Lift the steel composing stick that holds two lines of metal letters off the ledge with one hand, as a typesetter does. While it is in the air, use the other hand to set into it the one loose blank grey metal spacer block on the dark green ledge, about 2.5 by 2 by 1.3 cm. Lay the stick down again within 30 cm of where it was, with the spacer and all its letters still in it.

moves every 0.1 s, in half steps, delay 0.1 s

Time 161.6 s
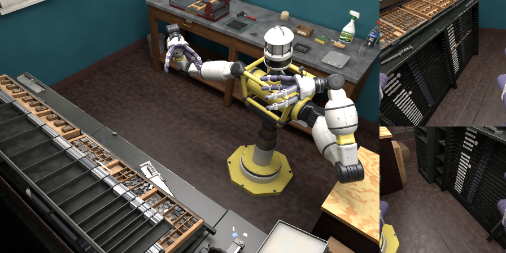C544 R489805717523533408404491473202t529383735i529616735m471616735r471384735e490887831 L602758584403524504509521597202t529617735i529383734m471383734r471617734e709830510

hold
R500498500 L500496500
R500490500e504488509 L502490501e502490501
R502482501e508476515 L502482501e506482501
R504472502e509466516 L504474502e508474502
R502466501e508460515 L502468501e507466504
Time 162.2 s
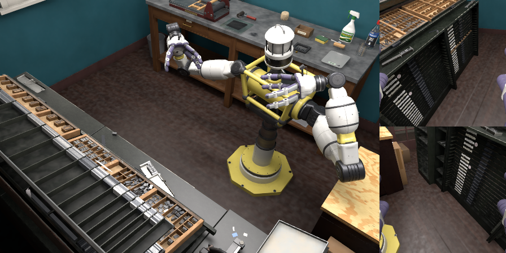C544 R489802717524532408404491472202t529383735i529616735m471616735r471384735e491885833 L602755584403523504509521597202t529617735i529383734m471383734r471617734e710827510

R499460502e508454515 L500460500e504460505
R499454502e506448514 L500452500e503456504
R500452500e505448512 L500452500e503454504
R500456500e506452510 L500456500e503458504
R500460500e505458507 L500460500e505462503
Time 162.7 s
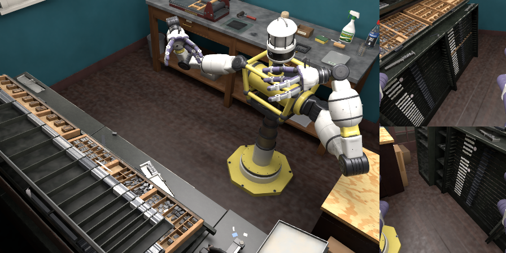C544 R489790717524533409404491472202t529383735i529616735m471616735r471384735e493871837 L603743584403524505510521597202t529617735i529383734m471383734r471617734e711816511

R500464500e504464505 L500464500e506466501
R500466500e504464505 L500466500e505466503
R498468499e504468505 L500468500e506468501
R500466500e505466503 L500466500e504468500
R500462500e504462505 L498462499e504464502
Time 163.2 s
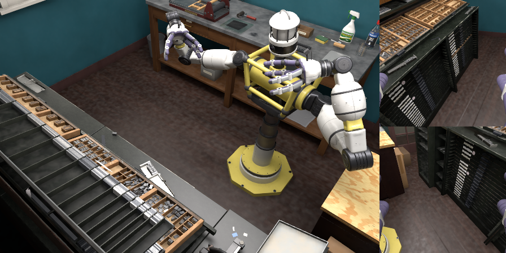C544 R489780717524533408404491472202t529383735i529616735m471616735r471384735e494860838 L603733584403524504510521597202t529617735i529383734m471383734r471617734e712806512

R500460500e504458505 L500460500e504462502
R500460500e504456505 L502458501e504460502
R498456499e503454506 L500456500e504458502
R498462499e504460505 L498462499e502462501
R500462500e503460504 L498462499e502462501
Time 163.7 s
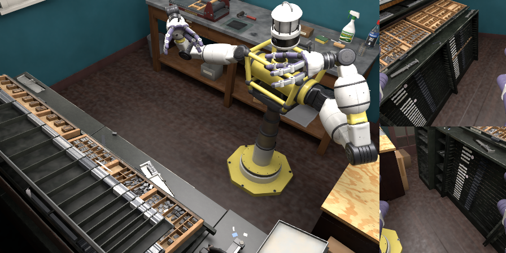C544 R489769717524533408404492472202t529383735i529616735m471616735r471384735e495848840 L602722584403524504510521597202t529617735i529383734m471383734r471617734e712795512

R500460500e503460504 L500462500e502462501
R500460500e503460504 L502462501e504462502
R500464500e503462504 L500464500e504464500
R500464500e503464504 L498464499e502464501
R500464500e503464504 L498464499e500466500
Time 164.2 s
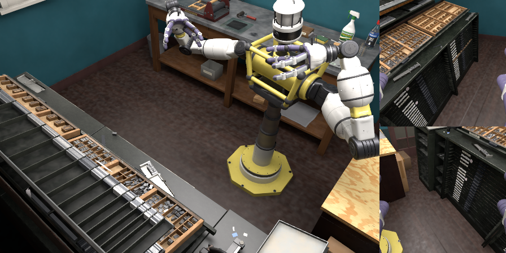C544 R489758716524533408404492472202t529383735i529616735m471616735r471384735e495837841 L602711584403524504509521597202t529617735i529383734m471383734r471617734e713785512

R500466500e503464504 L500466500e502466501
R500464500e503464504 L500466500e503466499
R500464500e503464504 L500464500e503464499
R500460500e503458504 L500460500e500460500
R498458499e503456504 L500458500e500458500
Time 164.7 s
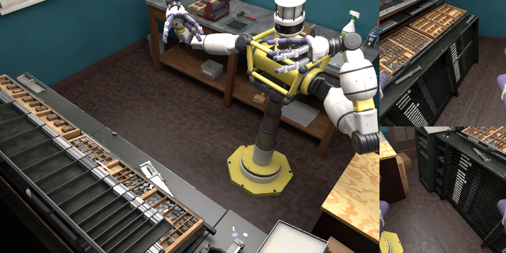C544 R489748716524533408404491472202t529383735i529616735m471616735r471384735e496826842 L602701584403523504509521597202t529617735i529383734m471383734r471617734e713775512

R500458500e503456504 L500458500e502458501
R500460500e503458504 L500458500e502460501
R500462500e503460504 L500460500e502462501
R500464500e503462504 L500464500e503464499
R500466500e503466504 L501468498e503466499
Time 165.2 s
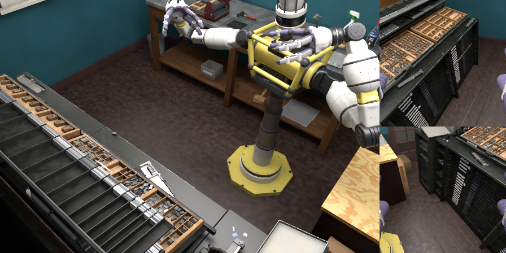C544 R489737717524533408404491472202t529383735i529616735m471616735r471384735e497814843 L602690584403524504510521597202t529617735i529383734m471383734r471617734e713763513

R500470500e504470502 L501472498e505470498
R500480500e504478502 L500480500e505478498
R500488500e503486504 L500486500e503486499
R498496499
hold
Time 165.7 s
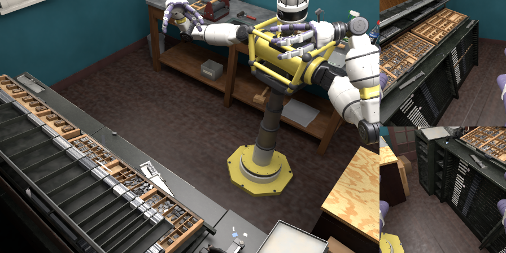C544 R489731717523533408404491473202t529383735i529616735m471616735r471384735e497807844 L602684584403524504509521597202t529617735i529383734m471383734r471617734e715756512

hold
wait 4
L500500500
hold
hold
hold
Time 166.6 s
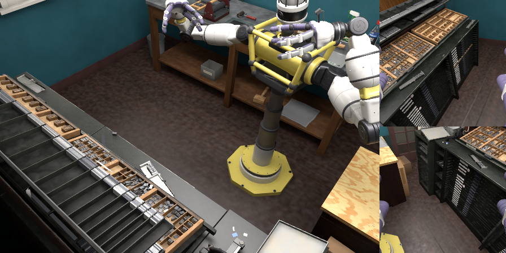C544 R489731716523532408404491472202t529383735i529616735m471616735r471384735e497807844 L602684584403524504509521597202t529617735i529383734m471383734r471617734e714756512

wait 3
R495504493t500508500i500492500m500492500r500508500 L490508497503498499500t500492500i500509500m500509500r500491500
R486510484500502500500t500512500i500488500m500488500r500512500 L479518493508496498500t500488500i500512500m500512500r500488500
R476520469501504498500t500511500i500489500m500489500r500511500 L463534485513494493500t500489500i500511500m500511500r500489500
R468528458501504498500t500508499i500490499m500490499r500511499 L450546478518492491500t500492500i500511500m500511500r500489500
R458534446500506500500t500506500i500489500m500489500r500511500 L439556474524490490500t500494500i500511500m500511500r500489500
R453538439500508500500t500505500i500489500m500489500r500511500 L431564472526488489500t500495500i500511500m500511500r500489500
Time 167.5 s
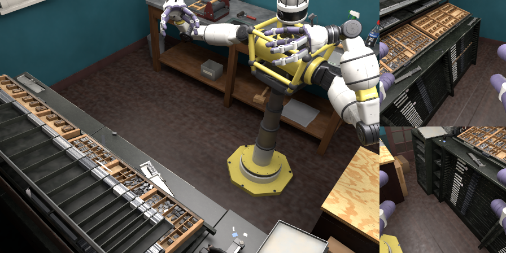C544 R484735710522533408404492474180t529397735i529602735m471602735r471398735e497807842 L595691581404528502506511599180t529603735i529398735m471398735r471602735e712759512

R452540436500508500500t500506500i500488500m500488500r500512500 L427570471526486489500t500494500i500511500m500511500r500489500
R451540435501510498500t500507500i500489500m500489500r500511500 L427570471526484489500t500493500i500511500m500511500r500489500
R452538436499510497500t500508500i500489500m500489500r500511500 L430568470526484489500t500492500i500511500m500511500r500489500
R453538439498510499500t500509500i500488500m500488500r500512500 L429566471524484488500t500492500i500511500m500511500r500489500
R451542435500510500500t500509500i500488500m500488500r500512500 L426570470524482488500t500491500i500504500m500504500r500496500
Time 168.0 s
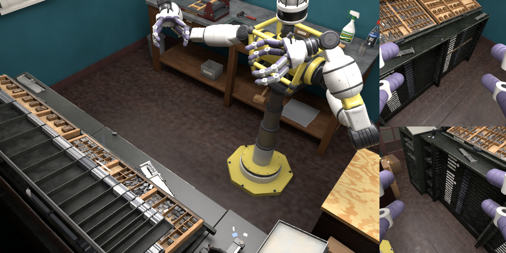C544 R471746693517535408402494479151t529408735i529584735m471584735r471416735e493809835 L575710572408538499492485598151t529592735i529415735m471415735r471585735e703765512

R450540437500510500500t500509500i500488500m500488500r500512500 L427568471524482490500t500491500i500505500m500505500r500495500
R452540436498510499500t500509500i500488500m500488500r500512500 L428566469524482493500t500491500
R452540436498510499500t500510500i500488500m500488500r500512500 L429568471524482493500t500501500i500505500m500505500r500495500
R451540435500510500500t500510500i500488500m500488500r500512500 L427570471523480492500t500492500i500518499m500518499r500482499
R451540438500510500500t500510500i500488500m500488500r500512500 L426568472523478492500t500496500i500501500m500501500r500500499
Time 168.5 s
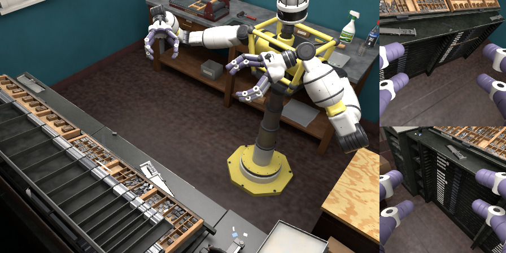C544 R457758675512535407401495486117t529423735i529566735m471566735r471435735e489814823 L555730564413549495473463589131t529580735i529423735m471423735r471576735e692772513

R451538438500510500500t500511500i500488500m500488500r500512500 L427566471523478492500t500489500i500508500m500508500r500492500
R450540437500512500500t500511500i500488500m500488500r500512500 L427566471522478493500t500500499i500491500m500491500r500509500
R452540434499512502500t500512500i500488500m500488500r500512500 L427568471522478493500t500502500
R452540436499510502500t500512500i500488500m500488500r500512500 L428570469522478493500t500504500
R452540436500510500500t500512500i500488500m500488500r500512500 L426568470522476493500r500503500
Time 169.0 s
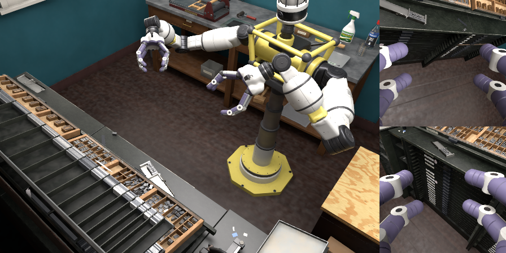C544 R443769657506536407400496492082t529440735i529548735m471548735r471453735e485818809 L535750555420559490453448571122t529575734i529427735m471427735r471573734e678777516

R451540435498510499500t500512500i500488500m500488500r500512500 L426568470519476494500
R451540435498512499500t500512500i500495500m500495500r500505500 L426570470519474494500
R451542435500512500500t500512500i500494500m500494500r500506500 L426570470519474494500
R451542435500510500500t500512500r500503500 L426568470518474496500
R451540435500510500500t500502499i500494498m500494498r500506498 L425566471518474496500
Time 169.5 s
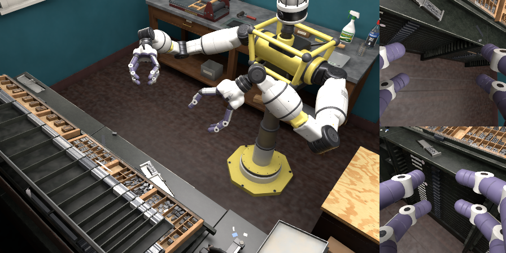C544 R429780639500537407400497499048t529460735i529534735m471534735r471466735e483821795 L515770547428568486434440546126t529576735i529424734m471424734r471576734e663783522

R451540435499512502500t500509497i500484495m500484495r500516495 L425568471518472496500
R451540438499512502500t500503499i500496499m500496499r500503499 L427568471515472497500
R452540436498512499500t500509498i500492498m500492498r500508498 L426568470515472497500
R452540436500512500500t500499502i500509503m500509503r500491503 L426566470513472498500
R451540435500512500500 L426568470513472498500
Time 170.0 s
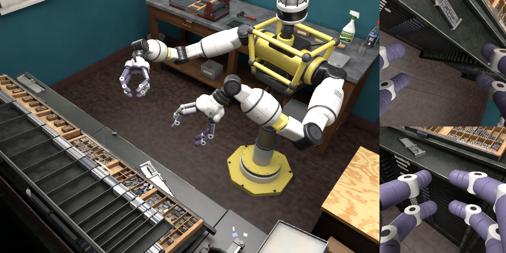C544 R417790623495537407400498504028t529470733i529523732m471523732r471477732e482823779 L497787539436575483423439519126t529576735i529424734m471424734r471576734e646786531

R450540437500510500500t500497502 L426568470513470498500
R451540435499510502500 L428568469513470498500
R453542434499512502500 L428568469512470499500e437508555
R460546435500514500500 L434566463511468501500e441506555
R468548437500514500500 L442564460509468500500e443496556
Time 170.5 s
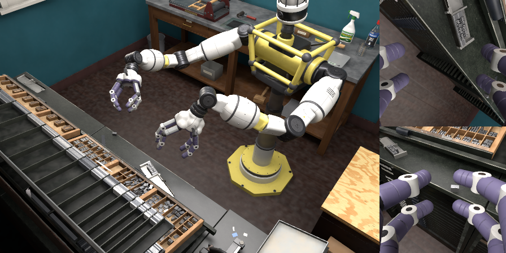C544 R402803604489537408401499511036t529469735i529530734m471530734r471470734e483822760 L475809530448583480418445485126t529576735i529424734m471424734r471576734e627786545

R475550444500512500500 L452558459507470499500e448490556
R484542453499510502500 L461546463504474500500
R493530467499508502500 L474530473502480501500
R497518480 L484516483498486504500
R498508490 L494506490
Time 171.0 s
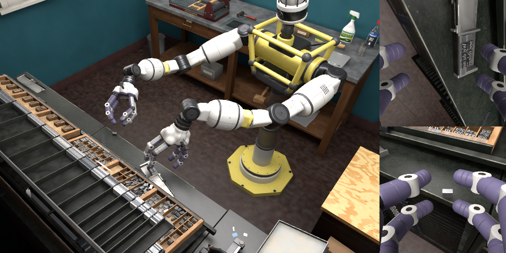C544 R396815590483537409402500518036t529469735i529530735m471530735r471469734e485823748 L463824520457587477423451459126t529576735i529424734m471424734r471576734e612780562

R499502497500504500500 L497500496496498503500
hold
hold
R500500500 L500500500
hold
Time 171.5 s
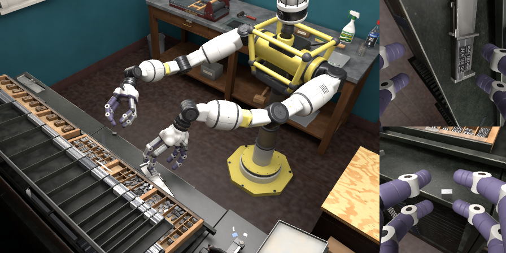C544 R396816589481537409402500520036t529469735i529530735m471530735r471469734e486824748 L462825518456586475425449457126t529576735i529424734m471424734r471576734e611781563

L500500500
R501500498
hold
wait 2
L496504498
L493510496
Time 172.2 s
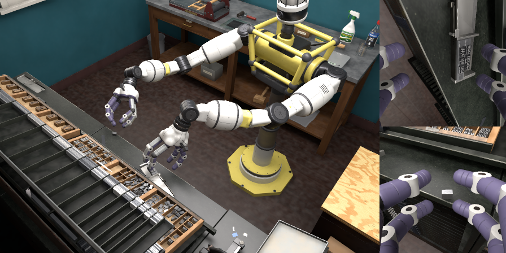C544 R396816588481537409402500520036t529469735i529530735m471530735r471469734e486824748 L462825518456586475425449457126t529576735i529424734m471424734r471576734e612781563

L487520495
L483526493
L486528493
L489528494
L493526496
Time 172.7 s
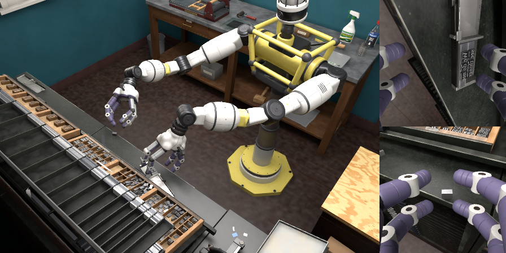C544 R396816588481537409402500520036t529469735i529530735m471530735r471469734e486824748 L459831517457587475425450457126t529576735i529424734m471424734r471576734e608780568

L496524498
L498518499
L501514498
L503510499
L505506498
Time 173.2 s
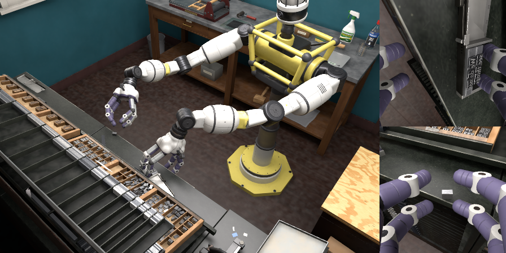C544 R396816588481537409402500520036t529469735i529530735m471530735r471469734e486824748 L458837516456586474425449457126t529576735i529424734m471424734r471576734e607782568

L509502496
L514500496
L520500492
L527500487
L535500485503502499500
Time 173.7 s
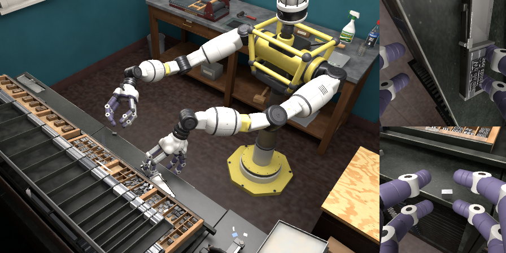C544 R396816588481537409402500520036t529469735i529530735m471530735r471469734e486824748 L462837515456586474425449458127t529577735i529424734m471424734r471577734e611786563

L541502483
R500500500 L543502482
L543502482502502501500
L543502482t500499499
L544500480503502499500e533520468
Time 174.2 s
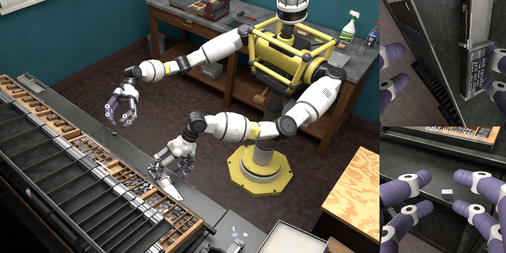C544 R396816588481537409402500520036t529469735i529530735m471530735r471469734e486824748 L473837511455586474425448459127t529577735i529424734m471424734r471577734e623793551

L544500480e531518471
L542500481
L543500482501502498500
L543502482t501499501r500498501
L543502482
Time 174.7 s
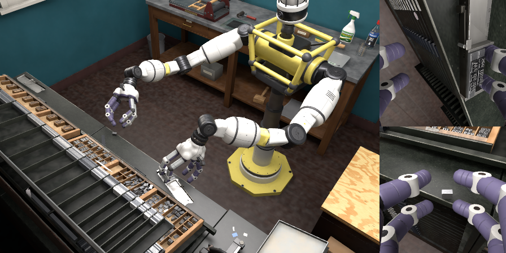C544 R396816588481537409402500520036t529469735i529530735m471530735r471469734e486824748 L484837506455586475424449460126t529576734i529424734m471424734r471577734e633798542

L543500482503502499500
L543502482
L542502481r500498500
L542502481
L542502481
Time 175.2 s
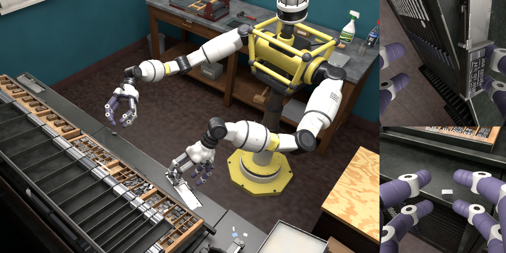C544 R396816588481537409402500520036t529469735i529530735m471530735r471469734e486824748 L496837502454586476424448461126t530576735i529424734m471424734r471577735e645802535

L538502484503502499500t499500500
L533502486r500498499
L526502489
L517500493r500498499
L510500494501500498500t501500500
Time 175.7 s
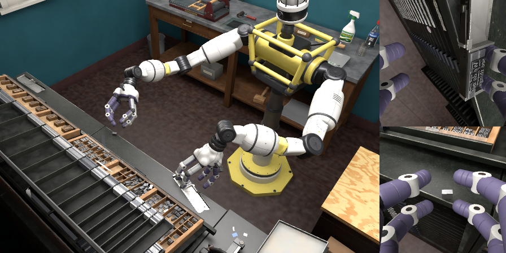C544 R396816588481537409402500520036t529469735i529530735m471530735r471469734e486824748 L505837498454586477423449462126t529576735i529424734m471424734r471576734e654804530

hold
L499500497
L496498500
L494492499
L494484499t500494500i500506500m500506500r500493501
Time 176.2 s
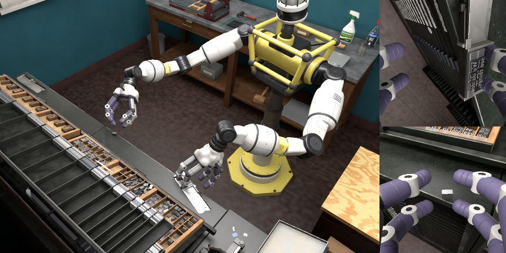C544 R396816588481537409402500520036t529469735i529530735m471530735r471469734e486824748 L505837498454586477423449462126t530576735i529424734m471424734r471575734e654804529

L494476499501500498500t500488500i500512500m500512500r500487501
R500500500 L490472497503498495500t500489500i500512500m500512500r500487500
L485472494505496491500t500489500i500512500m500512500r500488500
L483474493507496488500t500489500i500512500m500512500r500504500
L481474490506496485500t500489500i500512500m500512500
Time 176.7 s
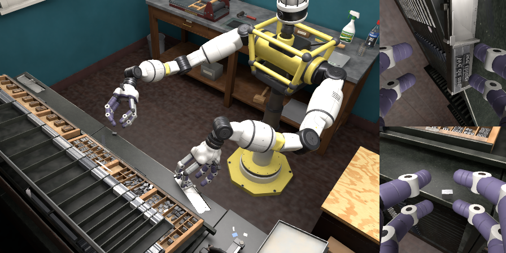C544 R396816588481537409402500520036t529469735i529530735m471530735r471469734e486824748 L502831497459589480421454459097t530562735i529439734m471439734r471560735e647797532

L479474489506496485500t500488498i500512498m500512498
L477476492506494485500t500488489i500512490m500512490
L478476491506494485500t500488484i500511485m500511485
L480478491503494486500t500489482i500512480m500512480
L485482494501494489500t500489491i500504499m500504499r500491499
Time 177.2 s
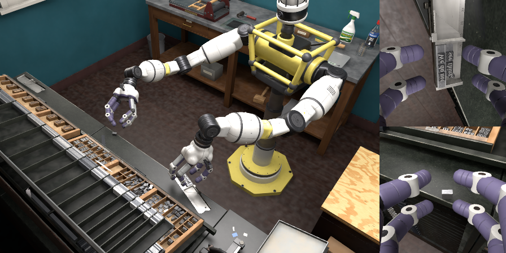C544 R396816588481537409402500520036t529469735i529530735m471530735r471469734e486824748 L497825494474596488417471453056t530541721i529459722m471459722r471568735e628778545

L492492498497496494500t500490501i500513500m500513500r500475497
L496500495t500503502i500502494m500502494r500491500
L496506495t500506499i500499491m500499491r500489498
L497506496i500495493m500495493r500485478
L498506499500500500500t500501495i500498498m500498498r500489488
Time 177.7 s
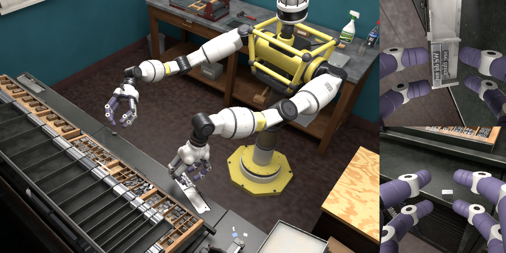C544 R396816588481537409402500520036t529469735i529530735m471530735r471469734e486824748 L496824493478597487416474451046t530538716i529466712m471466712r471551732e618769555

L500508500t500498495i500501499m500501499r500489483
Lr500497492
L501504498
Lt500499500r500499498
L500502500t500498501i500502499m500502499r500497499
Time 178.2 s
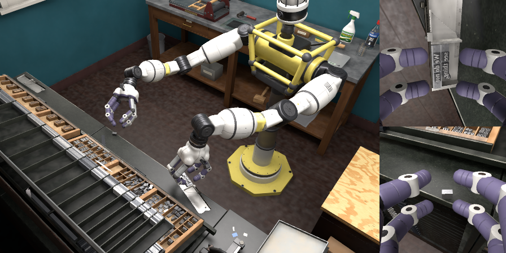C544 R396816588481537409402500520036t529469735i529530735m471530735r471469734e486824748 L496825493478597487416475451045t530536711i529465711m471465711r471535711e618769555

Lt500495501i500511496m500511496r500489496
Lt500499499i500500501m500500501r500500501
Li500497501m500497501r500503501
Lt500502499
Lt500503502i500494503m500494503r500506503
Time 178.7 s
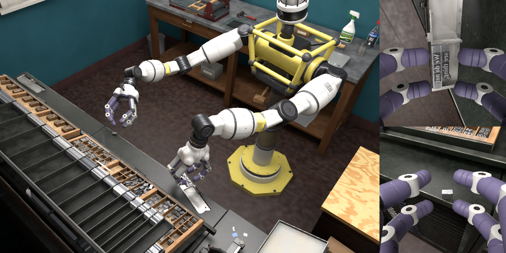C544 R396816588481537409402500520036t529469735i529530735m471530735r471469734e486824748 L496825493478597487416475451041t530534710i529467710m471467710r471533710e618770555

R497502496 Lt500503503
R495504493 L499502502t500503502
R493506487 L497506501500498500500
R491510482 L497508501
R489512478 L497508501500498500500
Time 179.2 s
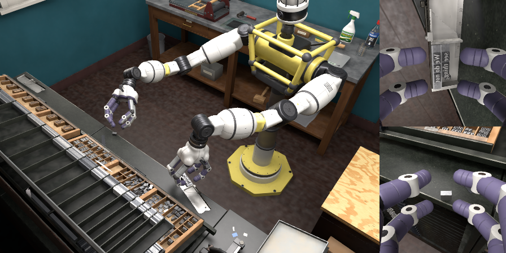C544 R395817586482537409402500520036t529469735i529530735m471530735r471469734e486823746 L496826494478597487417475451049t530538713i529463713m471463713r471538713e618770555

R489510478 L497508501
R491506486 L499506502
R496504491 L499502502
R497502496 L500500500500498500500
hold
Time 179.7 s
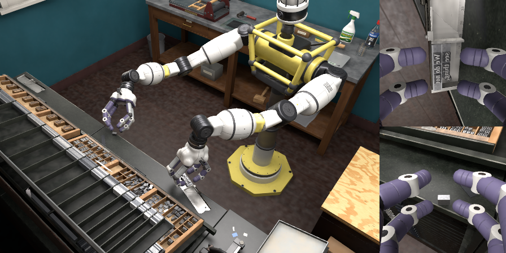C544 R392820582482537409402500520036t529469735i529530735m471530735r471469734e487821740 L495827494478597487417475450049t530538713i529463713m471462713r471538713e617771555

hold
L500500500
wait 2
R497500501
hold
R499500502
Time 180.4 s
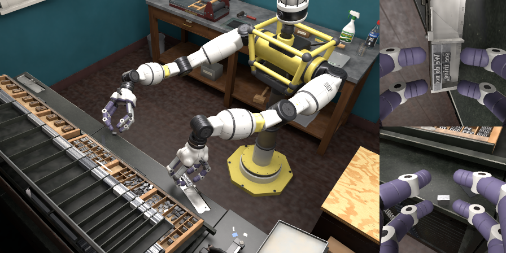C544 R392820582481537409402500520036t529469735i529530735m471530735r471469734e487821740 L495828494478597487418475449049t530538713i529463713m471462713r471538713e617770555

hold
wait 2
L500506500
R499502497 L500512500
R497506489 L501518498
R497508480 L501522498
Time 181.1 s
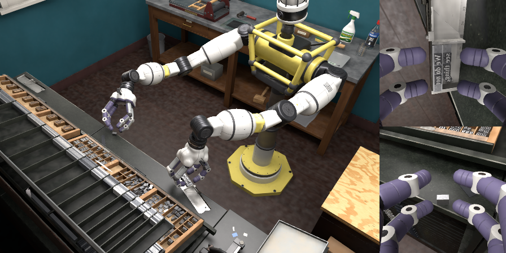C544 R392820582481537409402500520036t529469735i529530735m471530735r471469734e487821740 L495829494479597487418475449049t530538713i529463713m471462713r471538713e617771555

R496508478 L501520498
R496506478 L500516500
R497504485 L499510502
R498500492 L499508502t500499498
R497500496 L500504500t499500500
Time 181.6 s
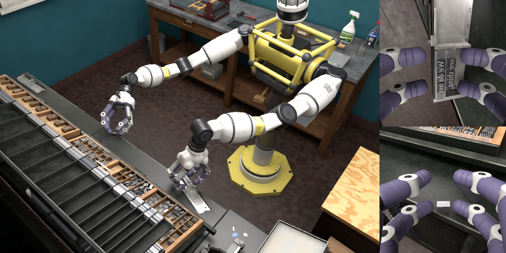C544 R391821577482537409402500520036t529469735i529530735m471530735r471469734e488818734 L495833494479597487418475449049t530538713i529463713m471462713r471538713e618775554

hold
Lt500500501
Rt500505500i500495500m500495500r500505500 Lt501494498i500504497m500504497r500495497
hold
Rt500505500i500495500m500495500r500505500 Lt500494498i500504498m500504498r500496498
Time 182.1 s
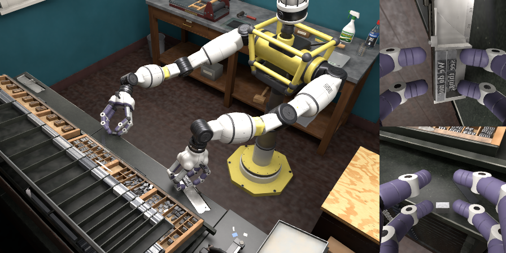C544 R391821576481537409402500520034t529470735i529530735m471530735r471470735e488818733 L495834494478597487418475449047t529536712i529463712m471463712r471537713e619775554

R501500498t500505500i500495500m500495500r500505500 Li500505500m500505500r500495500
Rt500505500i500495500m500495500r500505500 Lt500498500i500505500m500505500r500495500
Rt500505500i500495500m500495500r500505500 Lt500498500i500505500m500505500r500495500
Rt500505500i500495500m500500499r500500499 Lt500498500i500505500m500505500r500495500
Rt500505500i500495500m500500499r500500499 Lt500497500i500505500m500505500r500495500
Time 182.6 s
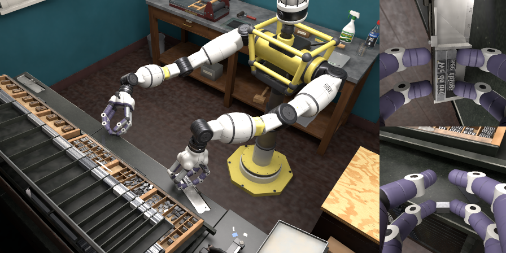C544 R391821576481537409402500520017t529479735i529522735m471524735r471476735e488818733 L495834494478597487418475449034t530530711i529471710m471470710r471529711e619775554

Rt500505500i500495500 Lt500497500i500499500m500499500r500499500
Rt500505500i500495500 Lt500496498i500508496m500508496r500492496
Rt500505500i500495500 Lt500491494i500517491m500518491r500483491
Rt500505500i500495500 Lt500486492i500525487m500525487r500476487
Rt500504500i500495500 Lt500487493i500523488
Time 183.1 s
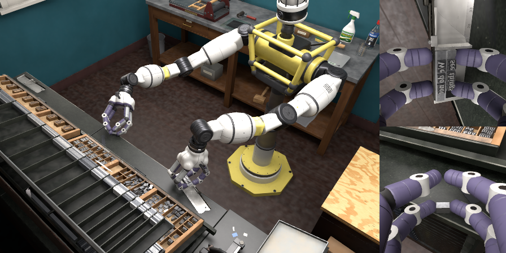C544 R391822576481537409402500520002t529487735i529514735m471525735r471475735e488818733 L495834494479597487418475449028t530527710i529473710m471473710r471526710e618775554

Rt500505497i500492496m500491497r500509497 Lm500521489
Rt500512493i500481490m500479492r500521492 L500498500499500502500t500488494
Rt500508496i500487494m500486495r500514495 Lr500479489
Rt500501499i500497498m500495498r500505498
Rt500499500i500500499m500497499r500502499
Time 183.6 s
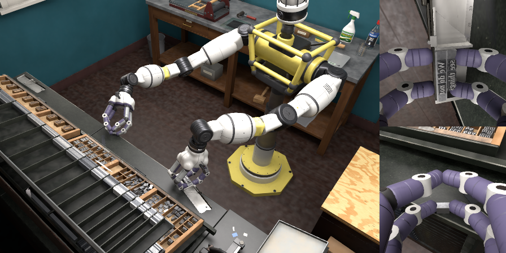C544 R391822576481537409402500520000t529490733i529510733m471523734r471477734e488818733 L495834494479597486418475450026t530526709i529474709m471476709r471524709e619775553

Ri500500499m500497499r500503499 L500500500500500500500
hold
hold
Rt500505498i500493497m500491497r500509497
Rt500514493i500479490m500477491r500523491
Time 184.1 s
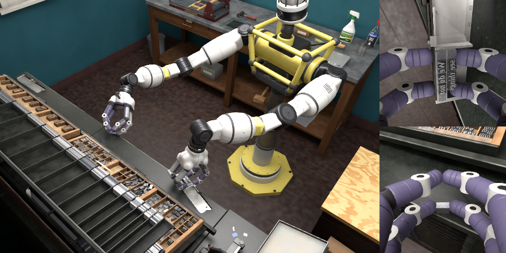C544 R391822576481537409402500520000t529489734i529512733m471523734r471476734e488818733 L495834494479597486417475450026t530526709i529474709m471476709r471524709e618775554

Rt500517492i500475488m500473489r500527489
Rt500510495i500484493m500482493r500519493
Rt500503498i500493497m500490496r500510496
Rt500497501i500502501m500498500r500502500
Rt500498500m500498499
Rt500499500m500497499r500503499
Rt500504498i500495498m500491497r500509497
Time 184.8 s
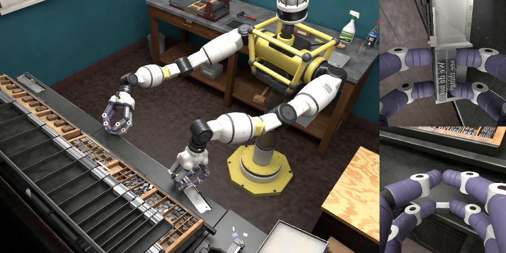C544 R391822576481537409402500520000t529487733i529512733m471523734r471476735e488818733 L495834494479597486417475450026t530526709i529474709m471476709r471524709e618775554

Rt500513494i500481491m500477491r500523491
Rt500522489i500469483m500465484r500535484
Rt500516492i500476487m500471487r500529487
Rt500510495i500485492m500479491r500521491
Rt500503498i500494497m500488496r500513496
Rt500497501i500502501m500496499r500504499
Rt500496501i500505501m500498499r500502499
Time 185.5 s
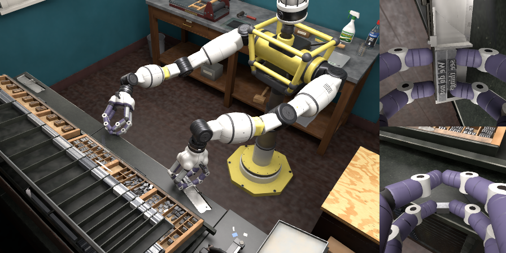C544 R391822576481537409402500520000t529489732i529510732m471523734r471477734e488818733 L495834494479597486417475450026t530526709i529474709m471476709r471524709e618775554

Ri500504501
Rt500503499i500496499m500491497r500509497
Rt500514494i500480491m500477491r500523491
Rt500523489i500468483m500465484r500535484
Rt500519491i500473486m500467485r500533485
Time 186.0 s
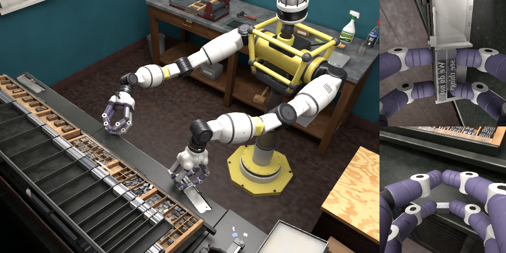C544 R391822576481537409402500520000t529489732i529510732m471523734r471477734e488818733 L495834494479597486417475450026t530526709i529474709m471476709r471524709e618775554

Rt500512494i500482491m500475490r500525490
Rt500506497i500490496m500483494r500517494
Rt500500499i500499499m500492497r500509497
Rt500495501i500505502m500498499r500502499
hold
Rr500503499
Rt500509497i500488495m500484494r500516494
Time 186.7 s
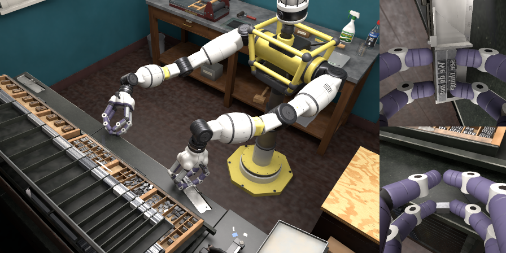C544 R391822576481537409402500520003t529485733i529514733m471524734r471476734e488818733 L495834494479597486417475450026t530526709i529474709m471476709r471524709e618775554

Rt500519492i500474487m500471488r500529488
Rt500523489i500468483m500464483r500536483
Rt500515493i500477489m500471488r500529488
Rt500509496i500486493m500479492r500521492
Rt500502499i500494498m500488496r500513496
Rt500497501i500503501m500496499r500504499
Rt500495501i500505502m500498499r500502499
Rr500503499
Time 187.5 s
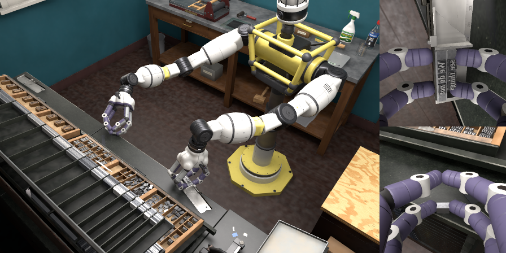C544 R391822576481537409402500520000t529488732i529511732m471523734r471477734e488818733 L495834494479597486417475450026t530526709i529474709m471476709r471524709e618775554

Rt500503499i500496499m500491497r500509497
Rt500514494i500480491m500477491r500523491
Rt500523489i500468483m500465484r500535484
Rt500519491i500473486m500467485r500533485
Rt500512495i500482491m500475490r500525490 L500498500
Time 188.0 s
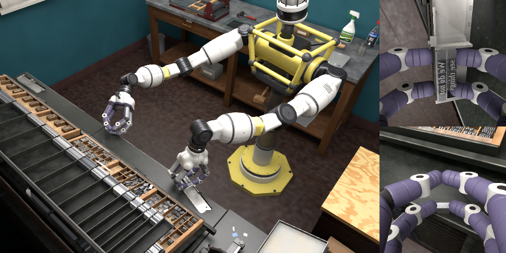C544 R391822576481537409402500520000t529490731i529509732m471522734r471478734e488818733 L495834494479597486417475450026t530526709i529474709m471476709r471524709e618775554

R500496500t500505498i500490496m500483494r500517494 L500496500
R502492501t500499500i500499499m500492497r500508497 L500492500
R501486503t500495501i500506501m500498499r500502499 L500488500
R501486503i500505501 L500486500
R501490503m500497499 L499486502
R501494503t500508497i500489496m500485495r500515495 L499488502
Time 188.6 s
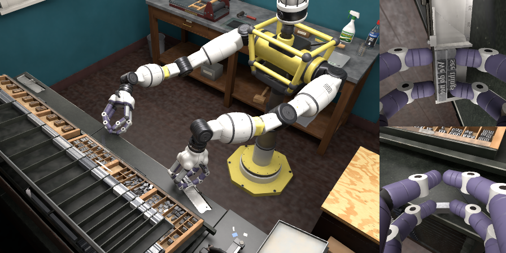C544 R391819576481537409402500520003t529485732i529514733m471524734r471476734e488817733 L495834494479597487417475449026t530526709i529474710m471476709r471524709e618775554

Rt500518492i500475488m500472488r500528488
Rt500523489i500468483m500464483r500536483 L502492501
Rt500516493i500477489m500470487r500530487
Rt500509496i500486494m500479492r500521492
Rt500503499i500494498m500487496r500513496
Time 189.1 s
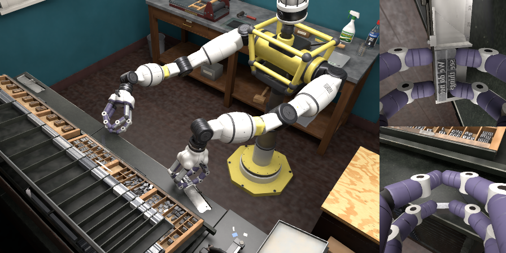C544 R391819577481537409402500520000t529490731i529509731m471522733r471478734e488817733 L495833494478597487418475449026t530526709i529474710m471476709r471524709e619774553

Rt500497501i500502501m500495499r500505499
Rt500495501i500505502m500498499r500502499
Rt500496501r500503499
R501498503t500504498i500495498m500490496r500510496
R502496508t500515494i500479490m500476490r500524490 L503492504t500488493
R503492515t500524489i500467483m500464483r500537483 L505490507
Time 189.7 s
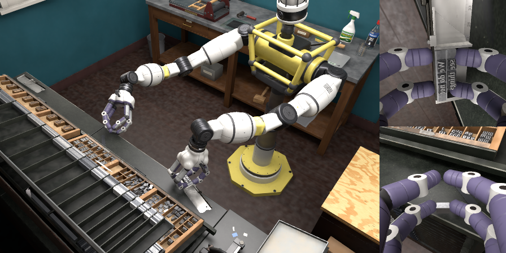C544 R391819577481537409402500520002t529486732i529513733m471523734r471476734e488817734 L495833494478597487418475449026t530526709i529474710m471476709r471524709e619774553

R507486526t500518492i500475487m500468486r500532486 L509486509498502499500
R511482531500498500500t500511495i500483492m500476491r500524491 L513484514500506500500
R522478527500496500500t500504498i500491496m500484494r500515494 L519482519500510500500
R535476516500492500500t500499500i500499500m500492498r500507498 L520480522500516500500
R549472497501488498500t500495501i500505502m500498499r500502499 L524482524501526498500
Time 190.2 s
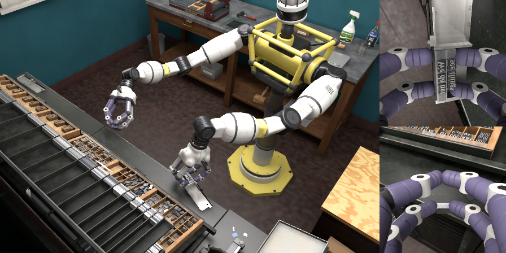C544 R393815583481537409402500520000t529490731i529510732m471523734r471478734e486820741 L498831497477596487416474453026t530526709i529474710m471476709r471524709e624778547

R560472477501484498500i500505502 L524482524501530498500
R567472463501480498500t500497501m500497499r500503499 L524484524503532499500
R572470459501480498500t500509497i500487495m500482494r500517494 L524484524503534499500r500479490
R573470457503480499500t500520491i500472486m500469487r500530487 L524484524501534498500
R575470456503480499500t500523489i500468483m500464483r500536483e504476466 L524482527501534498500
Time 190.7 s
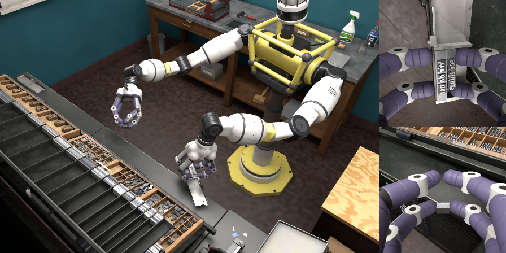C544 R410808577494538408400500507000t529487732i529512733m471523734r471477734e487819738 L504827504474596494406473478026t530526709i529474710m471476709r471524709e634783539

R574470455500480500500t500517492i500475487m500469486r500532486e504476466 L523482526501532498500
R573470457501480498500t500511495i500483491m500477490r500524490 L523482526501532498500
R573474457501480498500t500505498i500492496m500485494r500516494 L523482526501534498500
R575472456501480498500t500499500i500500499m500493498r500508498 L524482524501534498500i500523488
R575476456503482499500t500495502i500506502m500498500r500502500 L524482524501532498500
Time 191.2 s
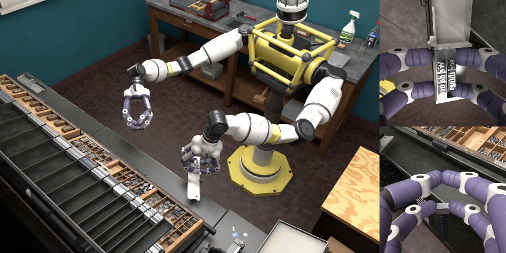C544 R429801566509539408400501491000t529490731i529509732m471522733r471477734e488813728 L509825511474596501404474506026t530526709i529474710m471476709r471524709e639785535

R573480457503482499500t500495501 L520482526501532498500
R575484456503480499500m500497499r500503499 L522482527500534500500
R575486456500480500500t500509496i500487494m500483493r500518493 L524482524500534500500e505502496
R575486456500482500500t500520491i500472486m500469486r500531486 L524484524500534500500
R574488455503482499500t500523490i500468483m500464483r500536483 L520484526500532500500
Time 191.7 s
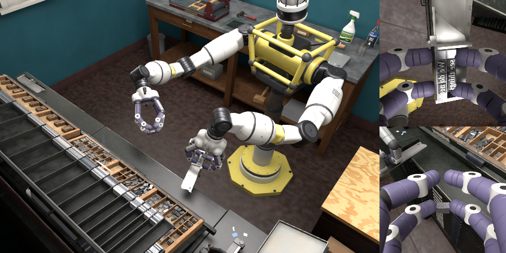C544 R453795553527540413404501471001t529487732i529513732m471523734r471477734e493807715 L516821518476597510412474539026t530526709i529474710m471476709r471524709e643785533

R574486455503480499500t500517492i500475488m500468486r500532486 L521482525501532498500
R576486454503480499500t500510495i500483492m500476490r500524490e524456450 L521482525501532498500e508480498
R574488455503482499500t500504498i500491497m500484494r500516494 L523482526500534500500e513472489
R572488454502484501500t500498500i500500501m500492497r500508497 L523482526500534500500e518464487
R563494454502488501500t500495502i500506503m500498500r500502500 L522480523500532500500e515464490
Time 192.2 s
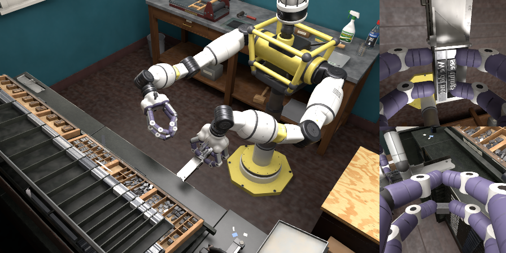C544 R472793542541541419410503456000t529490731i529510731m471522734r471478734e500797700 L521818525480597517426474562026t530526709i529474710m471476709r471524709e645783531

R557500453502490501500r500503499 L519482524500530500500i501523487e510476494
R546508452i500504501m500497499r500503499 L518484521500526500500e510478494
R539510453500498500500t500509496i500487494m500482493r500518493 L515486515502520501500e511476492
R531512460t500520491i500472486m500469486r500531487 L510488510502514501500e507486495
R521508466t500523489i500468483m500464483r500536483 L504490505499508502500e502492496
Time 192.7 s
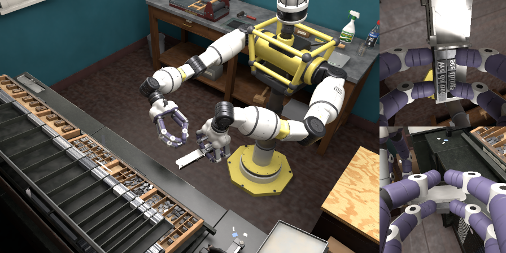C544 R489793528550542424416503446000t529487732i529512732m471523734r471477734e510788687 L527815532487597522448475582026t530526709i529474710m471476709r471524709e648776529

R511508479t500517492i500475487m500468486r500532486 Le504498497
R507502488t500510495i500483492m500476490r500523490
Rt500504498i500492496m500484494r500516494
Rt500498500i500500501m500492497r500507497 Lm501520489r501480490
Rt500495501i500506502m500498499r500502499 Li501523487m501520489r501480490
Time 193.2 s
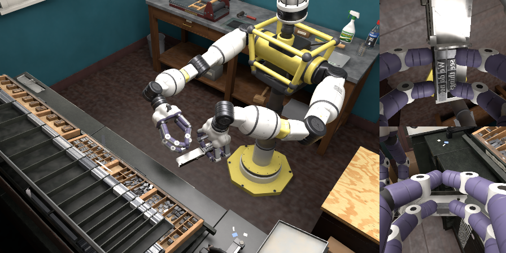C544 R492795522550542424415503447000t529490731i529510731m471522734r471478734e514784683 L528815533487597522451475583026t530526709i529474710m471476709r471524709e648775529

R500500500t500495501 L502494501i501523487m501520489r501480490
Rt500498501i500503501m500496499r500505499 Li501523487m501520489r501480490
Rt500511496i500486494m500481493r500519493 Li501523487m501520489r501480490
Rt500521491i500471486m500468486r500532486 Li501523487m501520489r501480490
Rt500523489i500469483m500464483r500536483 Li501523487m501520489r501480490
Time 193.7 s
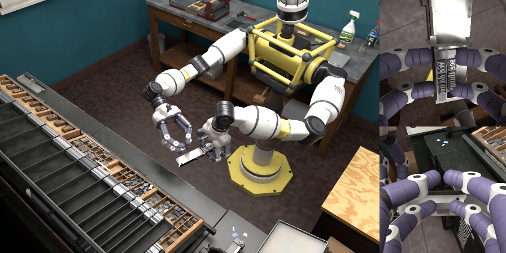C544 R492795522549542424415503447000t529487732i529512732m471523734r471477734e514784683 L528815533487597522451474583026t530526709i529474710m471476709r471524709e648775529

Rt500515493i500478489m500471487r500529487 Li501523487m501520489r501480490
Rt500508496i500486494m500479492r500520492 Li501523487m501520489r501480490
Rt500502499i500495498m500487496r500512496 Li501523487m501520489r501480490
Rt500496501i500503501m500496499r500504499 Li501523487m501520489r501480490
R505502496t500495501i500506502m500498499r500502499 Li501523487m501520489r501480490
R507506490498500499500t500496501m500497499 Li501523487m501520489r501480490
R514512482496500500500t500503500i500497499m500491497r500509497 Li501523487m501520489r501480490
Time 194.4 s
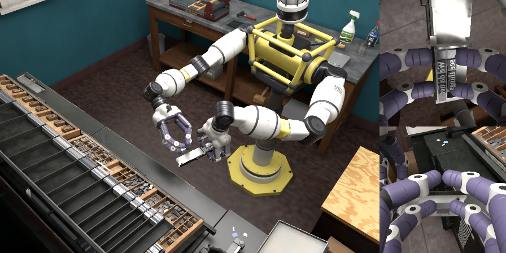C544 R492795522549542424415503447000t529486732i529512732m471524734r471476734e514784683 L528815533487597522451474583026t530526709i529474710m471476709r471524709e648775529

R516518479496500500500t500515495i500480491m500477491r500523491 Li501523487m501520489r501480490
R516522479t500523490i500467484m500465484r500535484 Li501523487m501520489r501480490
R510518485497500501500t500518491i500473486m500467485r500533485 Li501523487m501520489r501480490
R505516491t500511494i500482491m500475489r500525489 Li501523487m501520489r501480490
R502512496t500505497i500491496m500483494r500517494 Li501523487m501520489r501480490
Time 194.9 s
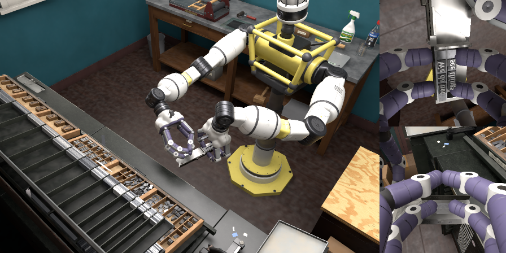C544 R496800516550539423416502446000t529490731i529509731m471522734r471478734e518785679 L528815533487597522451474583026t530526709i529474710m471476709r471524709e648775529

R501508498t500499500i500499500m500491497r500508497 Li501523487m501520489r501480490
R500506500t500495501i500506502m500498499r500502499 Li501523487m501520489r501480490
Li501523487m501520489r501480490
Rm500497499r500503499 Li501524487m501520489r501480490
Rt500509497i500488495m500484494r500516494 Li501524487m501520489r501480490
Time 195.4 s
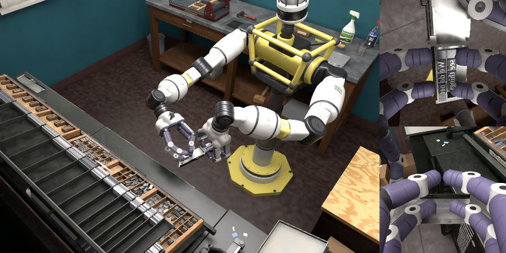C544 R496802516550539423416502446004t529485732i529514733m471524734r471476734e518786679 L528815533488597522451474583026t530526709i529474710m471476709r471524709e648775529

R502500501t500519492i500473488m500471488r500529488 Li501524487m501520489r501480490
Rt500523489i500468483m500464483r500536483 Li501523486m501520489r501480490
Rt500515493i500478489m500471488r500529488 Li501524486m501520489r501480490
Rt500509496i500487494m500479492r500520492 Li501524487m501520490r501480491
Rt500503499i500495498m500487496r500512496 Li501524487m501520490r501480491
R502498501t500497501i500503502m500496499r500504499 Li501524487m501519490r501480491
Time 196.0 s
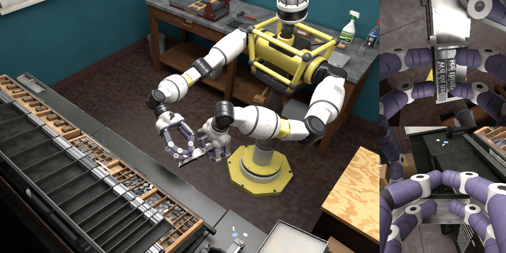C544 R496802516550539423416502447000t529490731i529510731m471522734r471478734e518786679 L528815533488597522451474583026t530526709i529474710m471476709r471524709e648775529

Rt500495501i500506502m500498499r500502499 Li501524487m501519489r501480490
Rt500496501m500497499r500503499 Li501523487m501519489r501480490
Rt500503499i500497498m500491497r500509497 Li501524486m501519489r501480490
Rt500515494i500480491m500477491r500523491 Li501524487m501519490r501480491
Rt500523489i500467483m500464483r500535484 Li501524487m501519490r501480491
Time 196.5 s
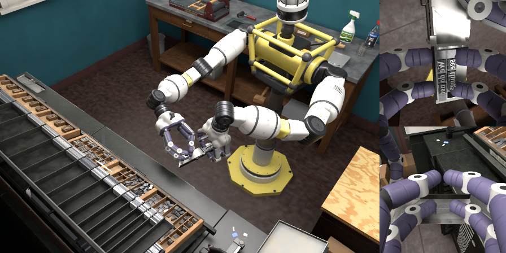C544 R496802516550539423416502447000t529487732i529512732m471523734r471477734e518786679 L528815533488597522451474583026t530526709i529474710m471476709r471524709e648775529

Rt500518491i500474486m500467484r500533485 Li501524487m501519490r501480491
Rt500502497i500493495m500482492r500518492 Li501524486m501519489r501480490
Rt500482502i500516502m500501499r500500499 Li501524486m501519489r501480490
Rt500475503i500526504m500509501r500492501 Li501524487m501519490r501480491
Rt500479504i500524505m500509501r500491501 Li501524487m501519490r501480491
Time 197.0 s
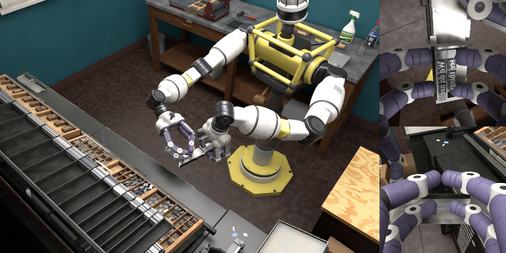C544 R496802516550539423416502446010t529480732i529515731m471524733r471477733e518786679 L528815533488597522451474583026t530526709i529474710m471476709r471524709e648775529

Rt500491501m500508501r500491501 Li501524487m501519490r501480491
R501498503t500499501i500503501m500503501r500497501 Li501524487m501519490r501480491
R496498507t500501500i500499500 Li501524487m501519490r501480491
R492496516t500502500m500499500r500501500 Li501524486m501519489r501480490
R484492526 Li501524486m501519489r501480490
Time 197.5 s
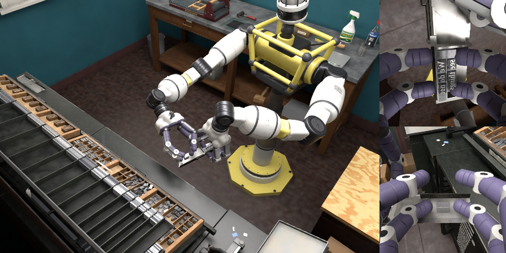C544 R496802516550539423415501447042t529466734i529534735m471532735r471468735e517787680 L528815533488597522451474583026t530526709i529474710m471476709r471524709e648775529

R477486535i500499500 Li501524487m501519490r501480491
R470476548i500499500 Li501524487m501519490r501480491
R467472553t500501501 Li501524487m501519490r501480491
R470472548i500499500 Li501524486m501519489r501480490
R479478536t500501500i500499500 Li501524486m501519489r501480490
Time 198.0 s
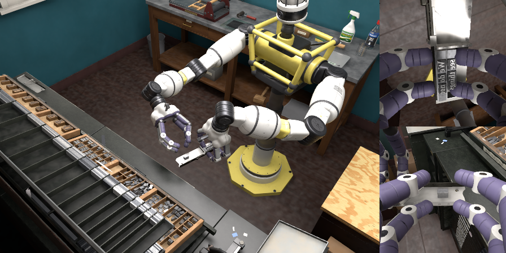C544 R488797528549540422415501447039t529468735i529532735m471531735r471469735e509794689 L528815533487597522451474583026t530526709i529474710m471476709r471524709e648775529

R490488519t500501500i500499500 Li501524487m501519490r501480491
R499496506 Li501524487m501519490r501480491
R502498501 Li501524487m501519490r501480491
Li501524486m501519489r501480490
Li501524486m501519489r501480490
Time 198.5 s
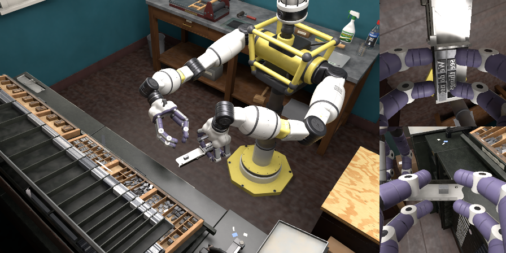C544 R486794532550539422415502447037t529469735i529531735m471531735r471469735e507795692 L528815533488597522451474583026t530526709i529474710m471476709r471524709e648775529

Li501524487m501519490r501480491
Li501524487m501519490r501480491
Li501524487m501519490r501480491
Li501524486m501519489r501480490
Li501524486m501519489r501480490
R499498506500502500500 L499494497499496502500i501524487m501519490r501480491
R496496516500506500500 L495496493499492502500i501524487m501519490r501480491
R492492532500510500500 L490500488499486502500i501524487m501519490r501480491
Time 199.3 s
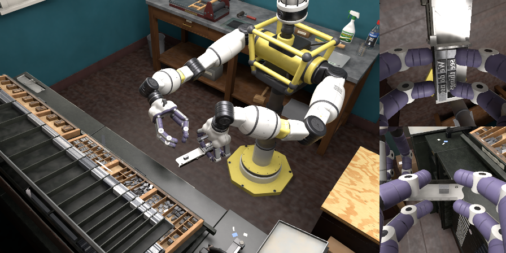C544 R486794532549539422415502447037t529469735i529531735m471531735r471469735e506796692 L528815533487597522450474583026t530526709i529474710m471476709r471524709e648775529

R487486545498514499500e464560564 L486502484499478502500i501524487m501519490r501480491
R485482558498518499500e459562578 L483504477499470502500i501524487m501519490r501480491
R485480567499520497500e461560586 L478504473499464502500i501524486m501519489r501480490
R485478571499522497500e467556584 L478506473499462502500i501524486m501519489r501480490
R486480569498520499500e473546576 L478506473496464503500i501524487m501519490r501480491
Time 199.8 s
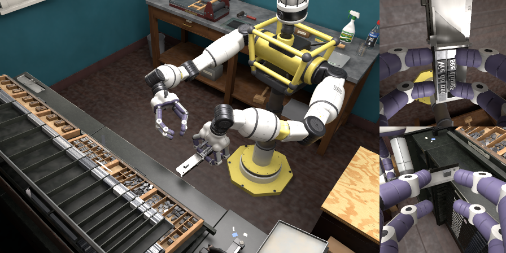C544 R482791545535540415407501462037t529469735i529531735m471531735r471469735e497811711 L523817527483597520432474568026t530526709i529474710m471476709r471524709e647775530

R485482567498518499500e478536572 L479506471496464503500i501524487m501519490r501480491
R484482564497518496500e480528568 L477504472496464503500i501524486m501519490r501480491
R488484557499516497500 L477506472496464503500i501524486m501519490r501480491
R490486544500512500500 L476508473496464503500i501524486m501519490r501480491
R494492528500506500500 L478506473496464503500i501524487m501519490r501480491
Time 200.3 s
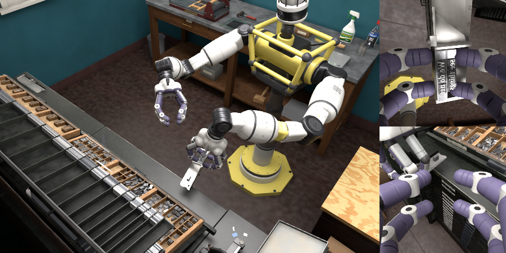C544 R478786562516539409401502483037t529469735i529531735m471531735r471469735e490821731 L516821519477597512412474540026t530526709i529474710m471476709r471524709e646776531

R496496516501502498500 L477506472496464503500i501524487m501519490r501480491
L476504473497464501500i501524486m501519490r501480491
R499498502 L476506473497464501500i501524486m501519490r501480491
L476506473495464502500i501524486m501519490r501480491
L477506474495464502500i501524486m501519489r501480490
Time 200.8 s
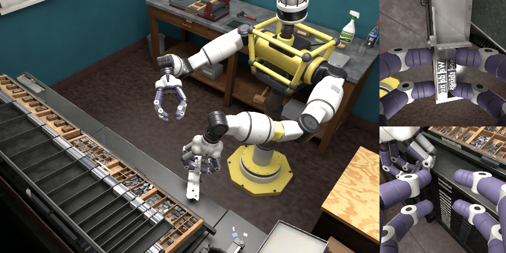C544 R476785566513539409401502487037t529469735i529531735m471531735r471469735e489822735 L510824511475597504403475506026t530526709i529474710m471476709r471524710e641775534

L476506473495464502500i501524486m501519489r501480490
L476506473495464502500i501524486m501519490r501480491
L476506473495464502500i501524486m501519490r501480491
L476504473496464500500i501524486m501519490r501480491
L476504473496466500500i501524486m501519490r501480491
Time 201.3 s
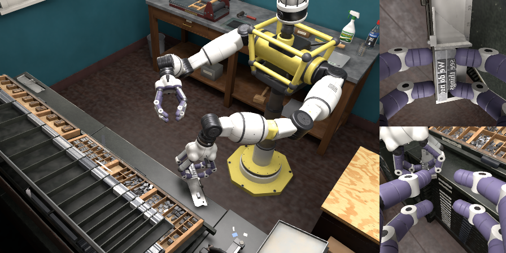C544 R476785566513539409401502487037t529469735i529531735m471531735r471469735e489822735 L503828503475597495407475473026t530526709i529474710m471476709r471524710e634774539

L475504475495470502500i501524486m501519490r501480491
L479506475493478501500i501524486m501519490r501480491
L482508479494484499500i501524486m501519490r501480491
L485508485i501524486m501519490r501480491
L490506490495498502500i501524486m501519490r501480491
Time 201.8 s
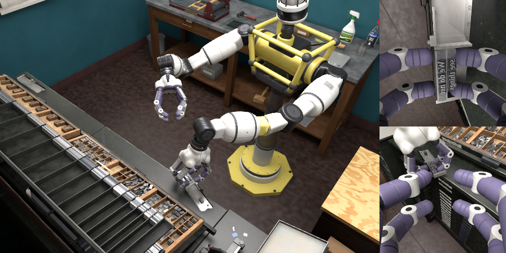C544 R476784566513539409401502487037t529469735i529531735m471531735r471469735e489822735 L497832495478597489417476450026t530526709i529474710m471476709r471524710e623771549

L495502493i501524486m501519490r501480490
L497502496496500500500i501523487m501514492r501487493
L497502501i501523487m501514492r501487493
Li501522488m501514493r501487494
L500500500t499487492i501522487m501514493r501487493
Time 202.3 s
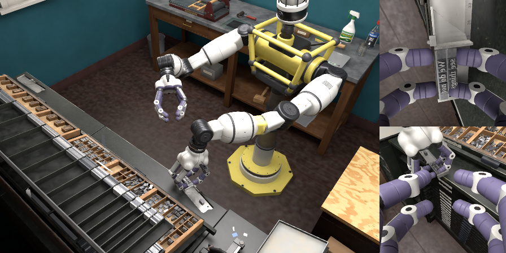C544 R476784566513539409401502487037t529469735i529531735m471531735r471469735e489822735 L495834494478597487418475449026t530527709i529475709m471480708r471520708e621771552

Li501522487m501514493r501487493
Li501522488m501514493r501487493
Li501522488m501514493r501487493
Li501522488m501514493r501487493
Li501522488m501514493r501487493
Li501522488m501514493r501487493
L498496499i501522488m501513493r501487493
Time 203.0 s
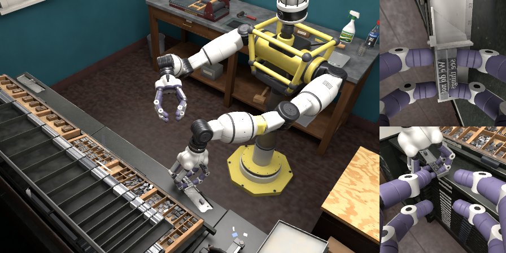C544 R476784566513539409401502487037t529469735i529531735m471531735r471469735e489822735 L495834494478597486418475449026t529527709i529476708m471480708r471520708e621771552

R498500499 Li501522488m501513493r501487493
Li501522488m501513493r501487493
Li501522488m501513493r501487493
Li501522488m501513493r501487493
Lt501489494i501518491m501510496r501490496
L500498500t501492496i501514493m501505498r501496498
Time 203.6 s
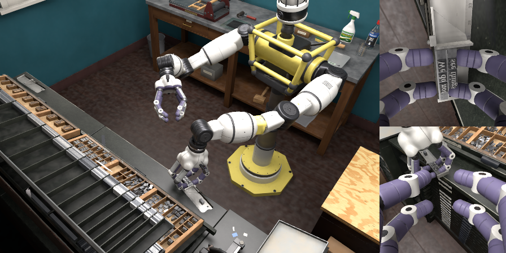C544 R476784566513539409401502487037t529469735i529531735m471531735r471469735e489822735 L495834494478597487418474449026t529527709i529475708m471480708r471520708e620771552

Lt500496497i501509496m501500501r501501500
Lt500497498i501506497m501497501r501503501
L500500500t500498499i501504498m501496502r501503501
Lt500499499i501503499m501496502r501503501
Lt500499499i501501500m500498500r501502500
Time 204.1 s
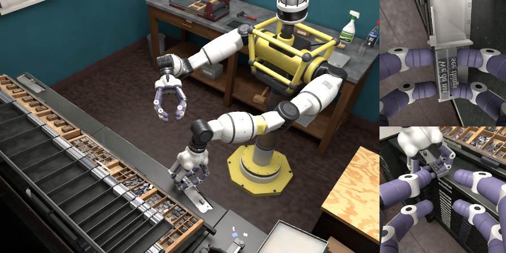C544 R476784566513539409401502487037t529469735i529531735m471531735r471469735e489822735 L495834494478597487418474449028t530529710i529475708m471477709r471523710e621771552

Lt500499499i501500501
Li501500501m500499499r500501500
Lt500499500i501500501m500499500
Li501500501
Li501500500r500501500
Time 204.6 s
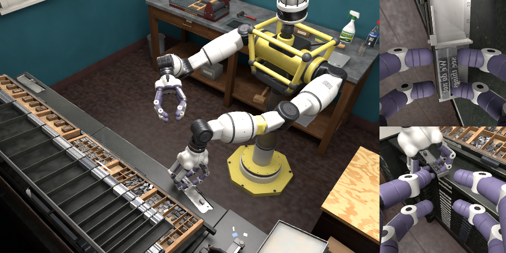C544 R476784566513539409401502487037t529469735i529531735m471531735r471469735e489822735 L495834494478597486418474450031t530530710i529474709m471475709r471525710e620771552

Li501500500
Lt500499499i501500500m500499501
hold
hold
Lm500499500
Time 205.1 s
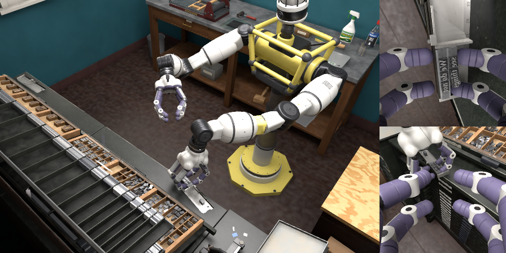C544 R476784566513539409401502487037t529469735i529531735m471531735r471469735e489822735 L495834494478597486418474450031t530530710i529473710m471474710r471526710e621771552

hold
hold
hold
hold
hold
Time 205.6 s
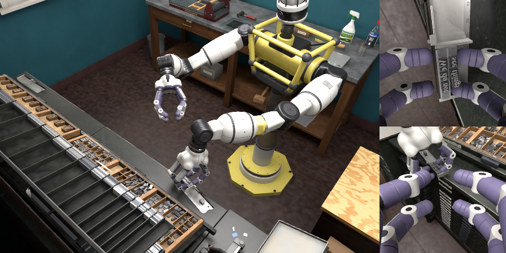C544 R476784566513539409401502487037t529469735i529531735m471531735r471469735e489822735 L495834494478597486418474449031t530530710i529473710m471473710r471526710e621771552

hold
hold
hold
Lr500501500
hold
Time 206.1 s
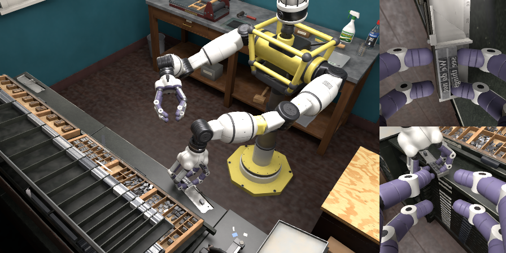C544 R476784566513539409401502487037t529469735i529531735m471531735r471469735e489822735 L495834494478597486418474449031t530530710i529473710m471473710r471526710e621771552

hold
Li501500500
hold
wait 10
L500500500500502500500
L500500500500506500500
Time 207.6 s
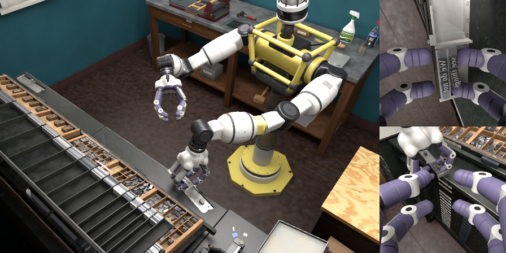C544 R476784566513539409401502487037t529469735i529531735m471531735r471469735e489822735 L495834494478597486418474449032t530530710i529473710m471473710r471527710e621771552

L503500499500508500500
L504500497500510500500
L503502499500512500500t500499500
L503502499500514500500t500501500i500499500m500499500r500501500
L500502500500512500500t500502500m500498500
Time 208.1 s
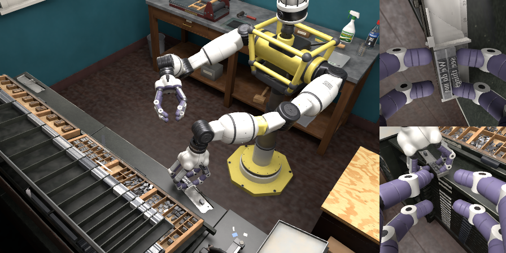C544 R476784566513539409401502487037t529469735i529531735m471531735r471469735e489822735 L496834494477597488414474456032t530530710i529472710m471473710r471528710e622771551

L499502502500512500500m500499500
L498502504500510500500t500502500i500498500m500497500r500501500
L498504504500508500500
R500500500 L497502505
L495502504r500501500
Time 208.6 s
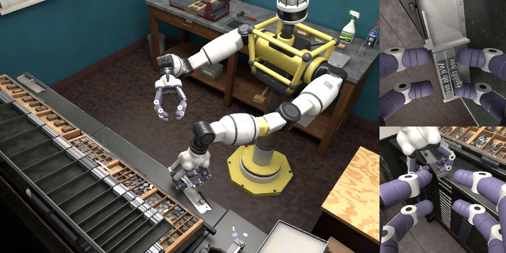C544 R476784566513539409401502487037t529469735i529531735m471531735r471469735e489822735 L496834494476597490410474465037t530532710i529469710m471470710r471530710e622771550

hold
hold
hold
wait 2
L500500500
L499498502
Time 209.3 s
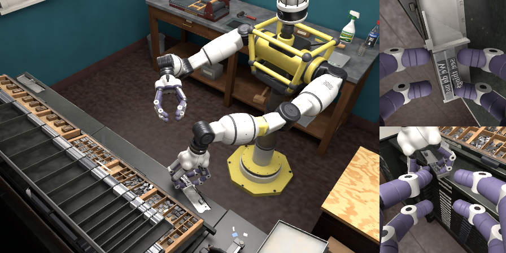C544 R476784566513539409401502487037t529469735i529531735m471531735r471469735e489822735 L495834495476597491410474465038t530533710i529469710m471470710r471530710e622771550

Lr500501501
L498496504
L498494504r500501500
L498494504r500501500
L498496504
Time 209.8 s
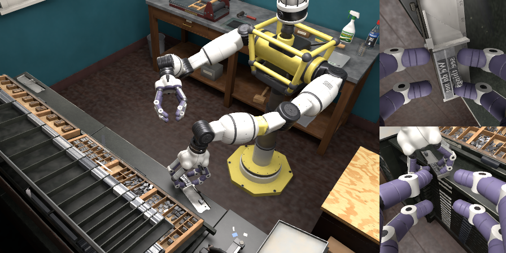C544 R476784566513539409401502487037t529469735i529531735m471531735r471469735e489822735 L495834495476597491410474465038t530533710i529469710m471470710r471531711e621771551

L496496503
L496494503
L498494504
L498496504
L498498504
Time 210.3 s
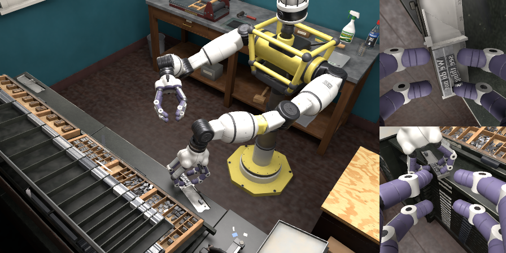C544 R476784566513539409401502487037t529469735i529531735m471531735r471469735e489822735 L494832496476597491410474465038t530533710i529469710m471470710r471531710e621770552

L496498503
L496496503
L498494504
L499494502r500500499
hold
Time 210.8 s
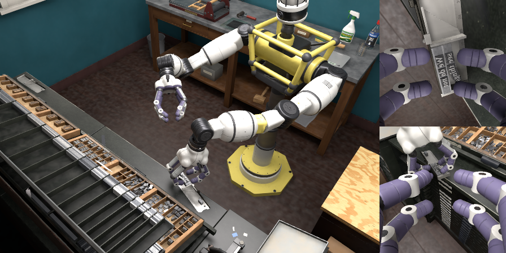C544 R476784566513539409401502487037t529469735i529531735m471531735r471469735e489822735 L494831497476597491410474465038t530533710i529469710m471470710r471531710e620769552

Lm500499500r500501500
L500500500
R500500500 L500500500t500499500
Lt500504500i500495500m500495500r500505500
L500498500
L500496500r500504500
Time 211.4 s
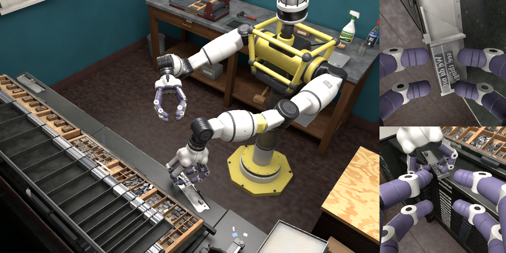C544 R476784566513539409401502487037t529469735i529531735m471531735r471469735e489822735 L494831497476597491410474465042t530535710i529467710m471467710r471534710e620769553

L498496499498496504500
L497496501497492505500
L498498499495486509500
L496496500496484512500
L497498501496484512500
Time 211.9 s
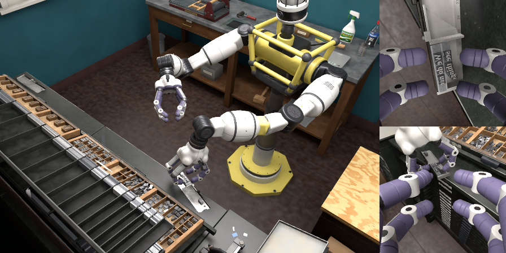C544 R476785566513539409401502487037t529469735i529531735m471531735r471469735e489822735 L493830496472595485415469459047t530537710i529464710m471464710r471536710e625771547

L496500500496484512500
L495500497497486510500
L494500494499492506500
L493500492501496503500
L490500490502496501500
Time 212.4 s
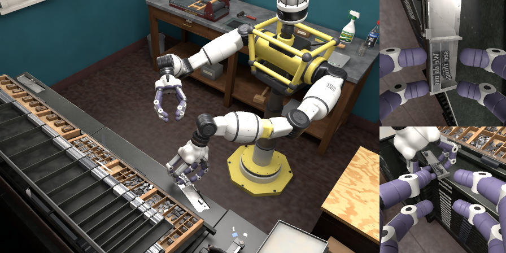C544 R476784566513539409401502487037t529469735i529531735m471531735r471469735e489822735 L491829495467592478423460450047t530537710i529464710m471464710r471536710e631775541

L487500486500494500500
L485500485499492502500
L485500485499492502500i500501500
L486500484497492501500m500501500
R500500500 L485500485497492501500
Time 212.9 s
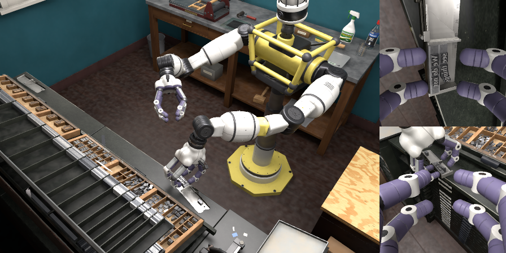C544 R476784566513539409401502487037t529469735i529531735m471531735r471469735e489822735 L488829491468592477427461444048t530537710i529463711m471463710r471536710e626773546

L488500489497492501500
L495498493498494499500
L501496498i500502500
L509486509
L519476519i500501500
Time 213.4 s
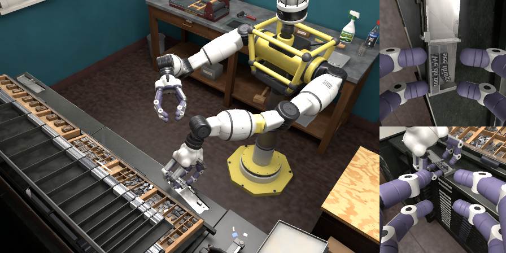C544 R476784566513539409401502487037t529469735i529531735m471531735r471469735e489822735 L486829490470592475430461441047t530537710i529464710m471464711r471536710e621771551

L526464527i500499500
L529452536i500499500
L534444543
L540438548503500499500
L546434554
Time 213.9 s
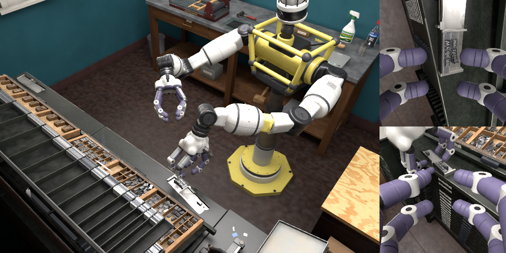C544 R476785566513539409401502487037t529469735i529531735m471531735r471469735e489822735 L494817499469591473430459441047t530537710i529464711m471464711r471536710e632770541

L545436556
L541442551
L536450544
L525466529
L514482516
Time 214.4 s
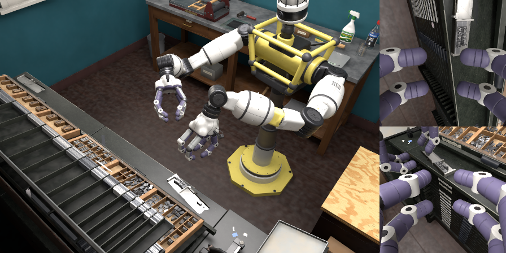C544 R476784566513539409401502487037t529469735i529531735m471531735r471469735e489822735 L505801512468591472431458442047t530537710i529464711m471464711r471536710e643765533

hold
hold
hold
hold
hold
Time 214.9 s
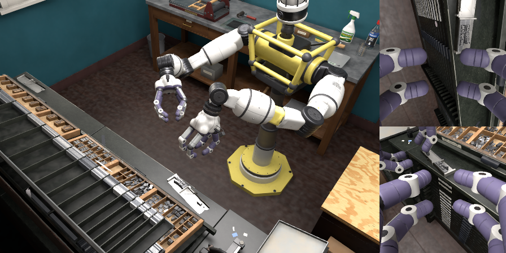C544 R476784566513539409401502487037t529469735i529531735m471531735r471469735e489822735 L506799514469592474430460441047t530537710i529464711m471464711r471536710e643764533

hold
hold
hold
hold
hold
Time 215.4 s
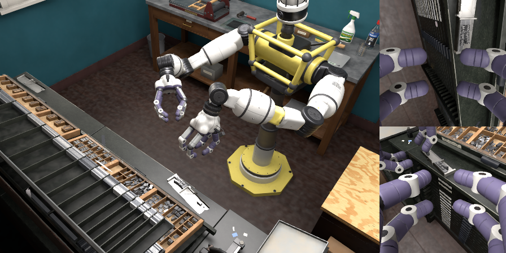C544 R476784566513539409401502487037t529469735i529531735m471531735r471469735e489822735 L506799514469592474430460441047t530537710i529464711m471464711r471536710e643763533

hold
hold
hold
hold
hold
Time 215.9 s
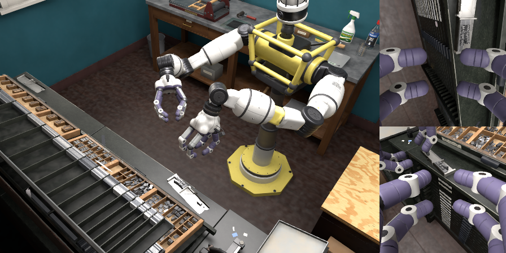C544 R476784566513539409401502487037t529469735i529531735m471531735r471469735e489822735 L506799514469592474430460441047t530537710i529464711m471464711r471536710e643763533

done
